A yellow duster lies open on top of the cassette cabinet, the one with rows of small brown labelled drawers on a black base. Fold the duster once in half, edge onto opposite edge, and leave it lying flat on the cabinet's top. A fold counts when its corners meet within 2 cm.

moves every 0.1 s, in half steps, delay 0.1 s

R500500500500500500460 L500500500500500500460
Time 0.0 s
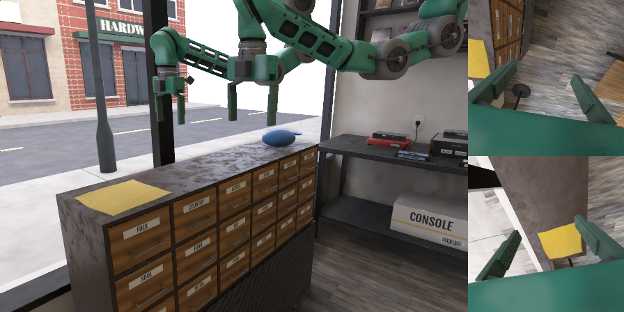C515 R446537496500600500576500435104e532495531 L510526422500600500576500435104e597489448

R507500492500494500460 L510500491500510500460
R519500482500484500460 L522500474500526500460
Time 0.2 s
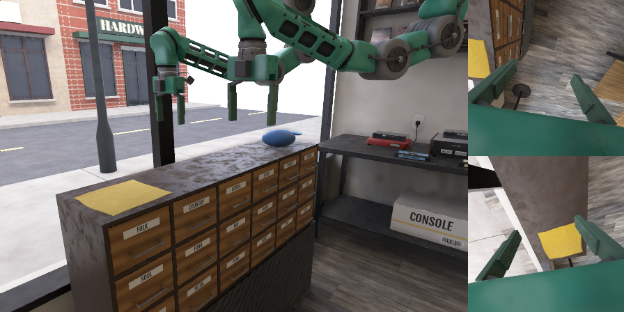C515 R446537496500600500577500436104e532495531 L510526422500600500574500432104e597489448

R529500472500476500500 L536502460500536500500
R533500467500474500460 L540502453500538500500
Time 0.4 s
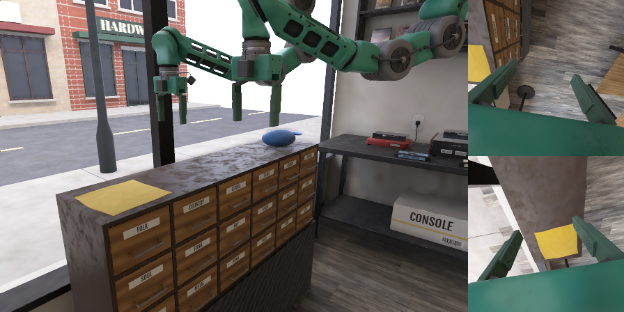C515 R449537494500600500580500440093e533495530 L513526419500600500567500426102e598489448

R536500464501474498460 L544502448500538500460
R540502461501474498460 L548502443500538500460
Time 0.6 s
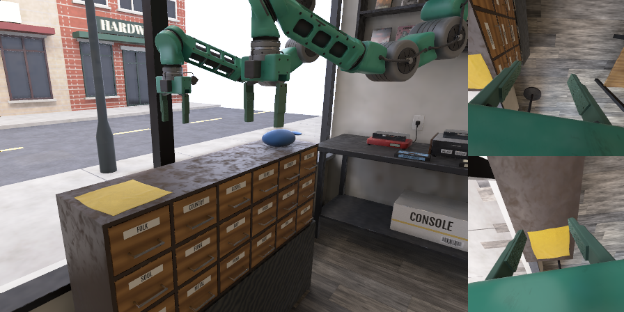C515 R452537490500600500586500449076e535495530 L517526414500600500556500417086e601490447

R541502457498474499461 L552506438500538500460
R544502456498476499500 L554510439498538499460
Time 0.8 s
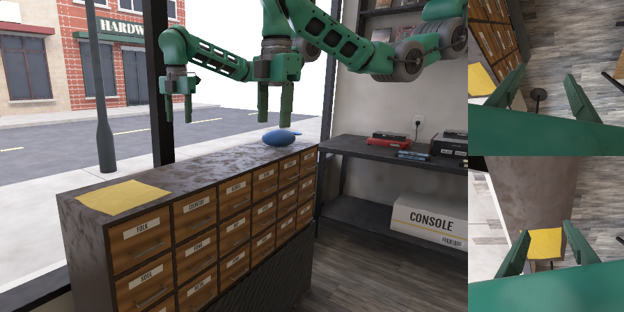C515 R458537485500600500591500459053e537495530 L524527406499600500541501409063e606490445

R546500455500476500500 L557512436498540499500
R549500454500474500500 L561512433500538500500
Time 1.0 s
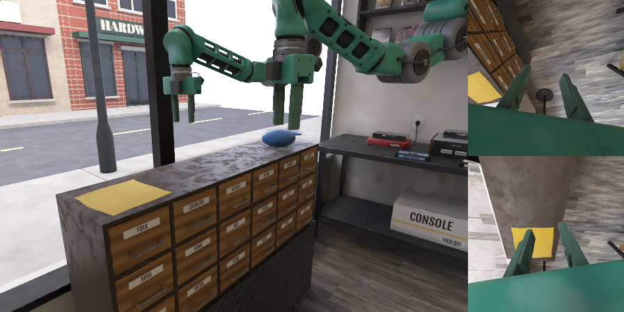C515 R461537481500600500594500465040e538496530 L528528401500600500530500405050e608491444

R550502450501474498500 L561516431501538498500
R550504450501474498500 L560520428501538498500
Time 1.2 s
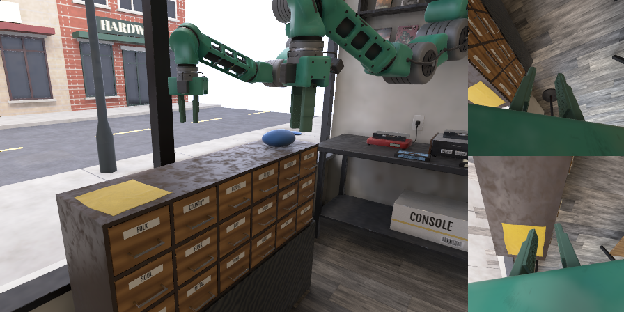C515 R466537476500600500597500475032e540496530 L535529393499600500517500401032e611491443

R549502447500474500500 L560524428498540499500
R551504448498476499500 L562528429498538499500
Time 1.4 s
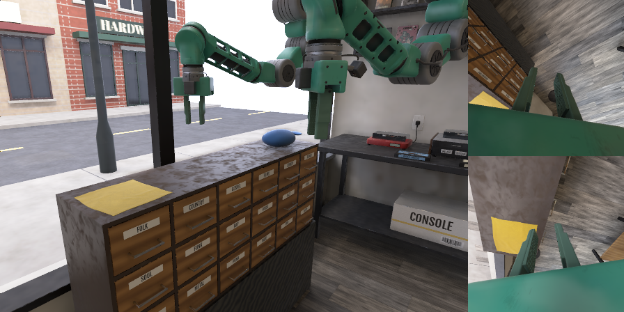C515 R472537471501600501599499484032e542496529 L541531386500600501503501400032e613491441

R552504451499476497500e505504498 L561536433500538500500e524500487
R550504450501474498500 L556538433500538500500
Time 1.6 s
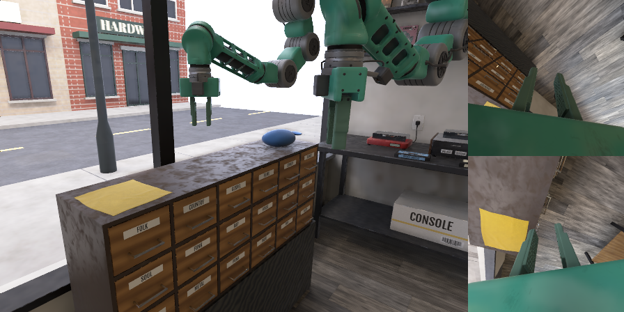C515 R477538465501600500600499493032e543496529 L547535378500600500488500401032e616492439

R551504448500474500500 L555546435500540500500
R549508452500476500500 L552550440498538499500
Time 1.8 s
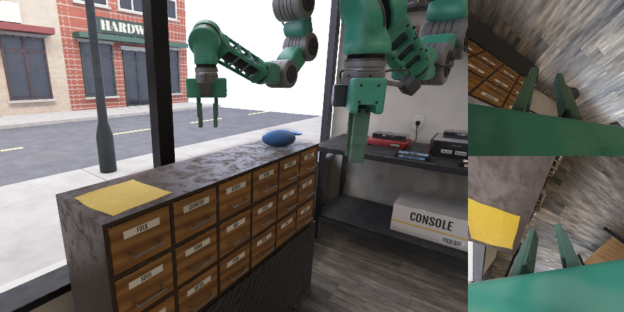C515 R482538460501600501600499503032e543496528 L553539371500600500474501403032e618492438

R547506453498474499500 L549556446498538499500
R547508453499474497500 L543558452499538502500
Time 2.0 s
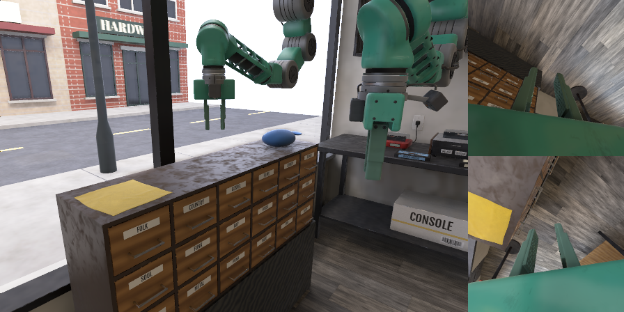C515 R488539455501600501599499512032e544497527 L559545365500600500461500408032e620493436

R545508457501476498500 L537562458499538502500
R543510458500474500500 L533566463498540499500
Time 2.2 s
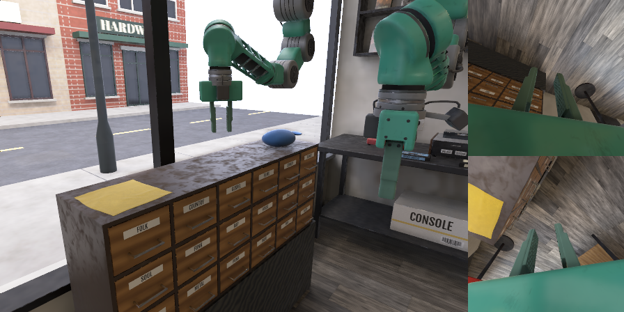C515 R494540448502600501597498523032e544497525 L564553359500600501445500416032e622494434

R538510460500474500500 L525564471498540499500
R534514465500476500500 L518560479500538500500
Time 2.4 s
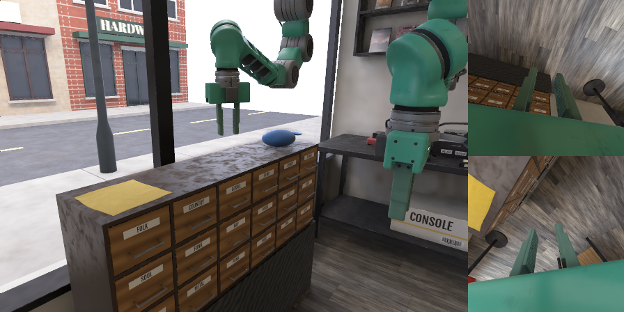C515 R498541444501600501594498533032e544497523 L567560356500600500433500426032e622495432

R531514469498476499500 L515558482500538500500
R527518473499474497500 L511554487499538502500
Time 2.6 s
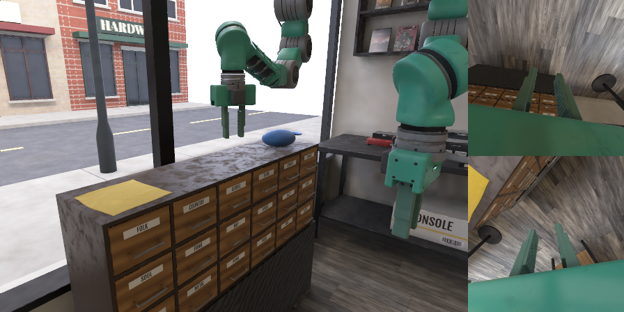C515 R500542442501600501592498539032e545497522 L568564354500600501426501433032e622495432

R517512483501480498500 L507538492497528501500
R509506493
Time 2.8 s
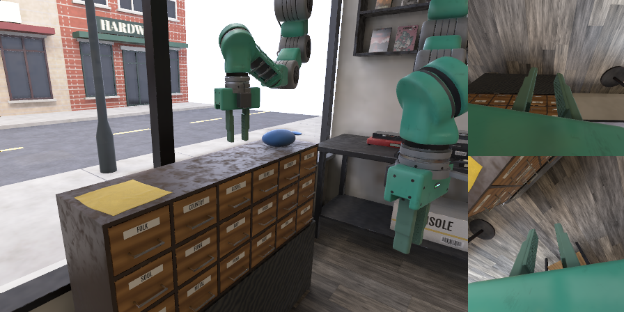C515 R503544439502600501588498547032e545497521 L569570353500600501417500444032e622496430

Re502486505
L499500502500500500500
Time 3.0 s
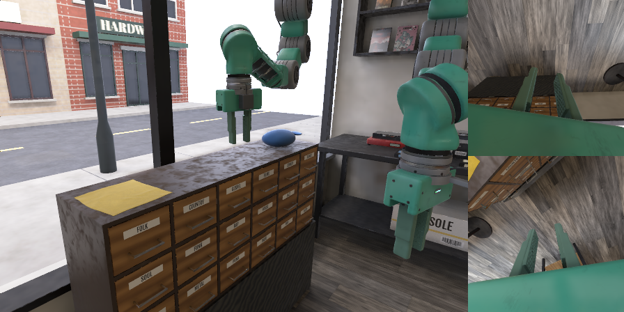C515 R503545438502600502587498549032e545497520 L569571352500600500416500446032e622496430

hold
hold
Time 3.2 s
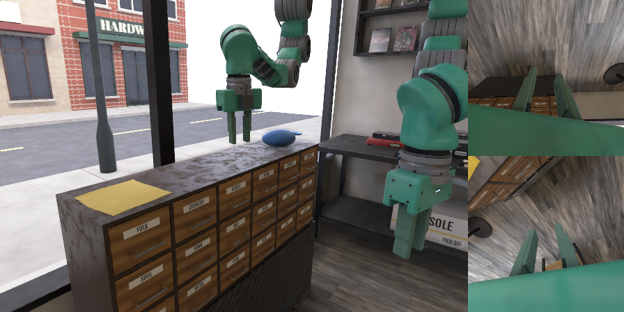C515 R503544438502600502587498549032e545496521 L569571353500600500416500446032e622496431

B500500498
B501500492
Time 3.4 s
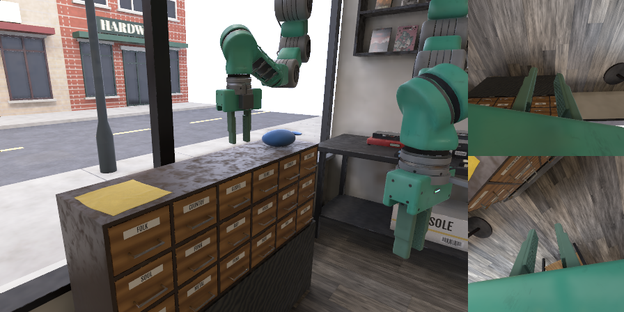C515 R503544438502600501587498549032e545496521 L569571353500600500416500446032e622496431

B503501483
B504501474
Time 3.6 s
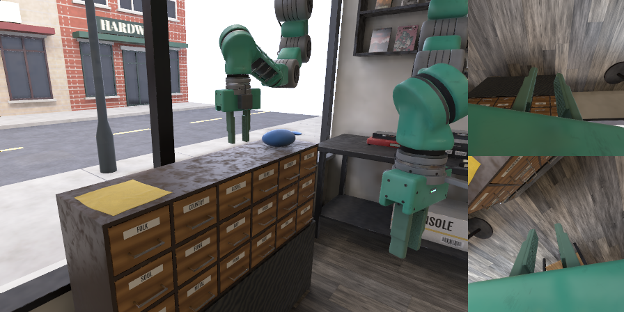C515 R502545440502600501588497547032e545496521 L567571353500600500415500447032e621496430

B505501466
B506502459
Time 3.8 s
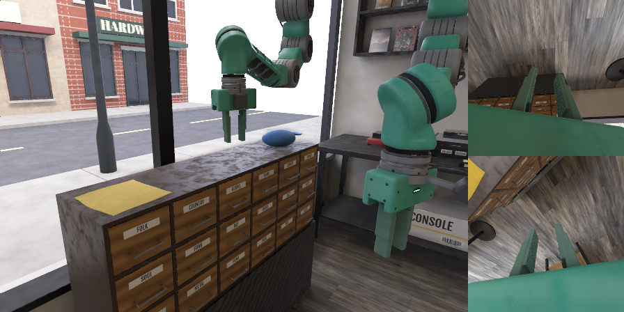C515 R499544443502600501590498544032e545496522 L560571353500600500413500451032e618496429

B507502451
B508502445
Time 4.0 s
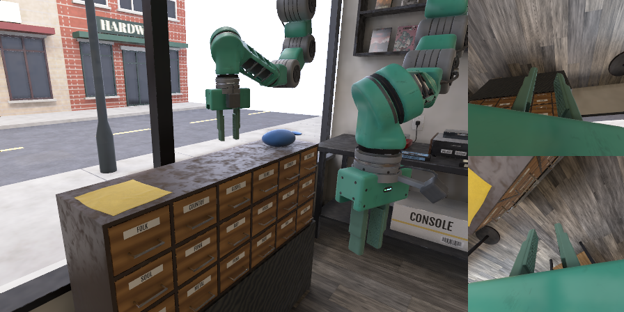C515 R495544448502600501593498537032e546496524 L550571355500600500410500457032e613496427

B509502439
B509502434
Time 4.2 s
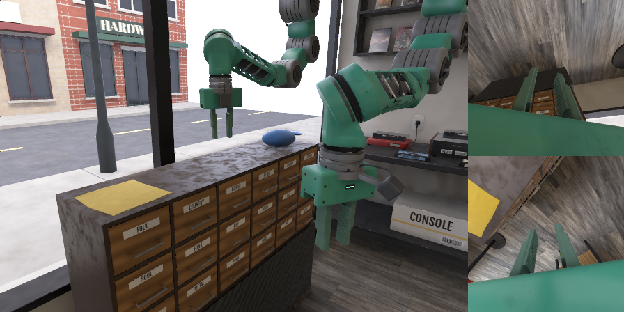C515 R490544456502600501596498529032e547496527 L537571358500600500406500465032e606496424

B510502428
B511503424
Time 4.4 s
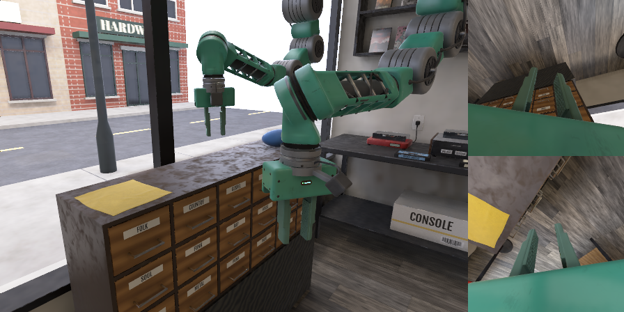C515 R484544468502600501599498517032e550496532 L518571365500600500403500477032e593496421

B512503420
B512503418
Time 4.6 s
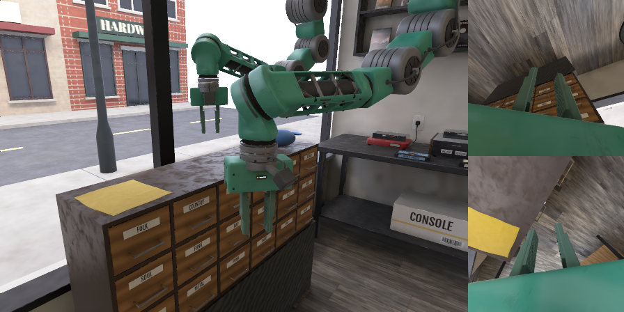C515 R481544477502600500600498508032e552496533 L505571371500600500401500486032e588496420

B512502417
B512502417
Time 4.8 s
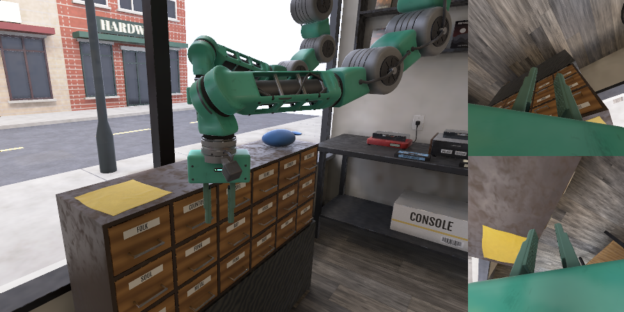C515 R477544489502600500600498496032e555496537 L488571381500600500400500498032e577496420

L500500500 B512503415
B512503418
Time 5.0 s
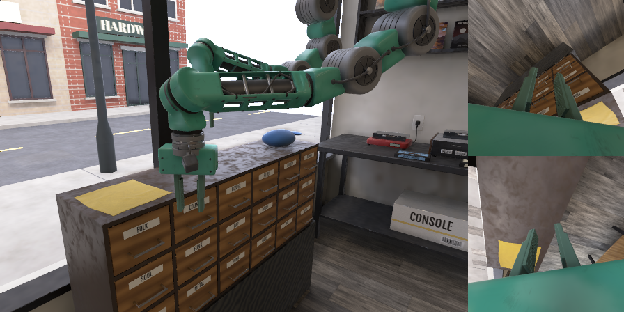C515 R475544502502600500599498483032e558496540 L473571394500600500401500511032e565496421

B511503420
B511502423
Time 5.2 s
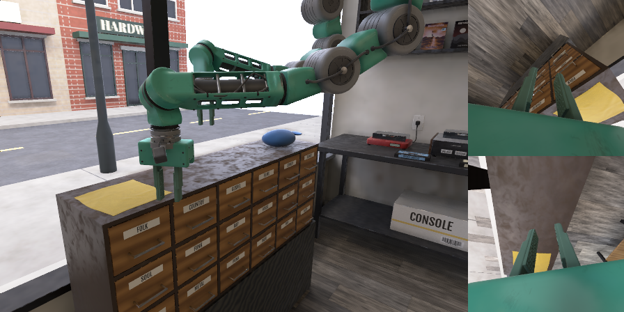C515 R475544515502600499596497471032e562496542 L459571408500600500403500523032e554496423

B511502427
B510502430
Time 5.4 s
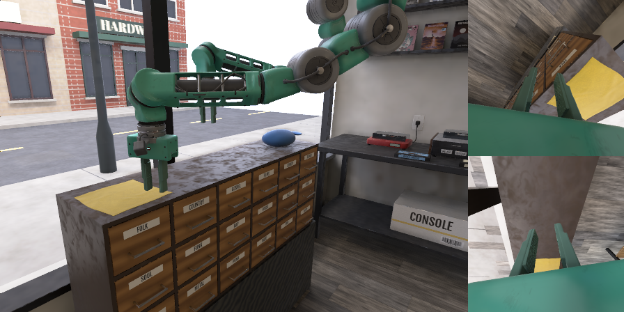C515 R477544527502600499592497460032e566496544 L449571422500600500406500534032e545496427

B509503436
B508502443
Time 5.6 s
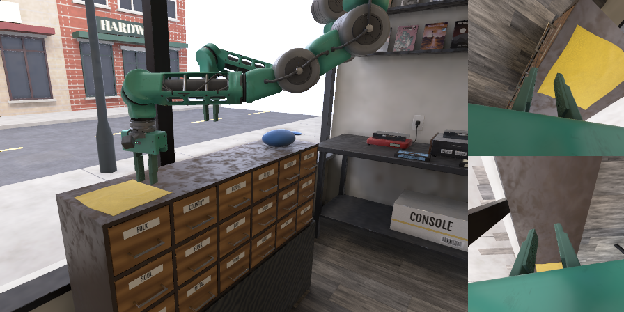C515 R479544538502600499587498451032e570496545 L440571437500600500410500544032e536496431

B507502448
B506502456
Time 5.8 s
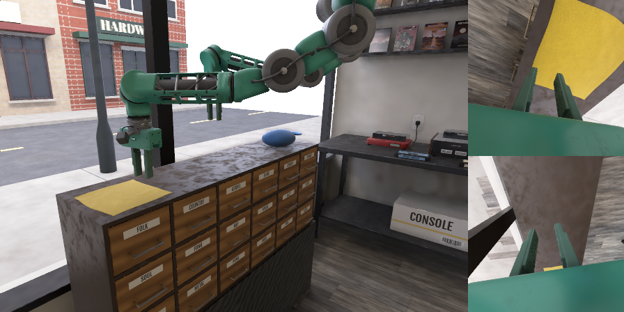C515 R482544548502600499582498442032e575496546 L433571451500600500415500553032e527496437

B505502464
B504500472
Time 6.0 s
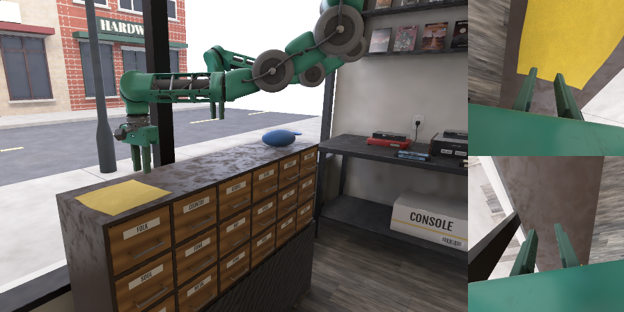C515 R484544552502600499579498439032e576496546 L431571458500600500418500557032e524496439

B503499480
B502499488
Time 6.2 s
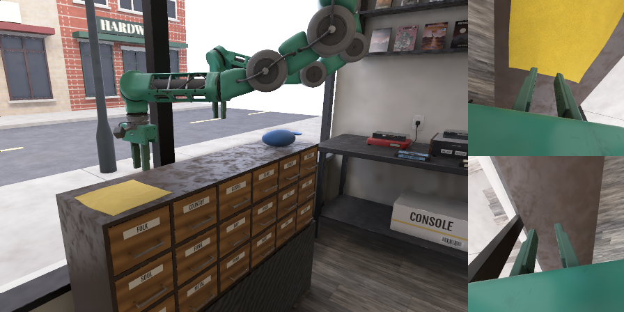C515 R486544557502600499576498435032e578496546 L429571465500600500420500560032e520496443

hold
hold
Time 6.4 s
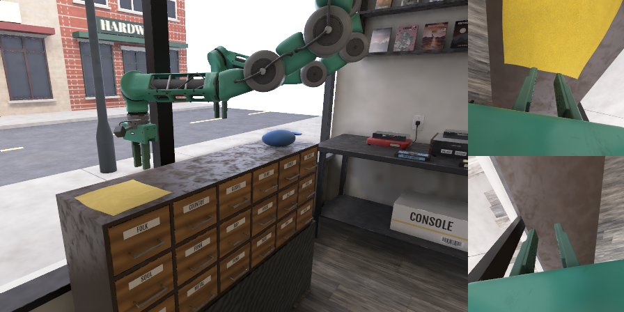C515 R487544558502600499575498434032e578496547 L429571466500600500421500561032e520496443

hold
hold
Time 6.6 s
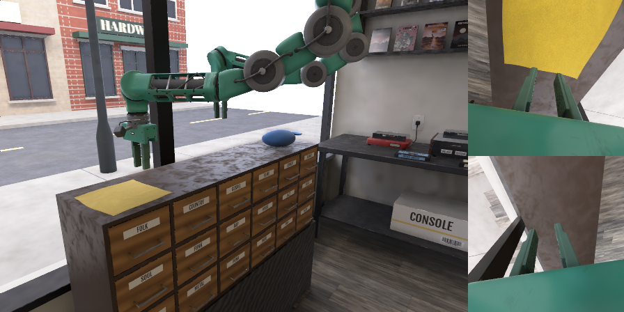C515 R487544557502600499576498435032e578496547 L429571466500600500421500561032e520496443

hold
L498526499
L498550499
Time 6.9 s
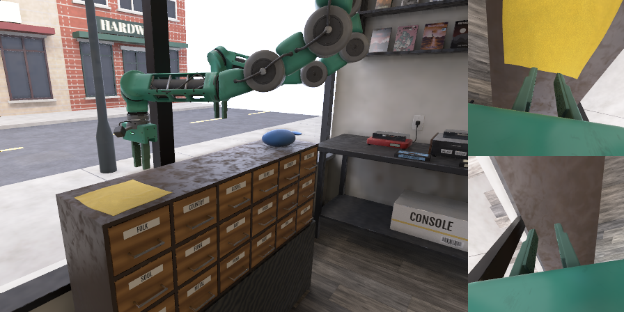C515 R487544557502600499576498435032e578496547 L429571466500600500421500561032e520496443

L499562497
L496556499
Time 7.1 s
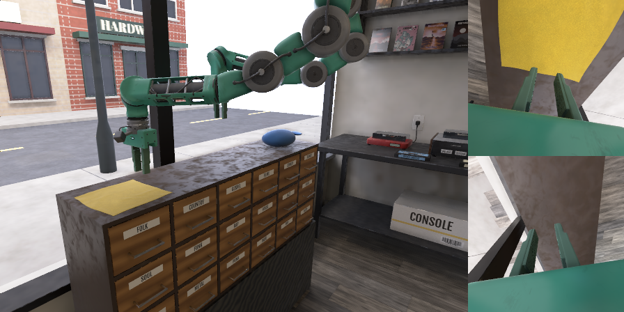C515 R487544557502600499576498435032e578496547 L429576466500600500421500561032e519497443

L498548499
L498534499
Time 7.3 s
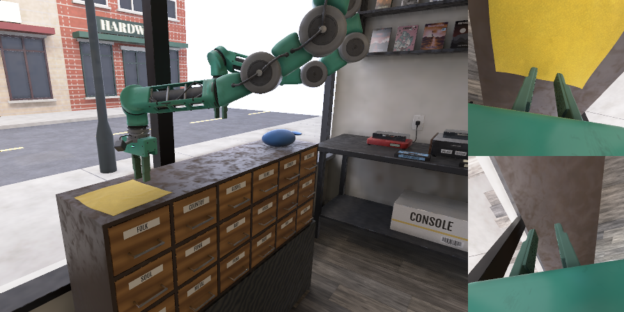C515 R487544557502600499576498435032e578496547 L428582466500600500421500561032e517497444

L498522499
L502514501
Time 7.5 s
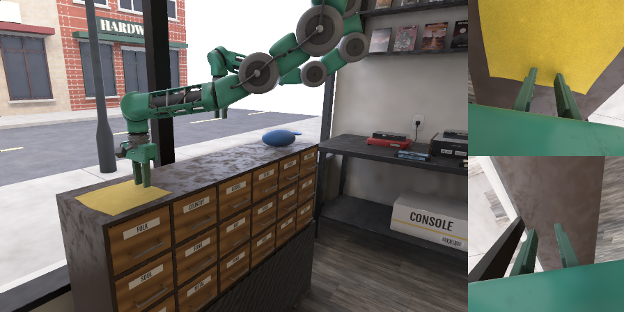C515 R487544557502600499576498435032e578496547 L428587466500600500421500561032e516497444

L509506510
L517502517
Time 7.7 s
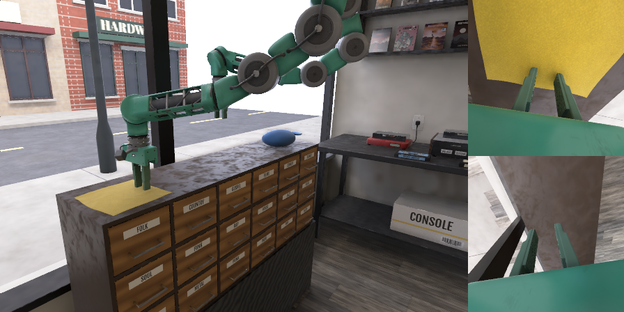C515 R487544557502600499576498435032e578496547 L428588466500600500421500561032e516498444

L525502526
L531502532
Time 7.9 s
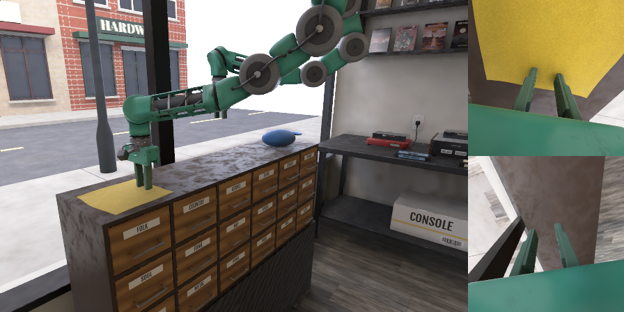C515 R487544557502600499576498435032e578496547 L430588467500600500421500561032e518498444

L537502539501502498500
L541502540
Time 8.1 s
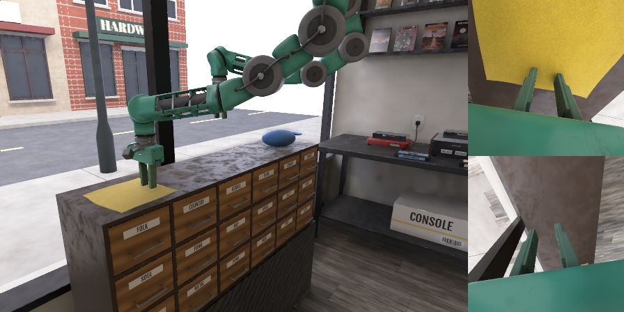C515 R487544557502600499576498435032e578496547 L433588471500600500421500561032e520499445

L543502545500502500500
L546502549500502500500
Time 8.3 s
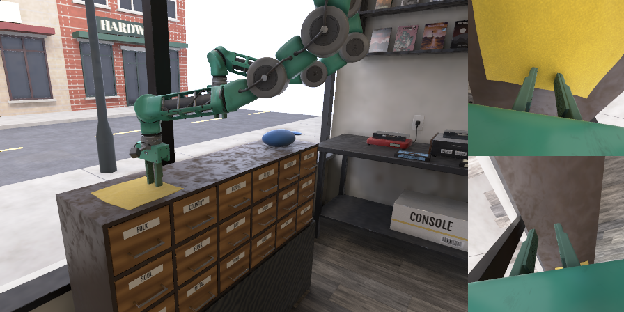C515 R487544557502600499576498435032e578496547 L437588475500600500421500561032e523500445

L549502552
L549502552500502500500
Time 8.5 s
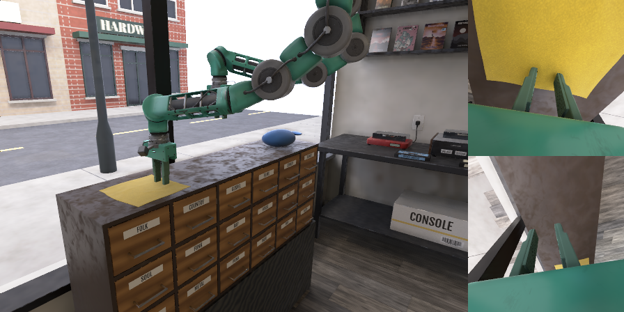C515 R487544557502600499576497435032e578496547 L441588480500600500422500562032e527502446

L550502554
L552502555501502498500
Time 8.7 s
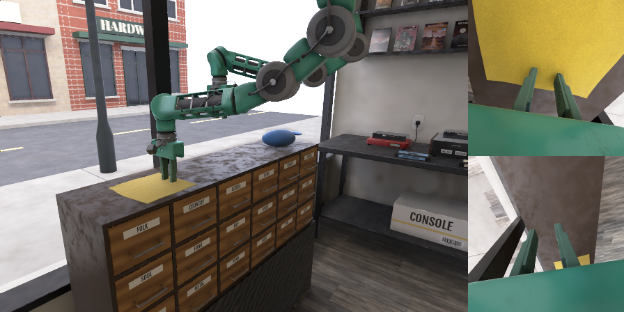C515 R487544557502600499576497435032e578496547 L448588487500600500422500563032e532503447

L552502555501502498500
L551502553500502500500
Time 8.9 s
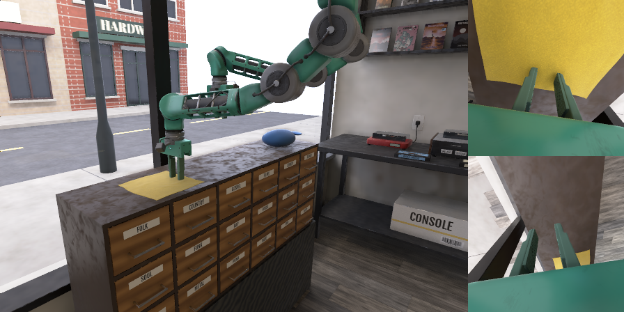C515 R487544557502600499576497435032e578496547 L452588491500600500422500563032e533503447

L549502552500502500500
L546502549
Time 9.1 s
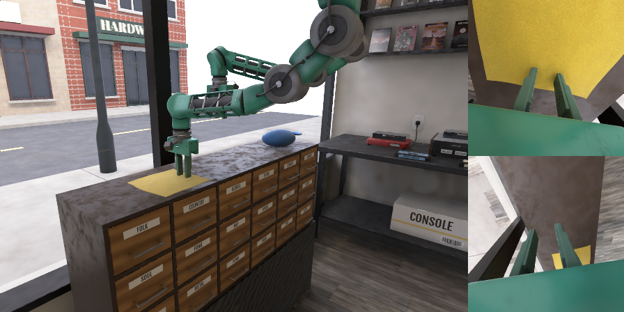C515 R487544557502600499576498435032e578496547 L459588498500600500423500564032e537504448

L543502545501502498500
L542502543
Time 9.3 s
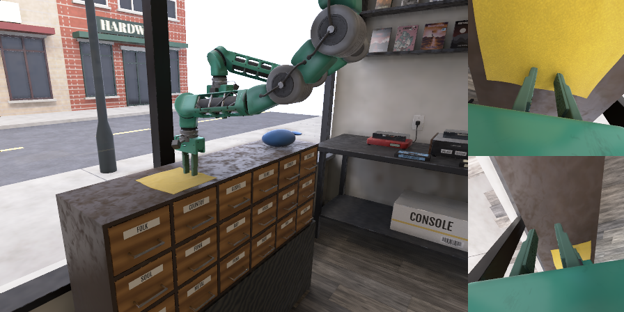C515 R487544557502600499576498435032e578496547 L462588502500600500423500564032e537504448

L537502539500502500500
L534502536
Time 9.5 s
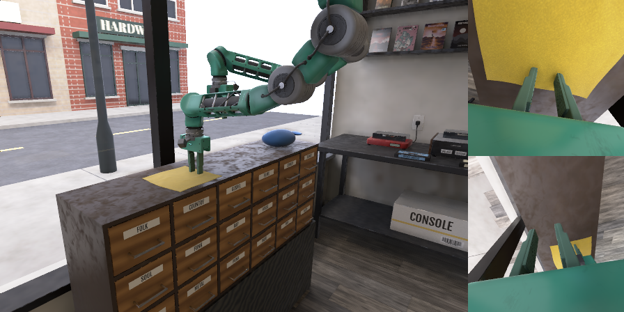C515 R487544557502600499576498435032e578496547 L466588506500600500424500565032e539505449

L528502529
L520500522
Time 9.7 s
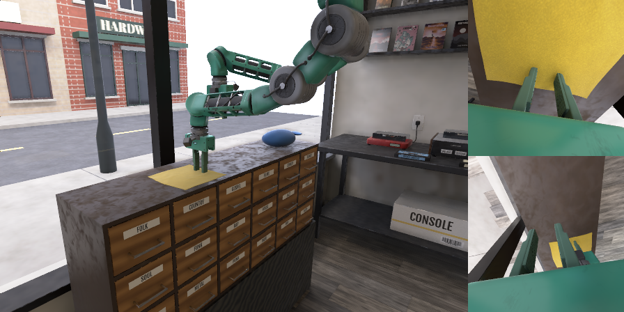C515 R487544557502600499576498435032e578496547 L470588510500600499424500565032e540505449

L512488513
R497500497 L503472503
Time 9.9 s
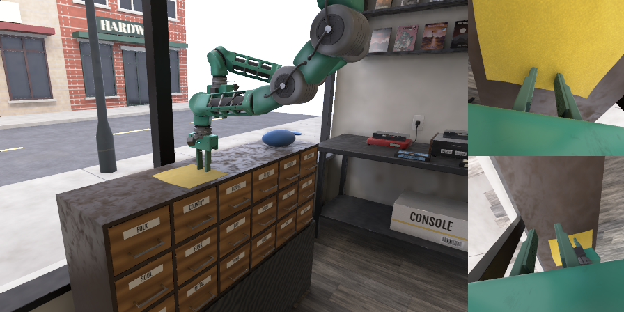C515 R487544557502600499576498435032e578496547 L472588513500600499424500565032e540505450

R484500479 L489460496
R467502461 L474456489501502498500
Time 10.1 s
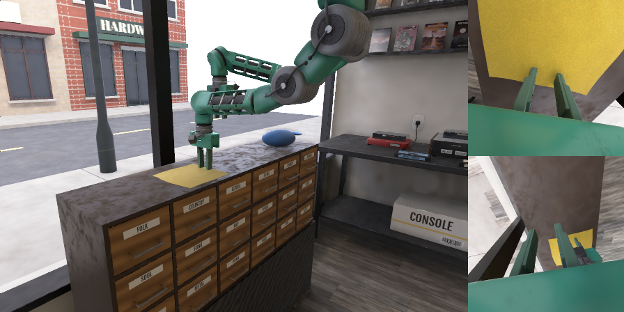C515 R487544557502600499576497435032e578496547 L473585513500600499424500565032e541505449

R453506447 L457456482
R446512438 L444458478
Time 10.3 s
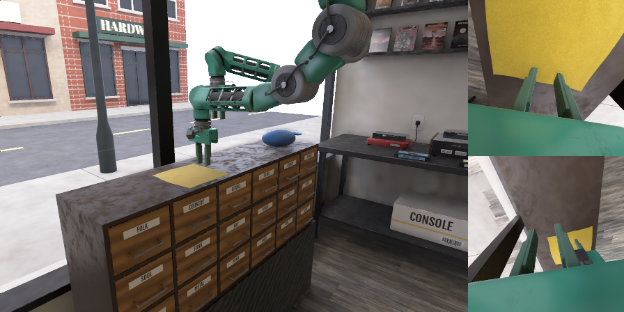C515 R484545553502600499576497435032e575496546 L471581512500600500424500565032e540504449

R442522432 L434466472
R442532432 L427474467
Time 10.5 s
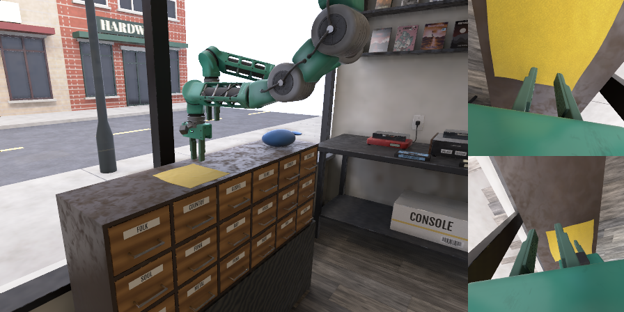C515 R476547545502600499576497435032e567495544 L463575509500600500425500566032e535502451

R445544435 L423482466498500499500
R451556442499500502500 L421488465
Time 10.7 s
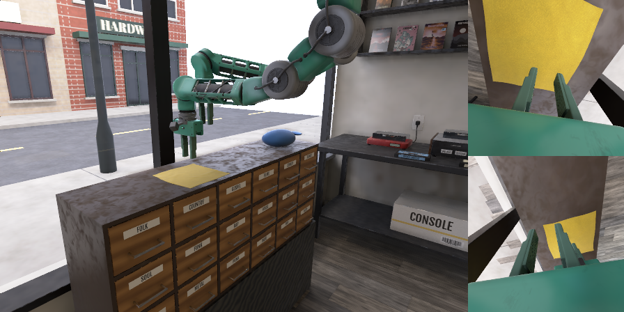C515 R472549540503600499576497435032e564495543 L457573506501600500425501566032e533501451

R461568454 L425492466
R471574464 L431494468
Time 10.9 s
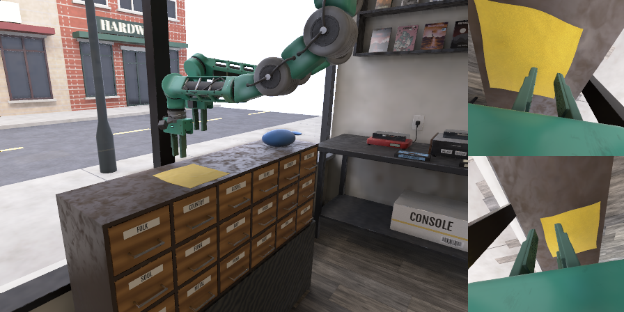C515 R466555533503600499576497435032e559494541 L449572503501600499425501566032e528499453

R480570478 L439496474498498499500
R488560487 L451500478
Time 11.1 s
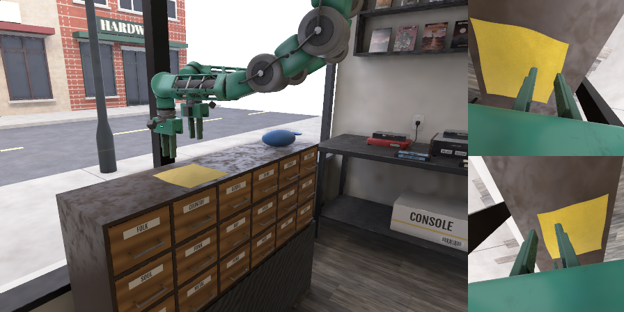C515 R463563529503600499576497435032e555494540 L441571499501600499425501566032e522497454

R496538494 L469498487500500500500
R499512497
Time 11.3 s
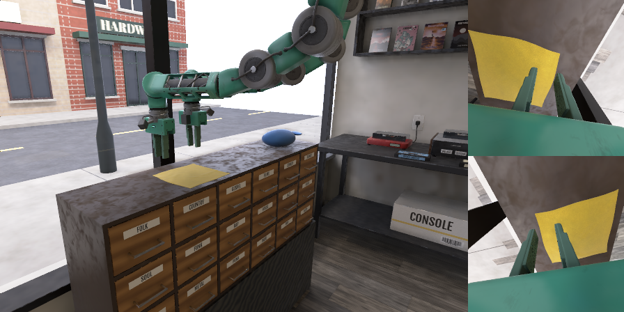C515 R461570528502600499576497435032e553494539 L435571497502600498424502565032e517494455

hold
hold
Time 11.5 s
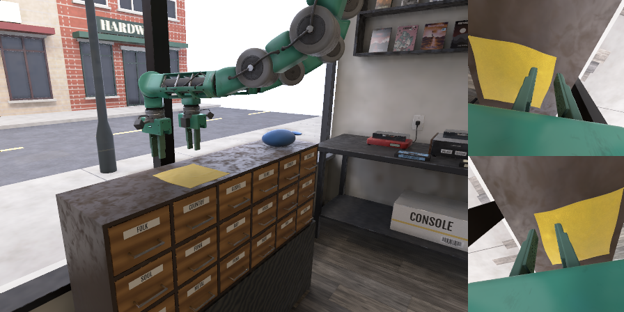C515 R461571527502600499576498435032e553494539 L434571496502600499424502565032e517494455

R494528506 L494528506
R487556512500498500500 L490558511500498500500
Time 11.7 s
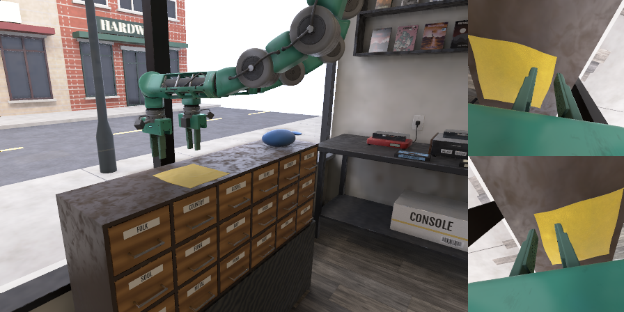C515 R461571527502600499576498435032e553495539 L434571496502600499424502565032e517494455

R486572514 L490572511
R488564509499498502500 L491564507500498500500
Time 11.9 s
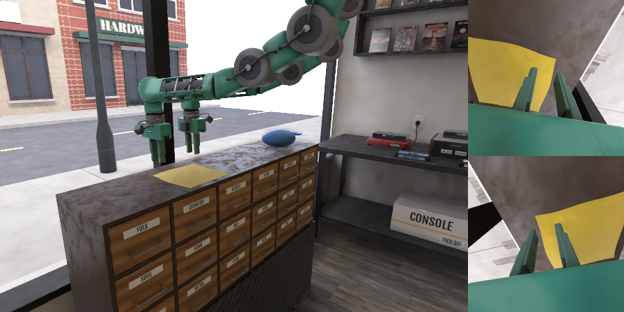C515 R460579529502600499576497435032e549493539 L433579498502600499424502565032e513493457

R494548504499498502500 L495548502500498500500
R499530502 L499530502
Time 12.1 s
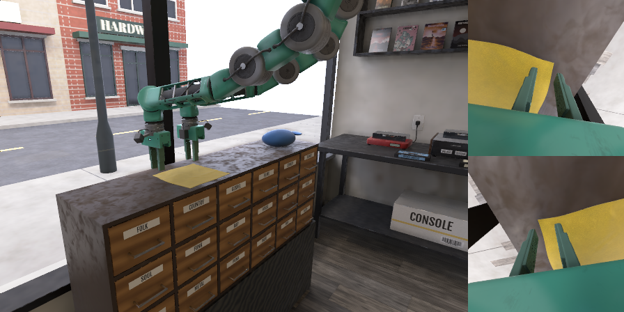C515 R459584530502600499576497436032e548493539 L432584498502600498424503564032e511492458

R497514501 L499516502
R500510500 L500510500
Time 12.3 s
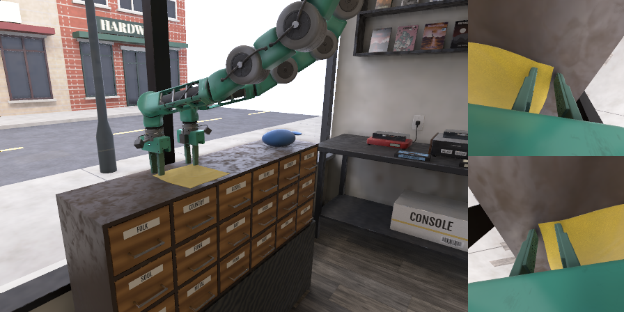C515 R458587530502600498577498436032e546493539 L432587499502600499423503564032e510492458

hold
hold
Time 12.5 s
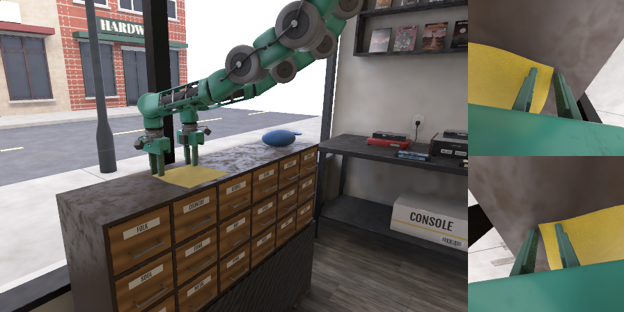C515 R458588530501600498577498436032e546492539 L432588499502600499423502564032e509492459

R504506501500500500468 L503506499500500500468
hold
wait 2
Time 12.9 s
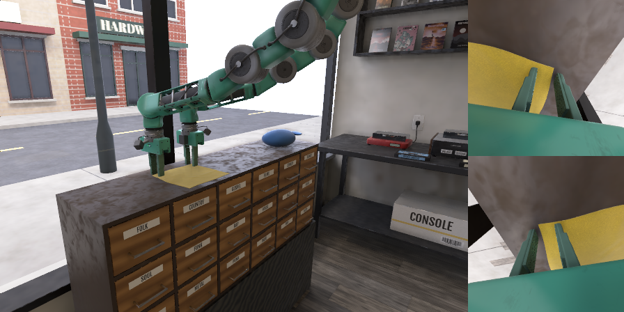C515 R458588530501600498577498436032e546492539 L432588499502600498423502564032e509491459

hold
hold
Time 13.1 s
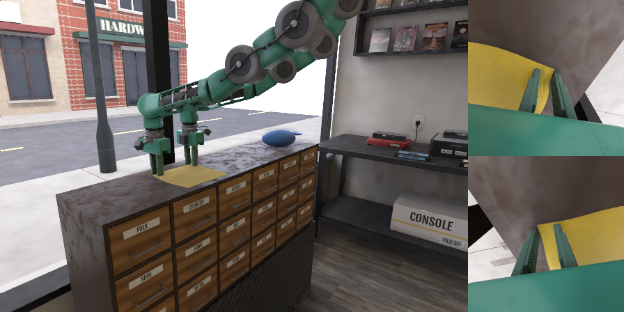C515 R458588530501600498577498436025e546492539 L432588499502600498423503564018e509492459

hold
hold
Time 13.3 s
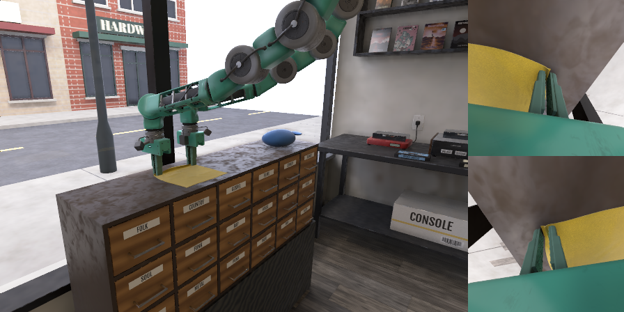C515 R458588530502600498577498436008e546493539 L432588499502600498423502564005e509492459

hold
hold
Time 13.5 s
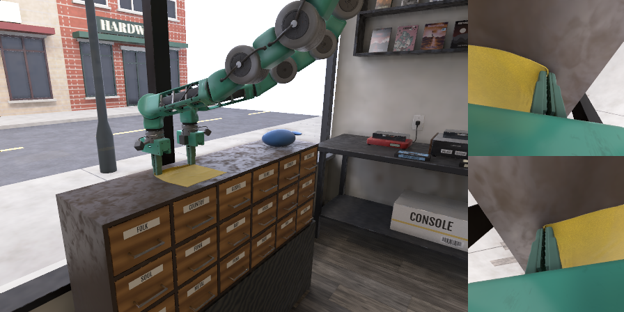C515 R458588530501600498577498436003e546493539 L432589499502600499423502564003e509492459

hold
R503504499 L503502499
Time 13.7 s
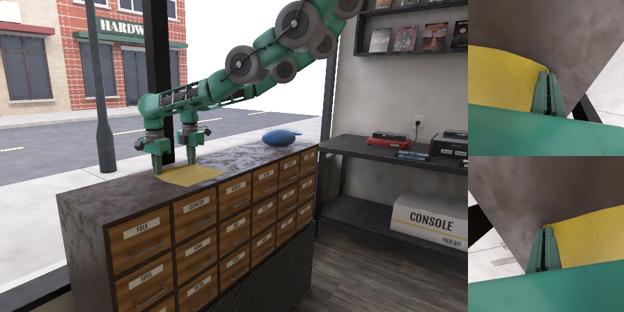C515 R458588530501600498577498436003e546493539 L432589499502600499423502564003e509492459

R503506499 L503504499
R504508499
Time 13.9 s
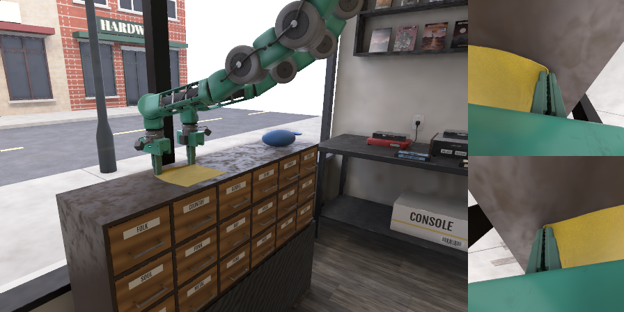C515 R458588530501600498577498436002e546493539 L432589499502600499423502564003e509492459

L501506498
R504510499 L503508499
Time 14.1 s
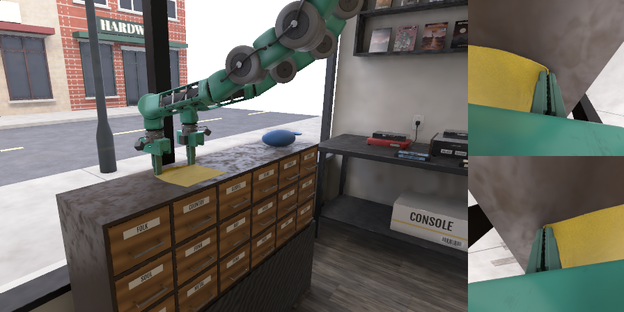C515 R458588530501600498577498436002e546492539 L432589499502600499423502564003e509492459

L503508499
hold
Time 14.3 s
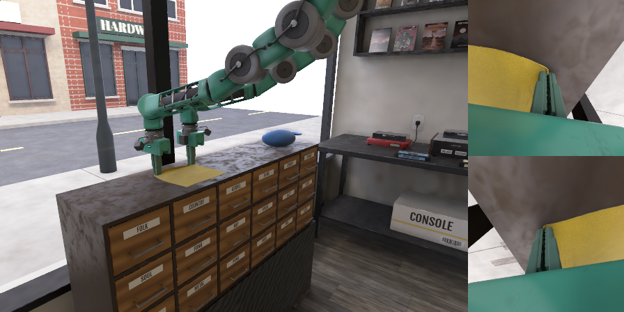C515 R458588530501600498577498436002e546492539 L432589499502600499423502564002e509492459

hold
R507492498 L506490496
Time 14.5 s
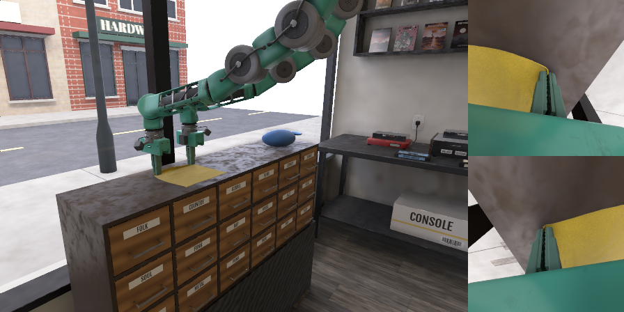C515 R458588530501600498577498436002e546492539 L432589499502600499423502564002e509492459

R510472495 L508470495
R514454490 L514454490
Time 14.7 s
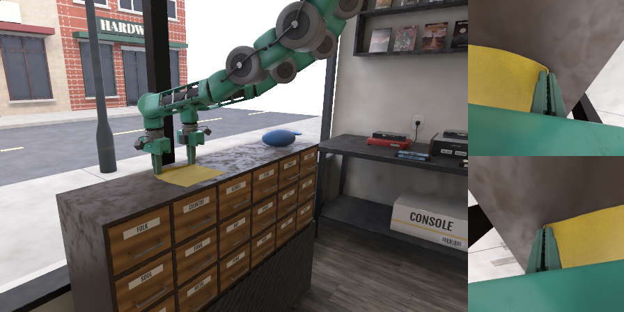C515 R459587530501600498577498436002e546493539 L432587498502600499423502564003e510492458

R519448483 L521448484
R533452474 L534452472500500500500
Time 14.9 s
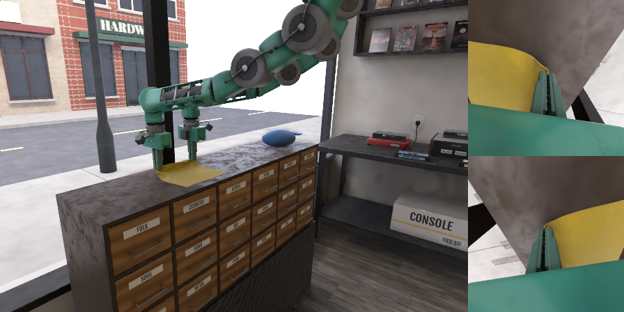C515 R461580528501600498577498436002e552495539 L435580497502600499423502564003e515495455

R545460465502498501500 L545458463
R554470458 L554470456500498500500
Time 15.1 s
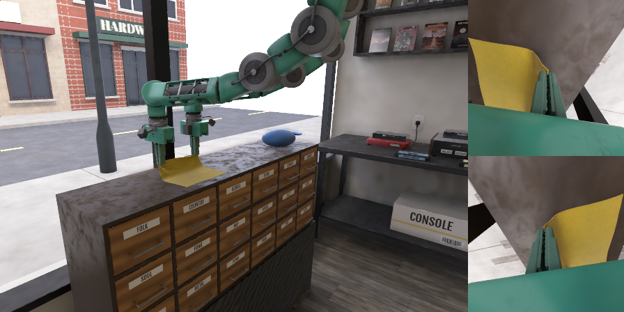C515 R465576524500600499577499436002e557498538 L439576493501600499423501564003e522498451

R555482454 L558482453
R556496452 L560496452500500500500
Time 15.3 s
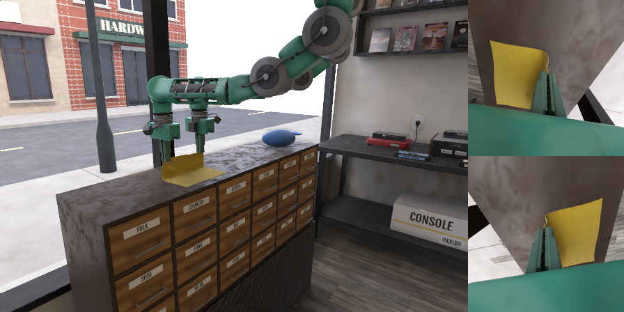C515 R469574521500600499577499437002e561499538 L444574489501600499423501563003e526499449

R558510453 L558510453502500501500
R554524458502500501500e542510496 L552524457
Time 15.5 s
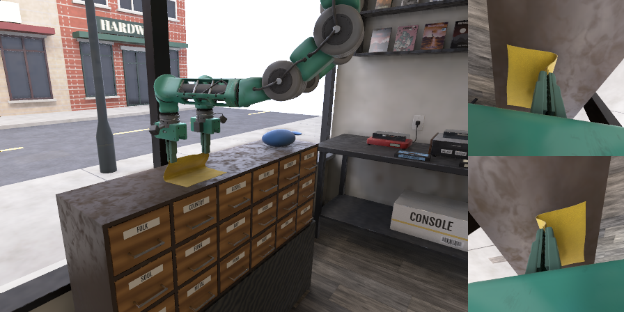C515 R475574516500600499577499437002e566501537 L450574484501600500423501564003e533502445

R543534464 L545534463500498500500
R531542473 L533542474
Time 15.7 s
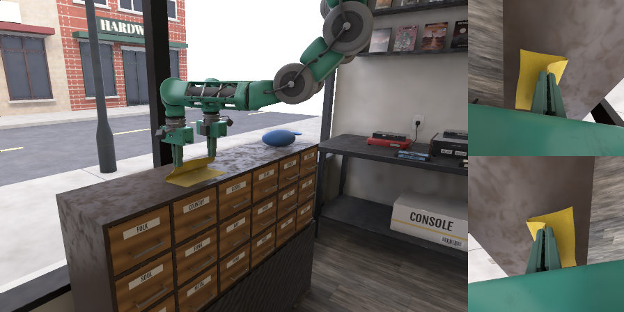C515 R481576511500600500577500437002e571502536 L455576480501600500423500563003e539504442

R523544483 L524546481
R514540490 L512540490
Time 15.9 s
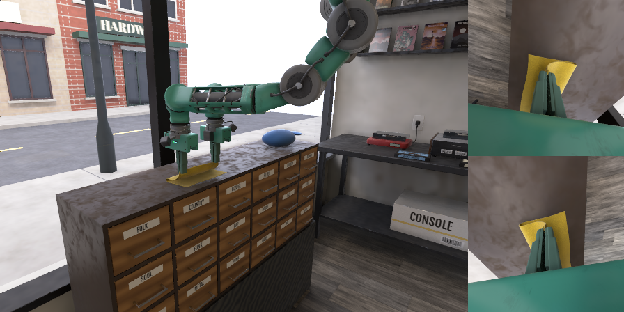C515 R484581509500600500577500437002e573503536 L458581477501600500422501563003e543504440

R505532493 L508534495
R501518496 L503520499
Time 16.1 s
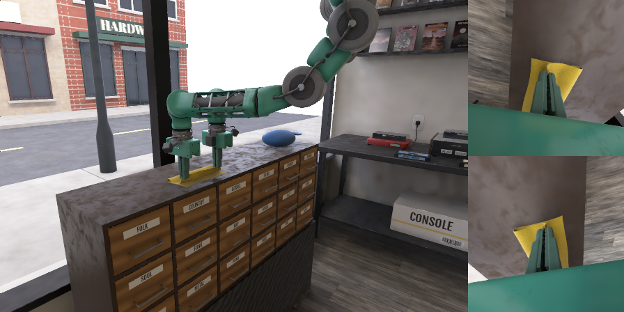C515 R485585508500600500577500437002e574504536 L460585476501600500422501563003e545505439

R500506500
L500500500
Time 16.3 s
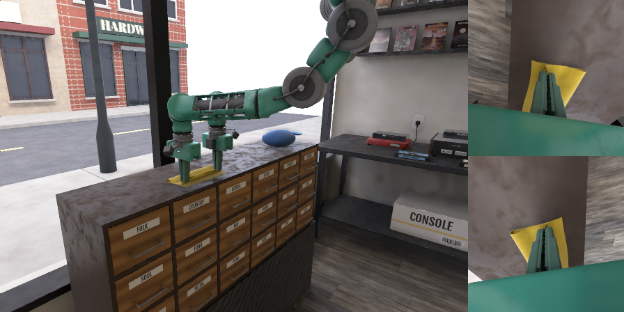C515 R485587507500600500577500437002e574504536 L460587476501600500422501563003e545506439

hold
hold
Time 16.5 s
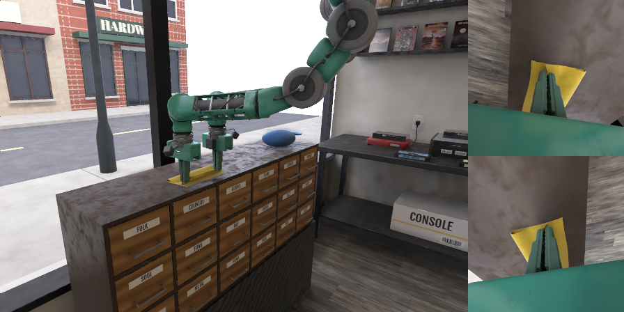C515 R485587507500600500577500437002e574504536 L460587476500600500422501563003e545506439

hold
R500500500500498500540 L500498500500500500540
R500498500500498500540 L500498500500500500540
R500496500500500500540 L500496500500500500540
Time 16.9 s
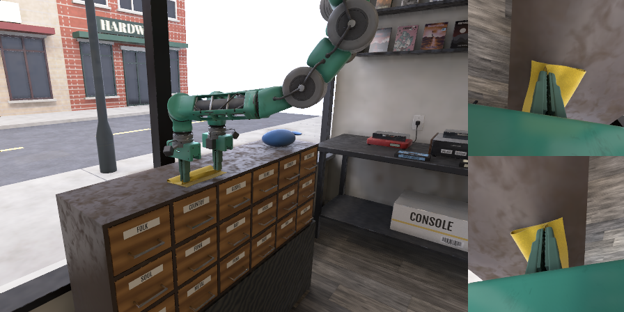C515 R485587507500600500578500437002e574504536 L460587476501600500422501563003e545506439

R500494500500500500540 L500496500500500500540
R500496500500500500540
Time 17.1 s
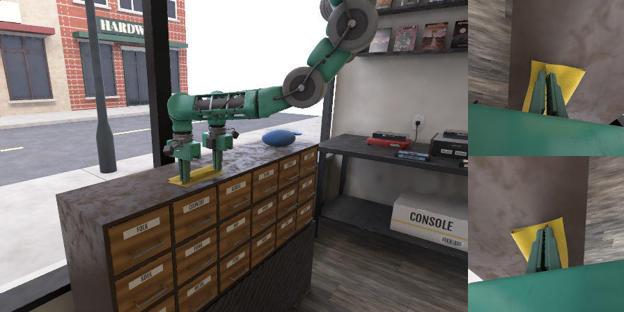C515 R485586507500600500578500437002e574504536 L460586476501600500422501563009e545506439

R502498501500500500538 L500498500
R505500498 L503498497
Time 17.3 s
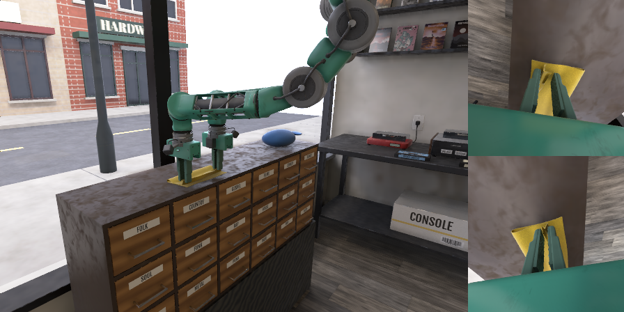C515 R485586507500600500578500437014e574504536 L460586476500600500422500563025e545506439

R509500493 L509500493
R516498485 L516500485
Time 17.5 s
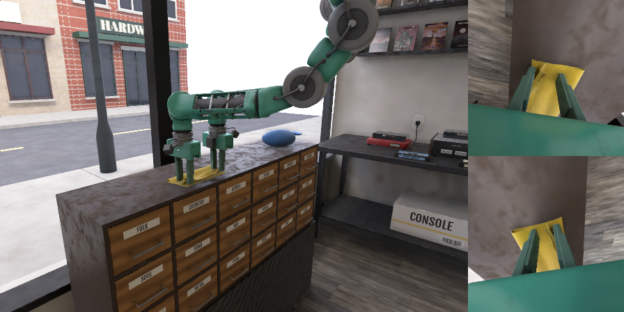C515 R486586507500600500578500437032e574504536 L460586476500600500422500563043e545506439

R524498481 L521498482
R527496478 L525494479
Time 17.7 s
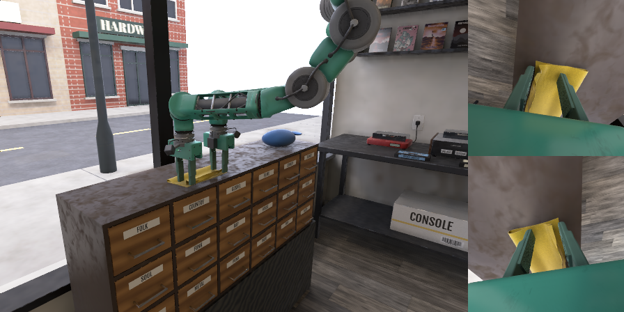C515 R487586506500600500578500437045e575505536 L462586474500600500422500563044e547506438

R527494478 L525492479
R525488479 L524490481
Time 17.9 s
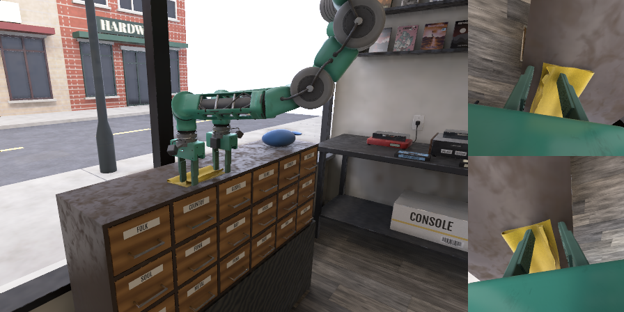C515 R490585504500600500578500437045e578505536 L464585472500600500422500563044e550506437

R524488481 L521490482
R519498483 L517500487
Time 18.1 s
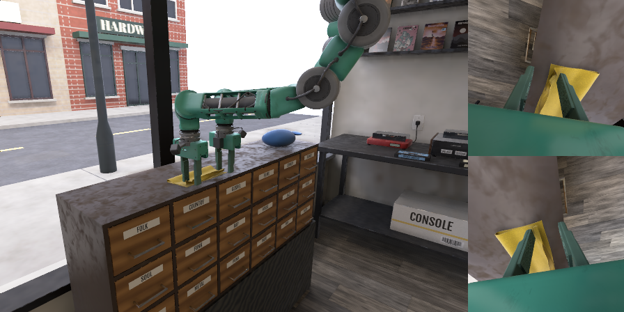C515 R493584501500600500578500437045e580506536 L467584470500600500422500563044e553506435

R513512488 L512510490
R509518493 L509516493
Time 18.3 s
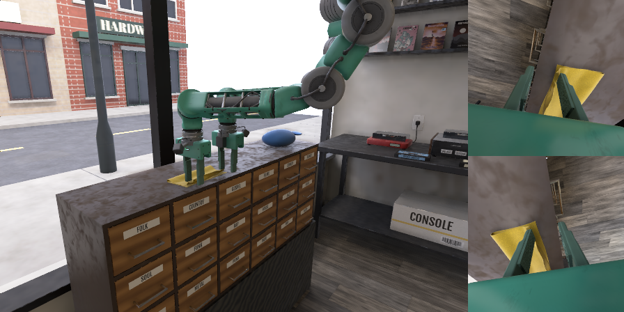C515 R495583499500600500578500437045e581506536 L469584468500600500422500563044e556506434

R506518494 L509518493
R504512495 L506514496
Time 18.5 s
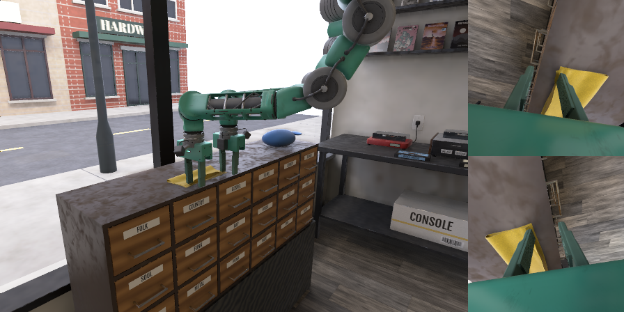C515 R496585499500600500578500437045e581506536 L470585468500600500422500563044e557506434

hold
R502488501 L500488500
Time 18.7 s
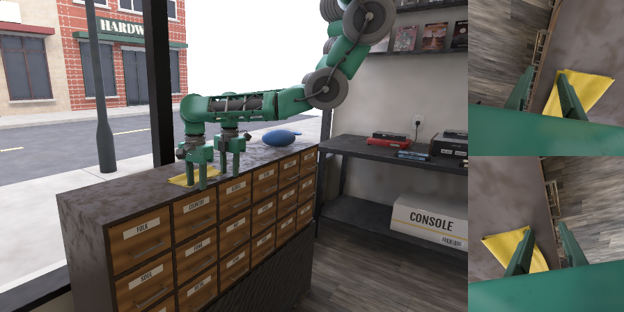C515 R496587498500600500578500437045e581506536 L470587467500600500422500563044e557506434

R499470502 L499470502
R492448505 L492448505
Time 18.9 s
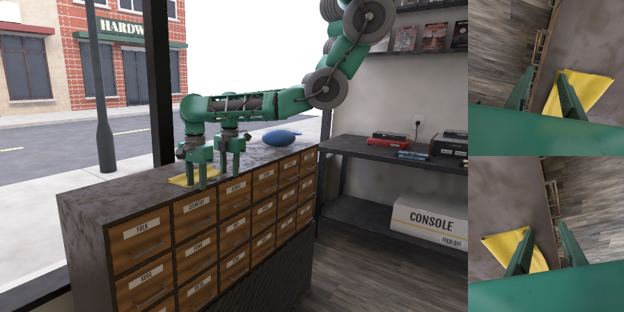C515 R497586498500600500578500437045e582506536 L471586467500600500422500563044e557506434

R483432513 L483430513
R470418523 L472420524
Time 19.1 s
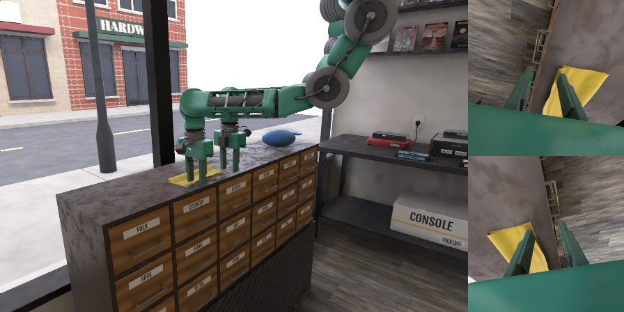C515 R496581498500600500578500437045e582506536 L470581467500600500422500563044e557505434

R461414533 L463416531500500500500
R457420536 L459418532
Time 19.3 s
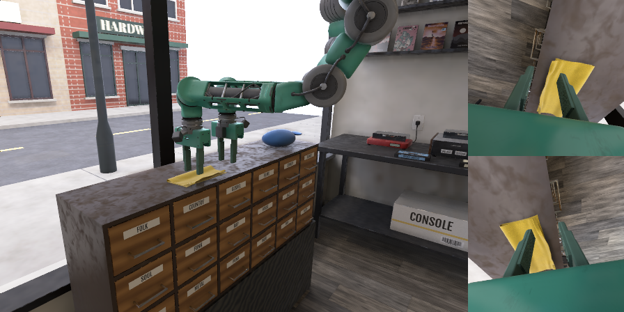C515 R493573501500600500578500437045e581505536 L468573469500600500422500563044e555504435

R463434531 L464432528
R481462518 L482462515
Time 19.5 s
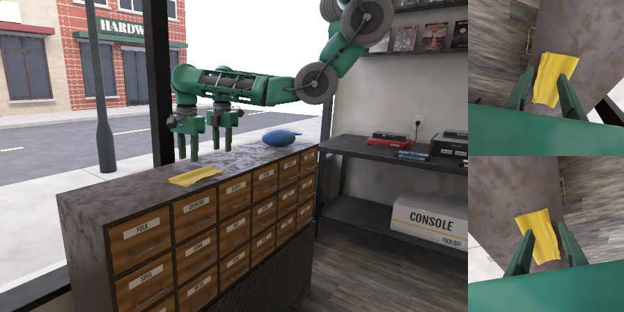C515 R488562505500600500578500437045e577502536 L462562474500600500422500563044e548502438

L494488504
R503502499
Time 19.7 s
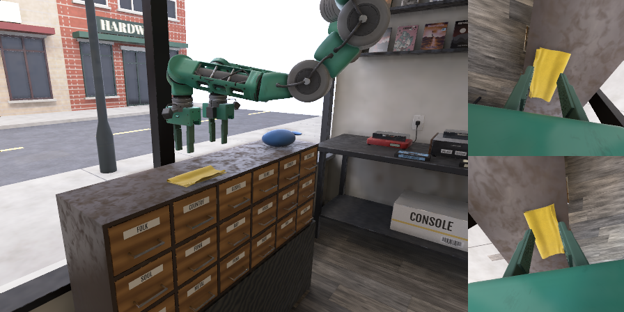C515 R486558507500600500578500437045e576501536 L460559475500600500422500563044e547502438

hold
hold
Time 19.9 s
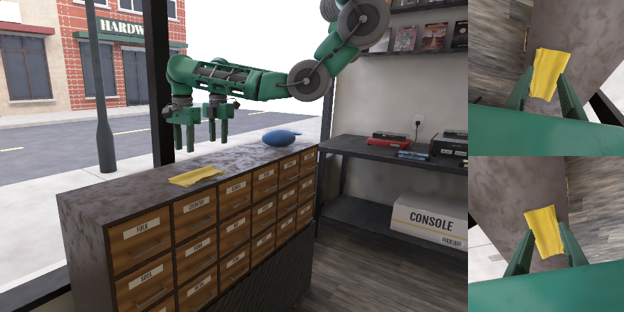C515 R486559507500600500578500437045e576501536 L461559475500600500422500563044e547502438

hold
hold
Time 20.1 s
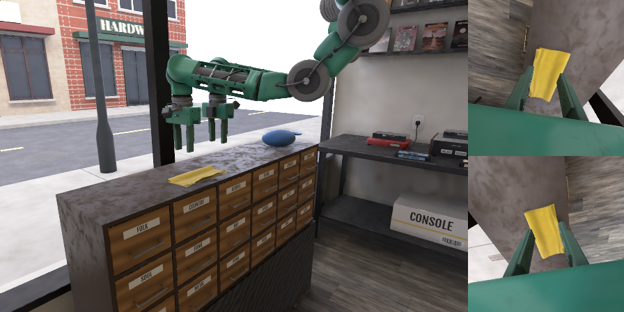C515 R486559507500600500578500437045e576501536 L461559475500600500422500563044e547502438

hold
hold
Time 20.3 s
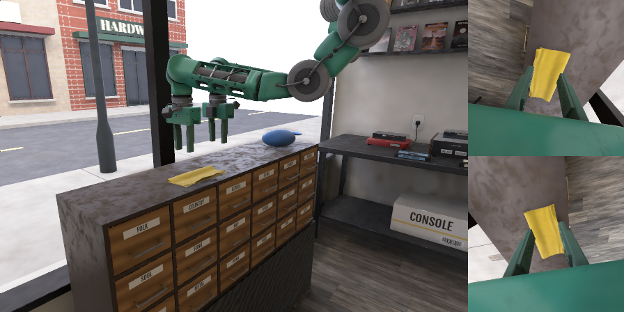C515 R486559507500600500578500437045e576501536 L461559475500600500422500563044e547502438

hold
hold
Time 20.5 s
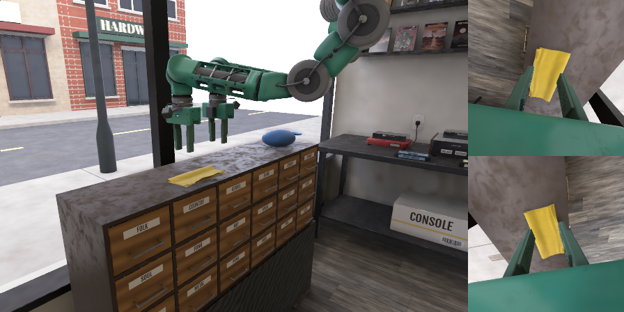C515 R486559507500600500578500437045e576501536 L461559475500600500422500563044e547502438

hold
hold
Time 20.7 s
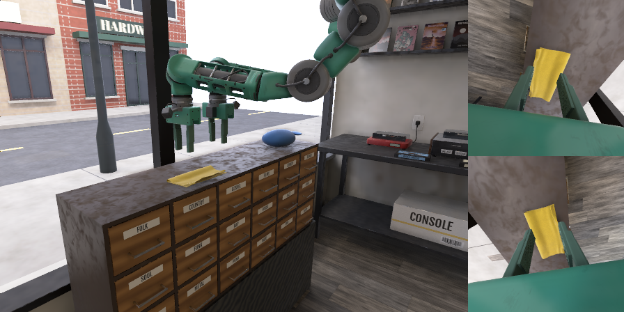C515 R486559507500600500578500437045e576501536 L461559475500600500422500563044e547502438

done
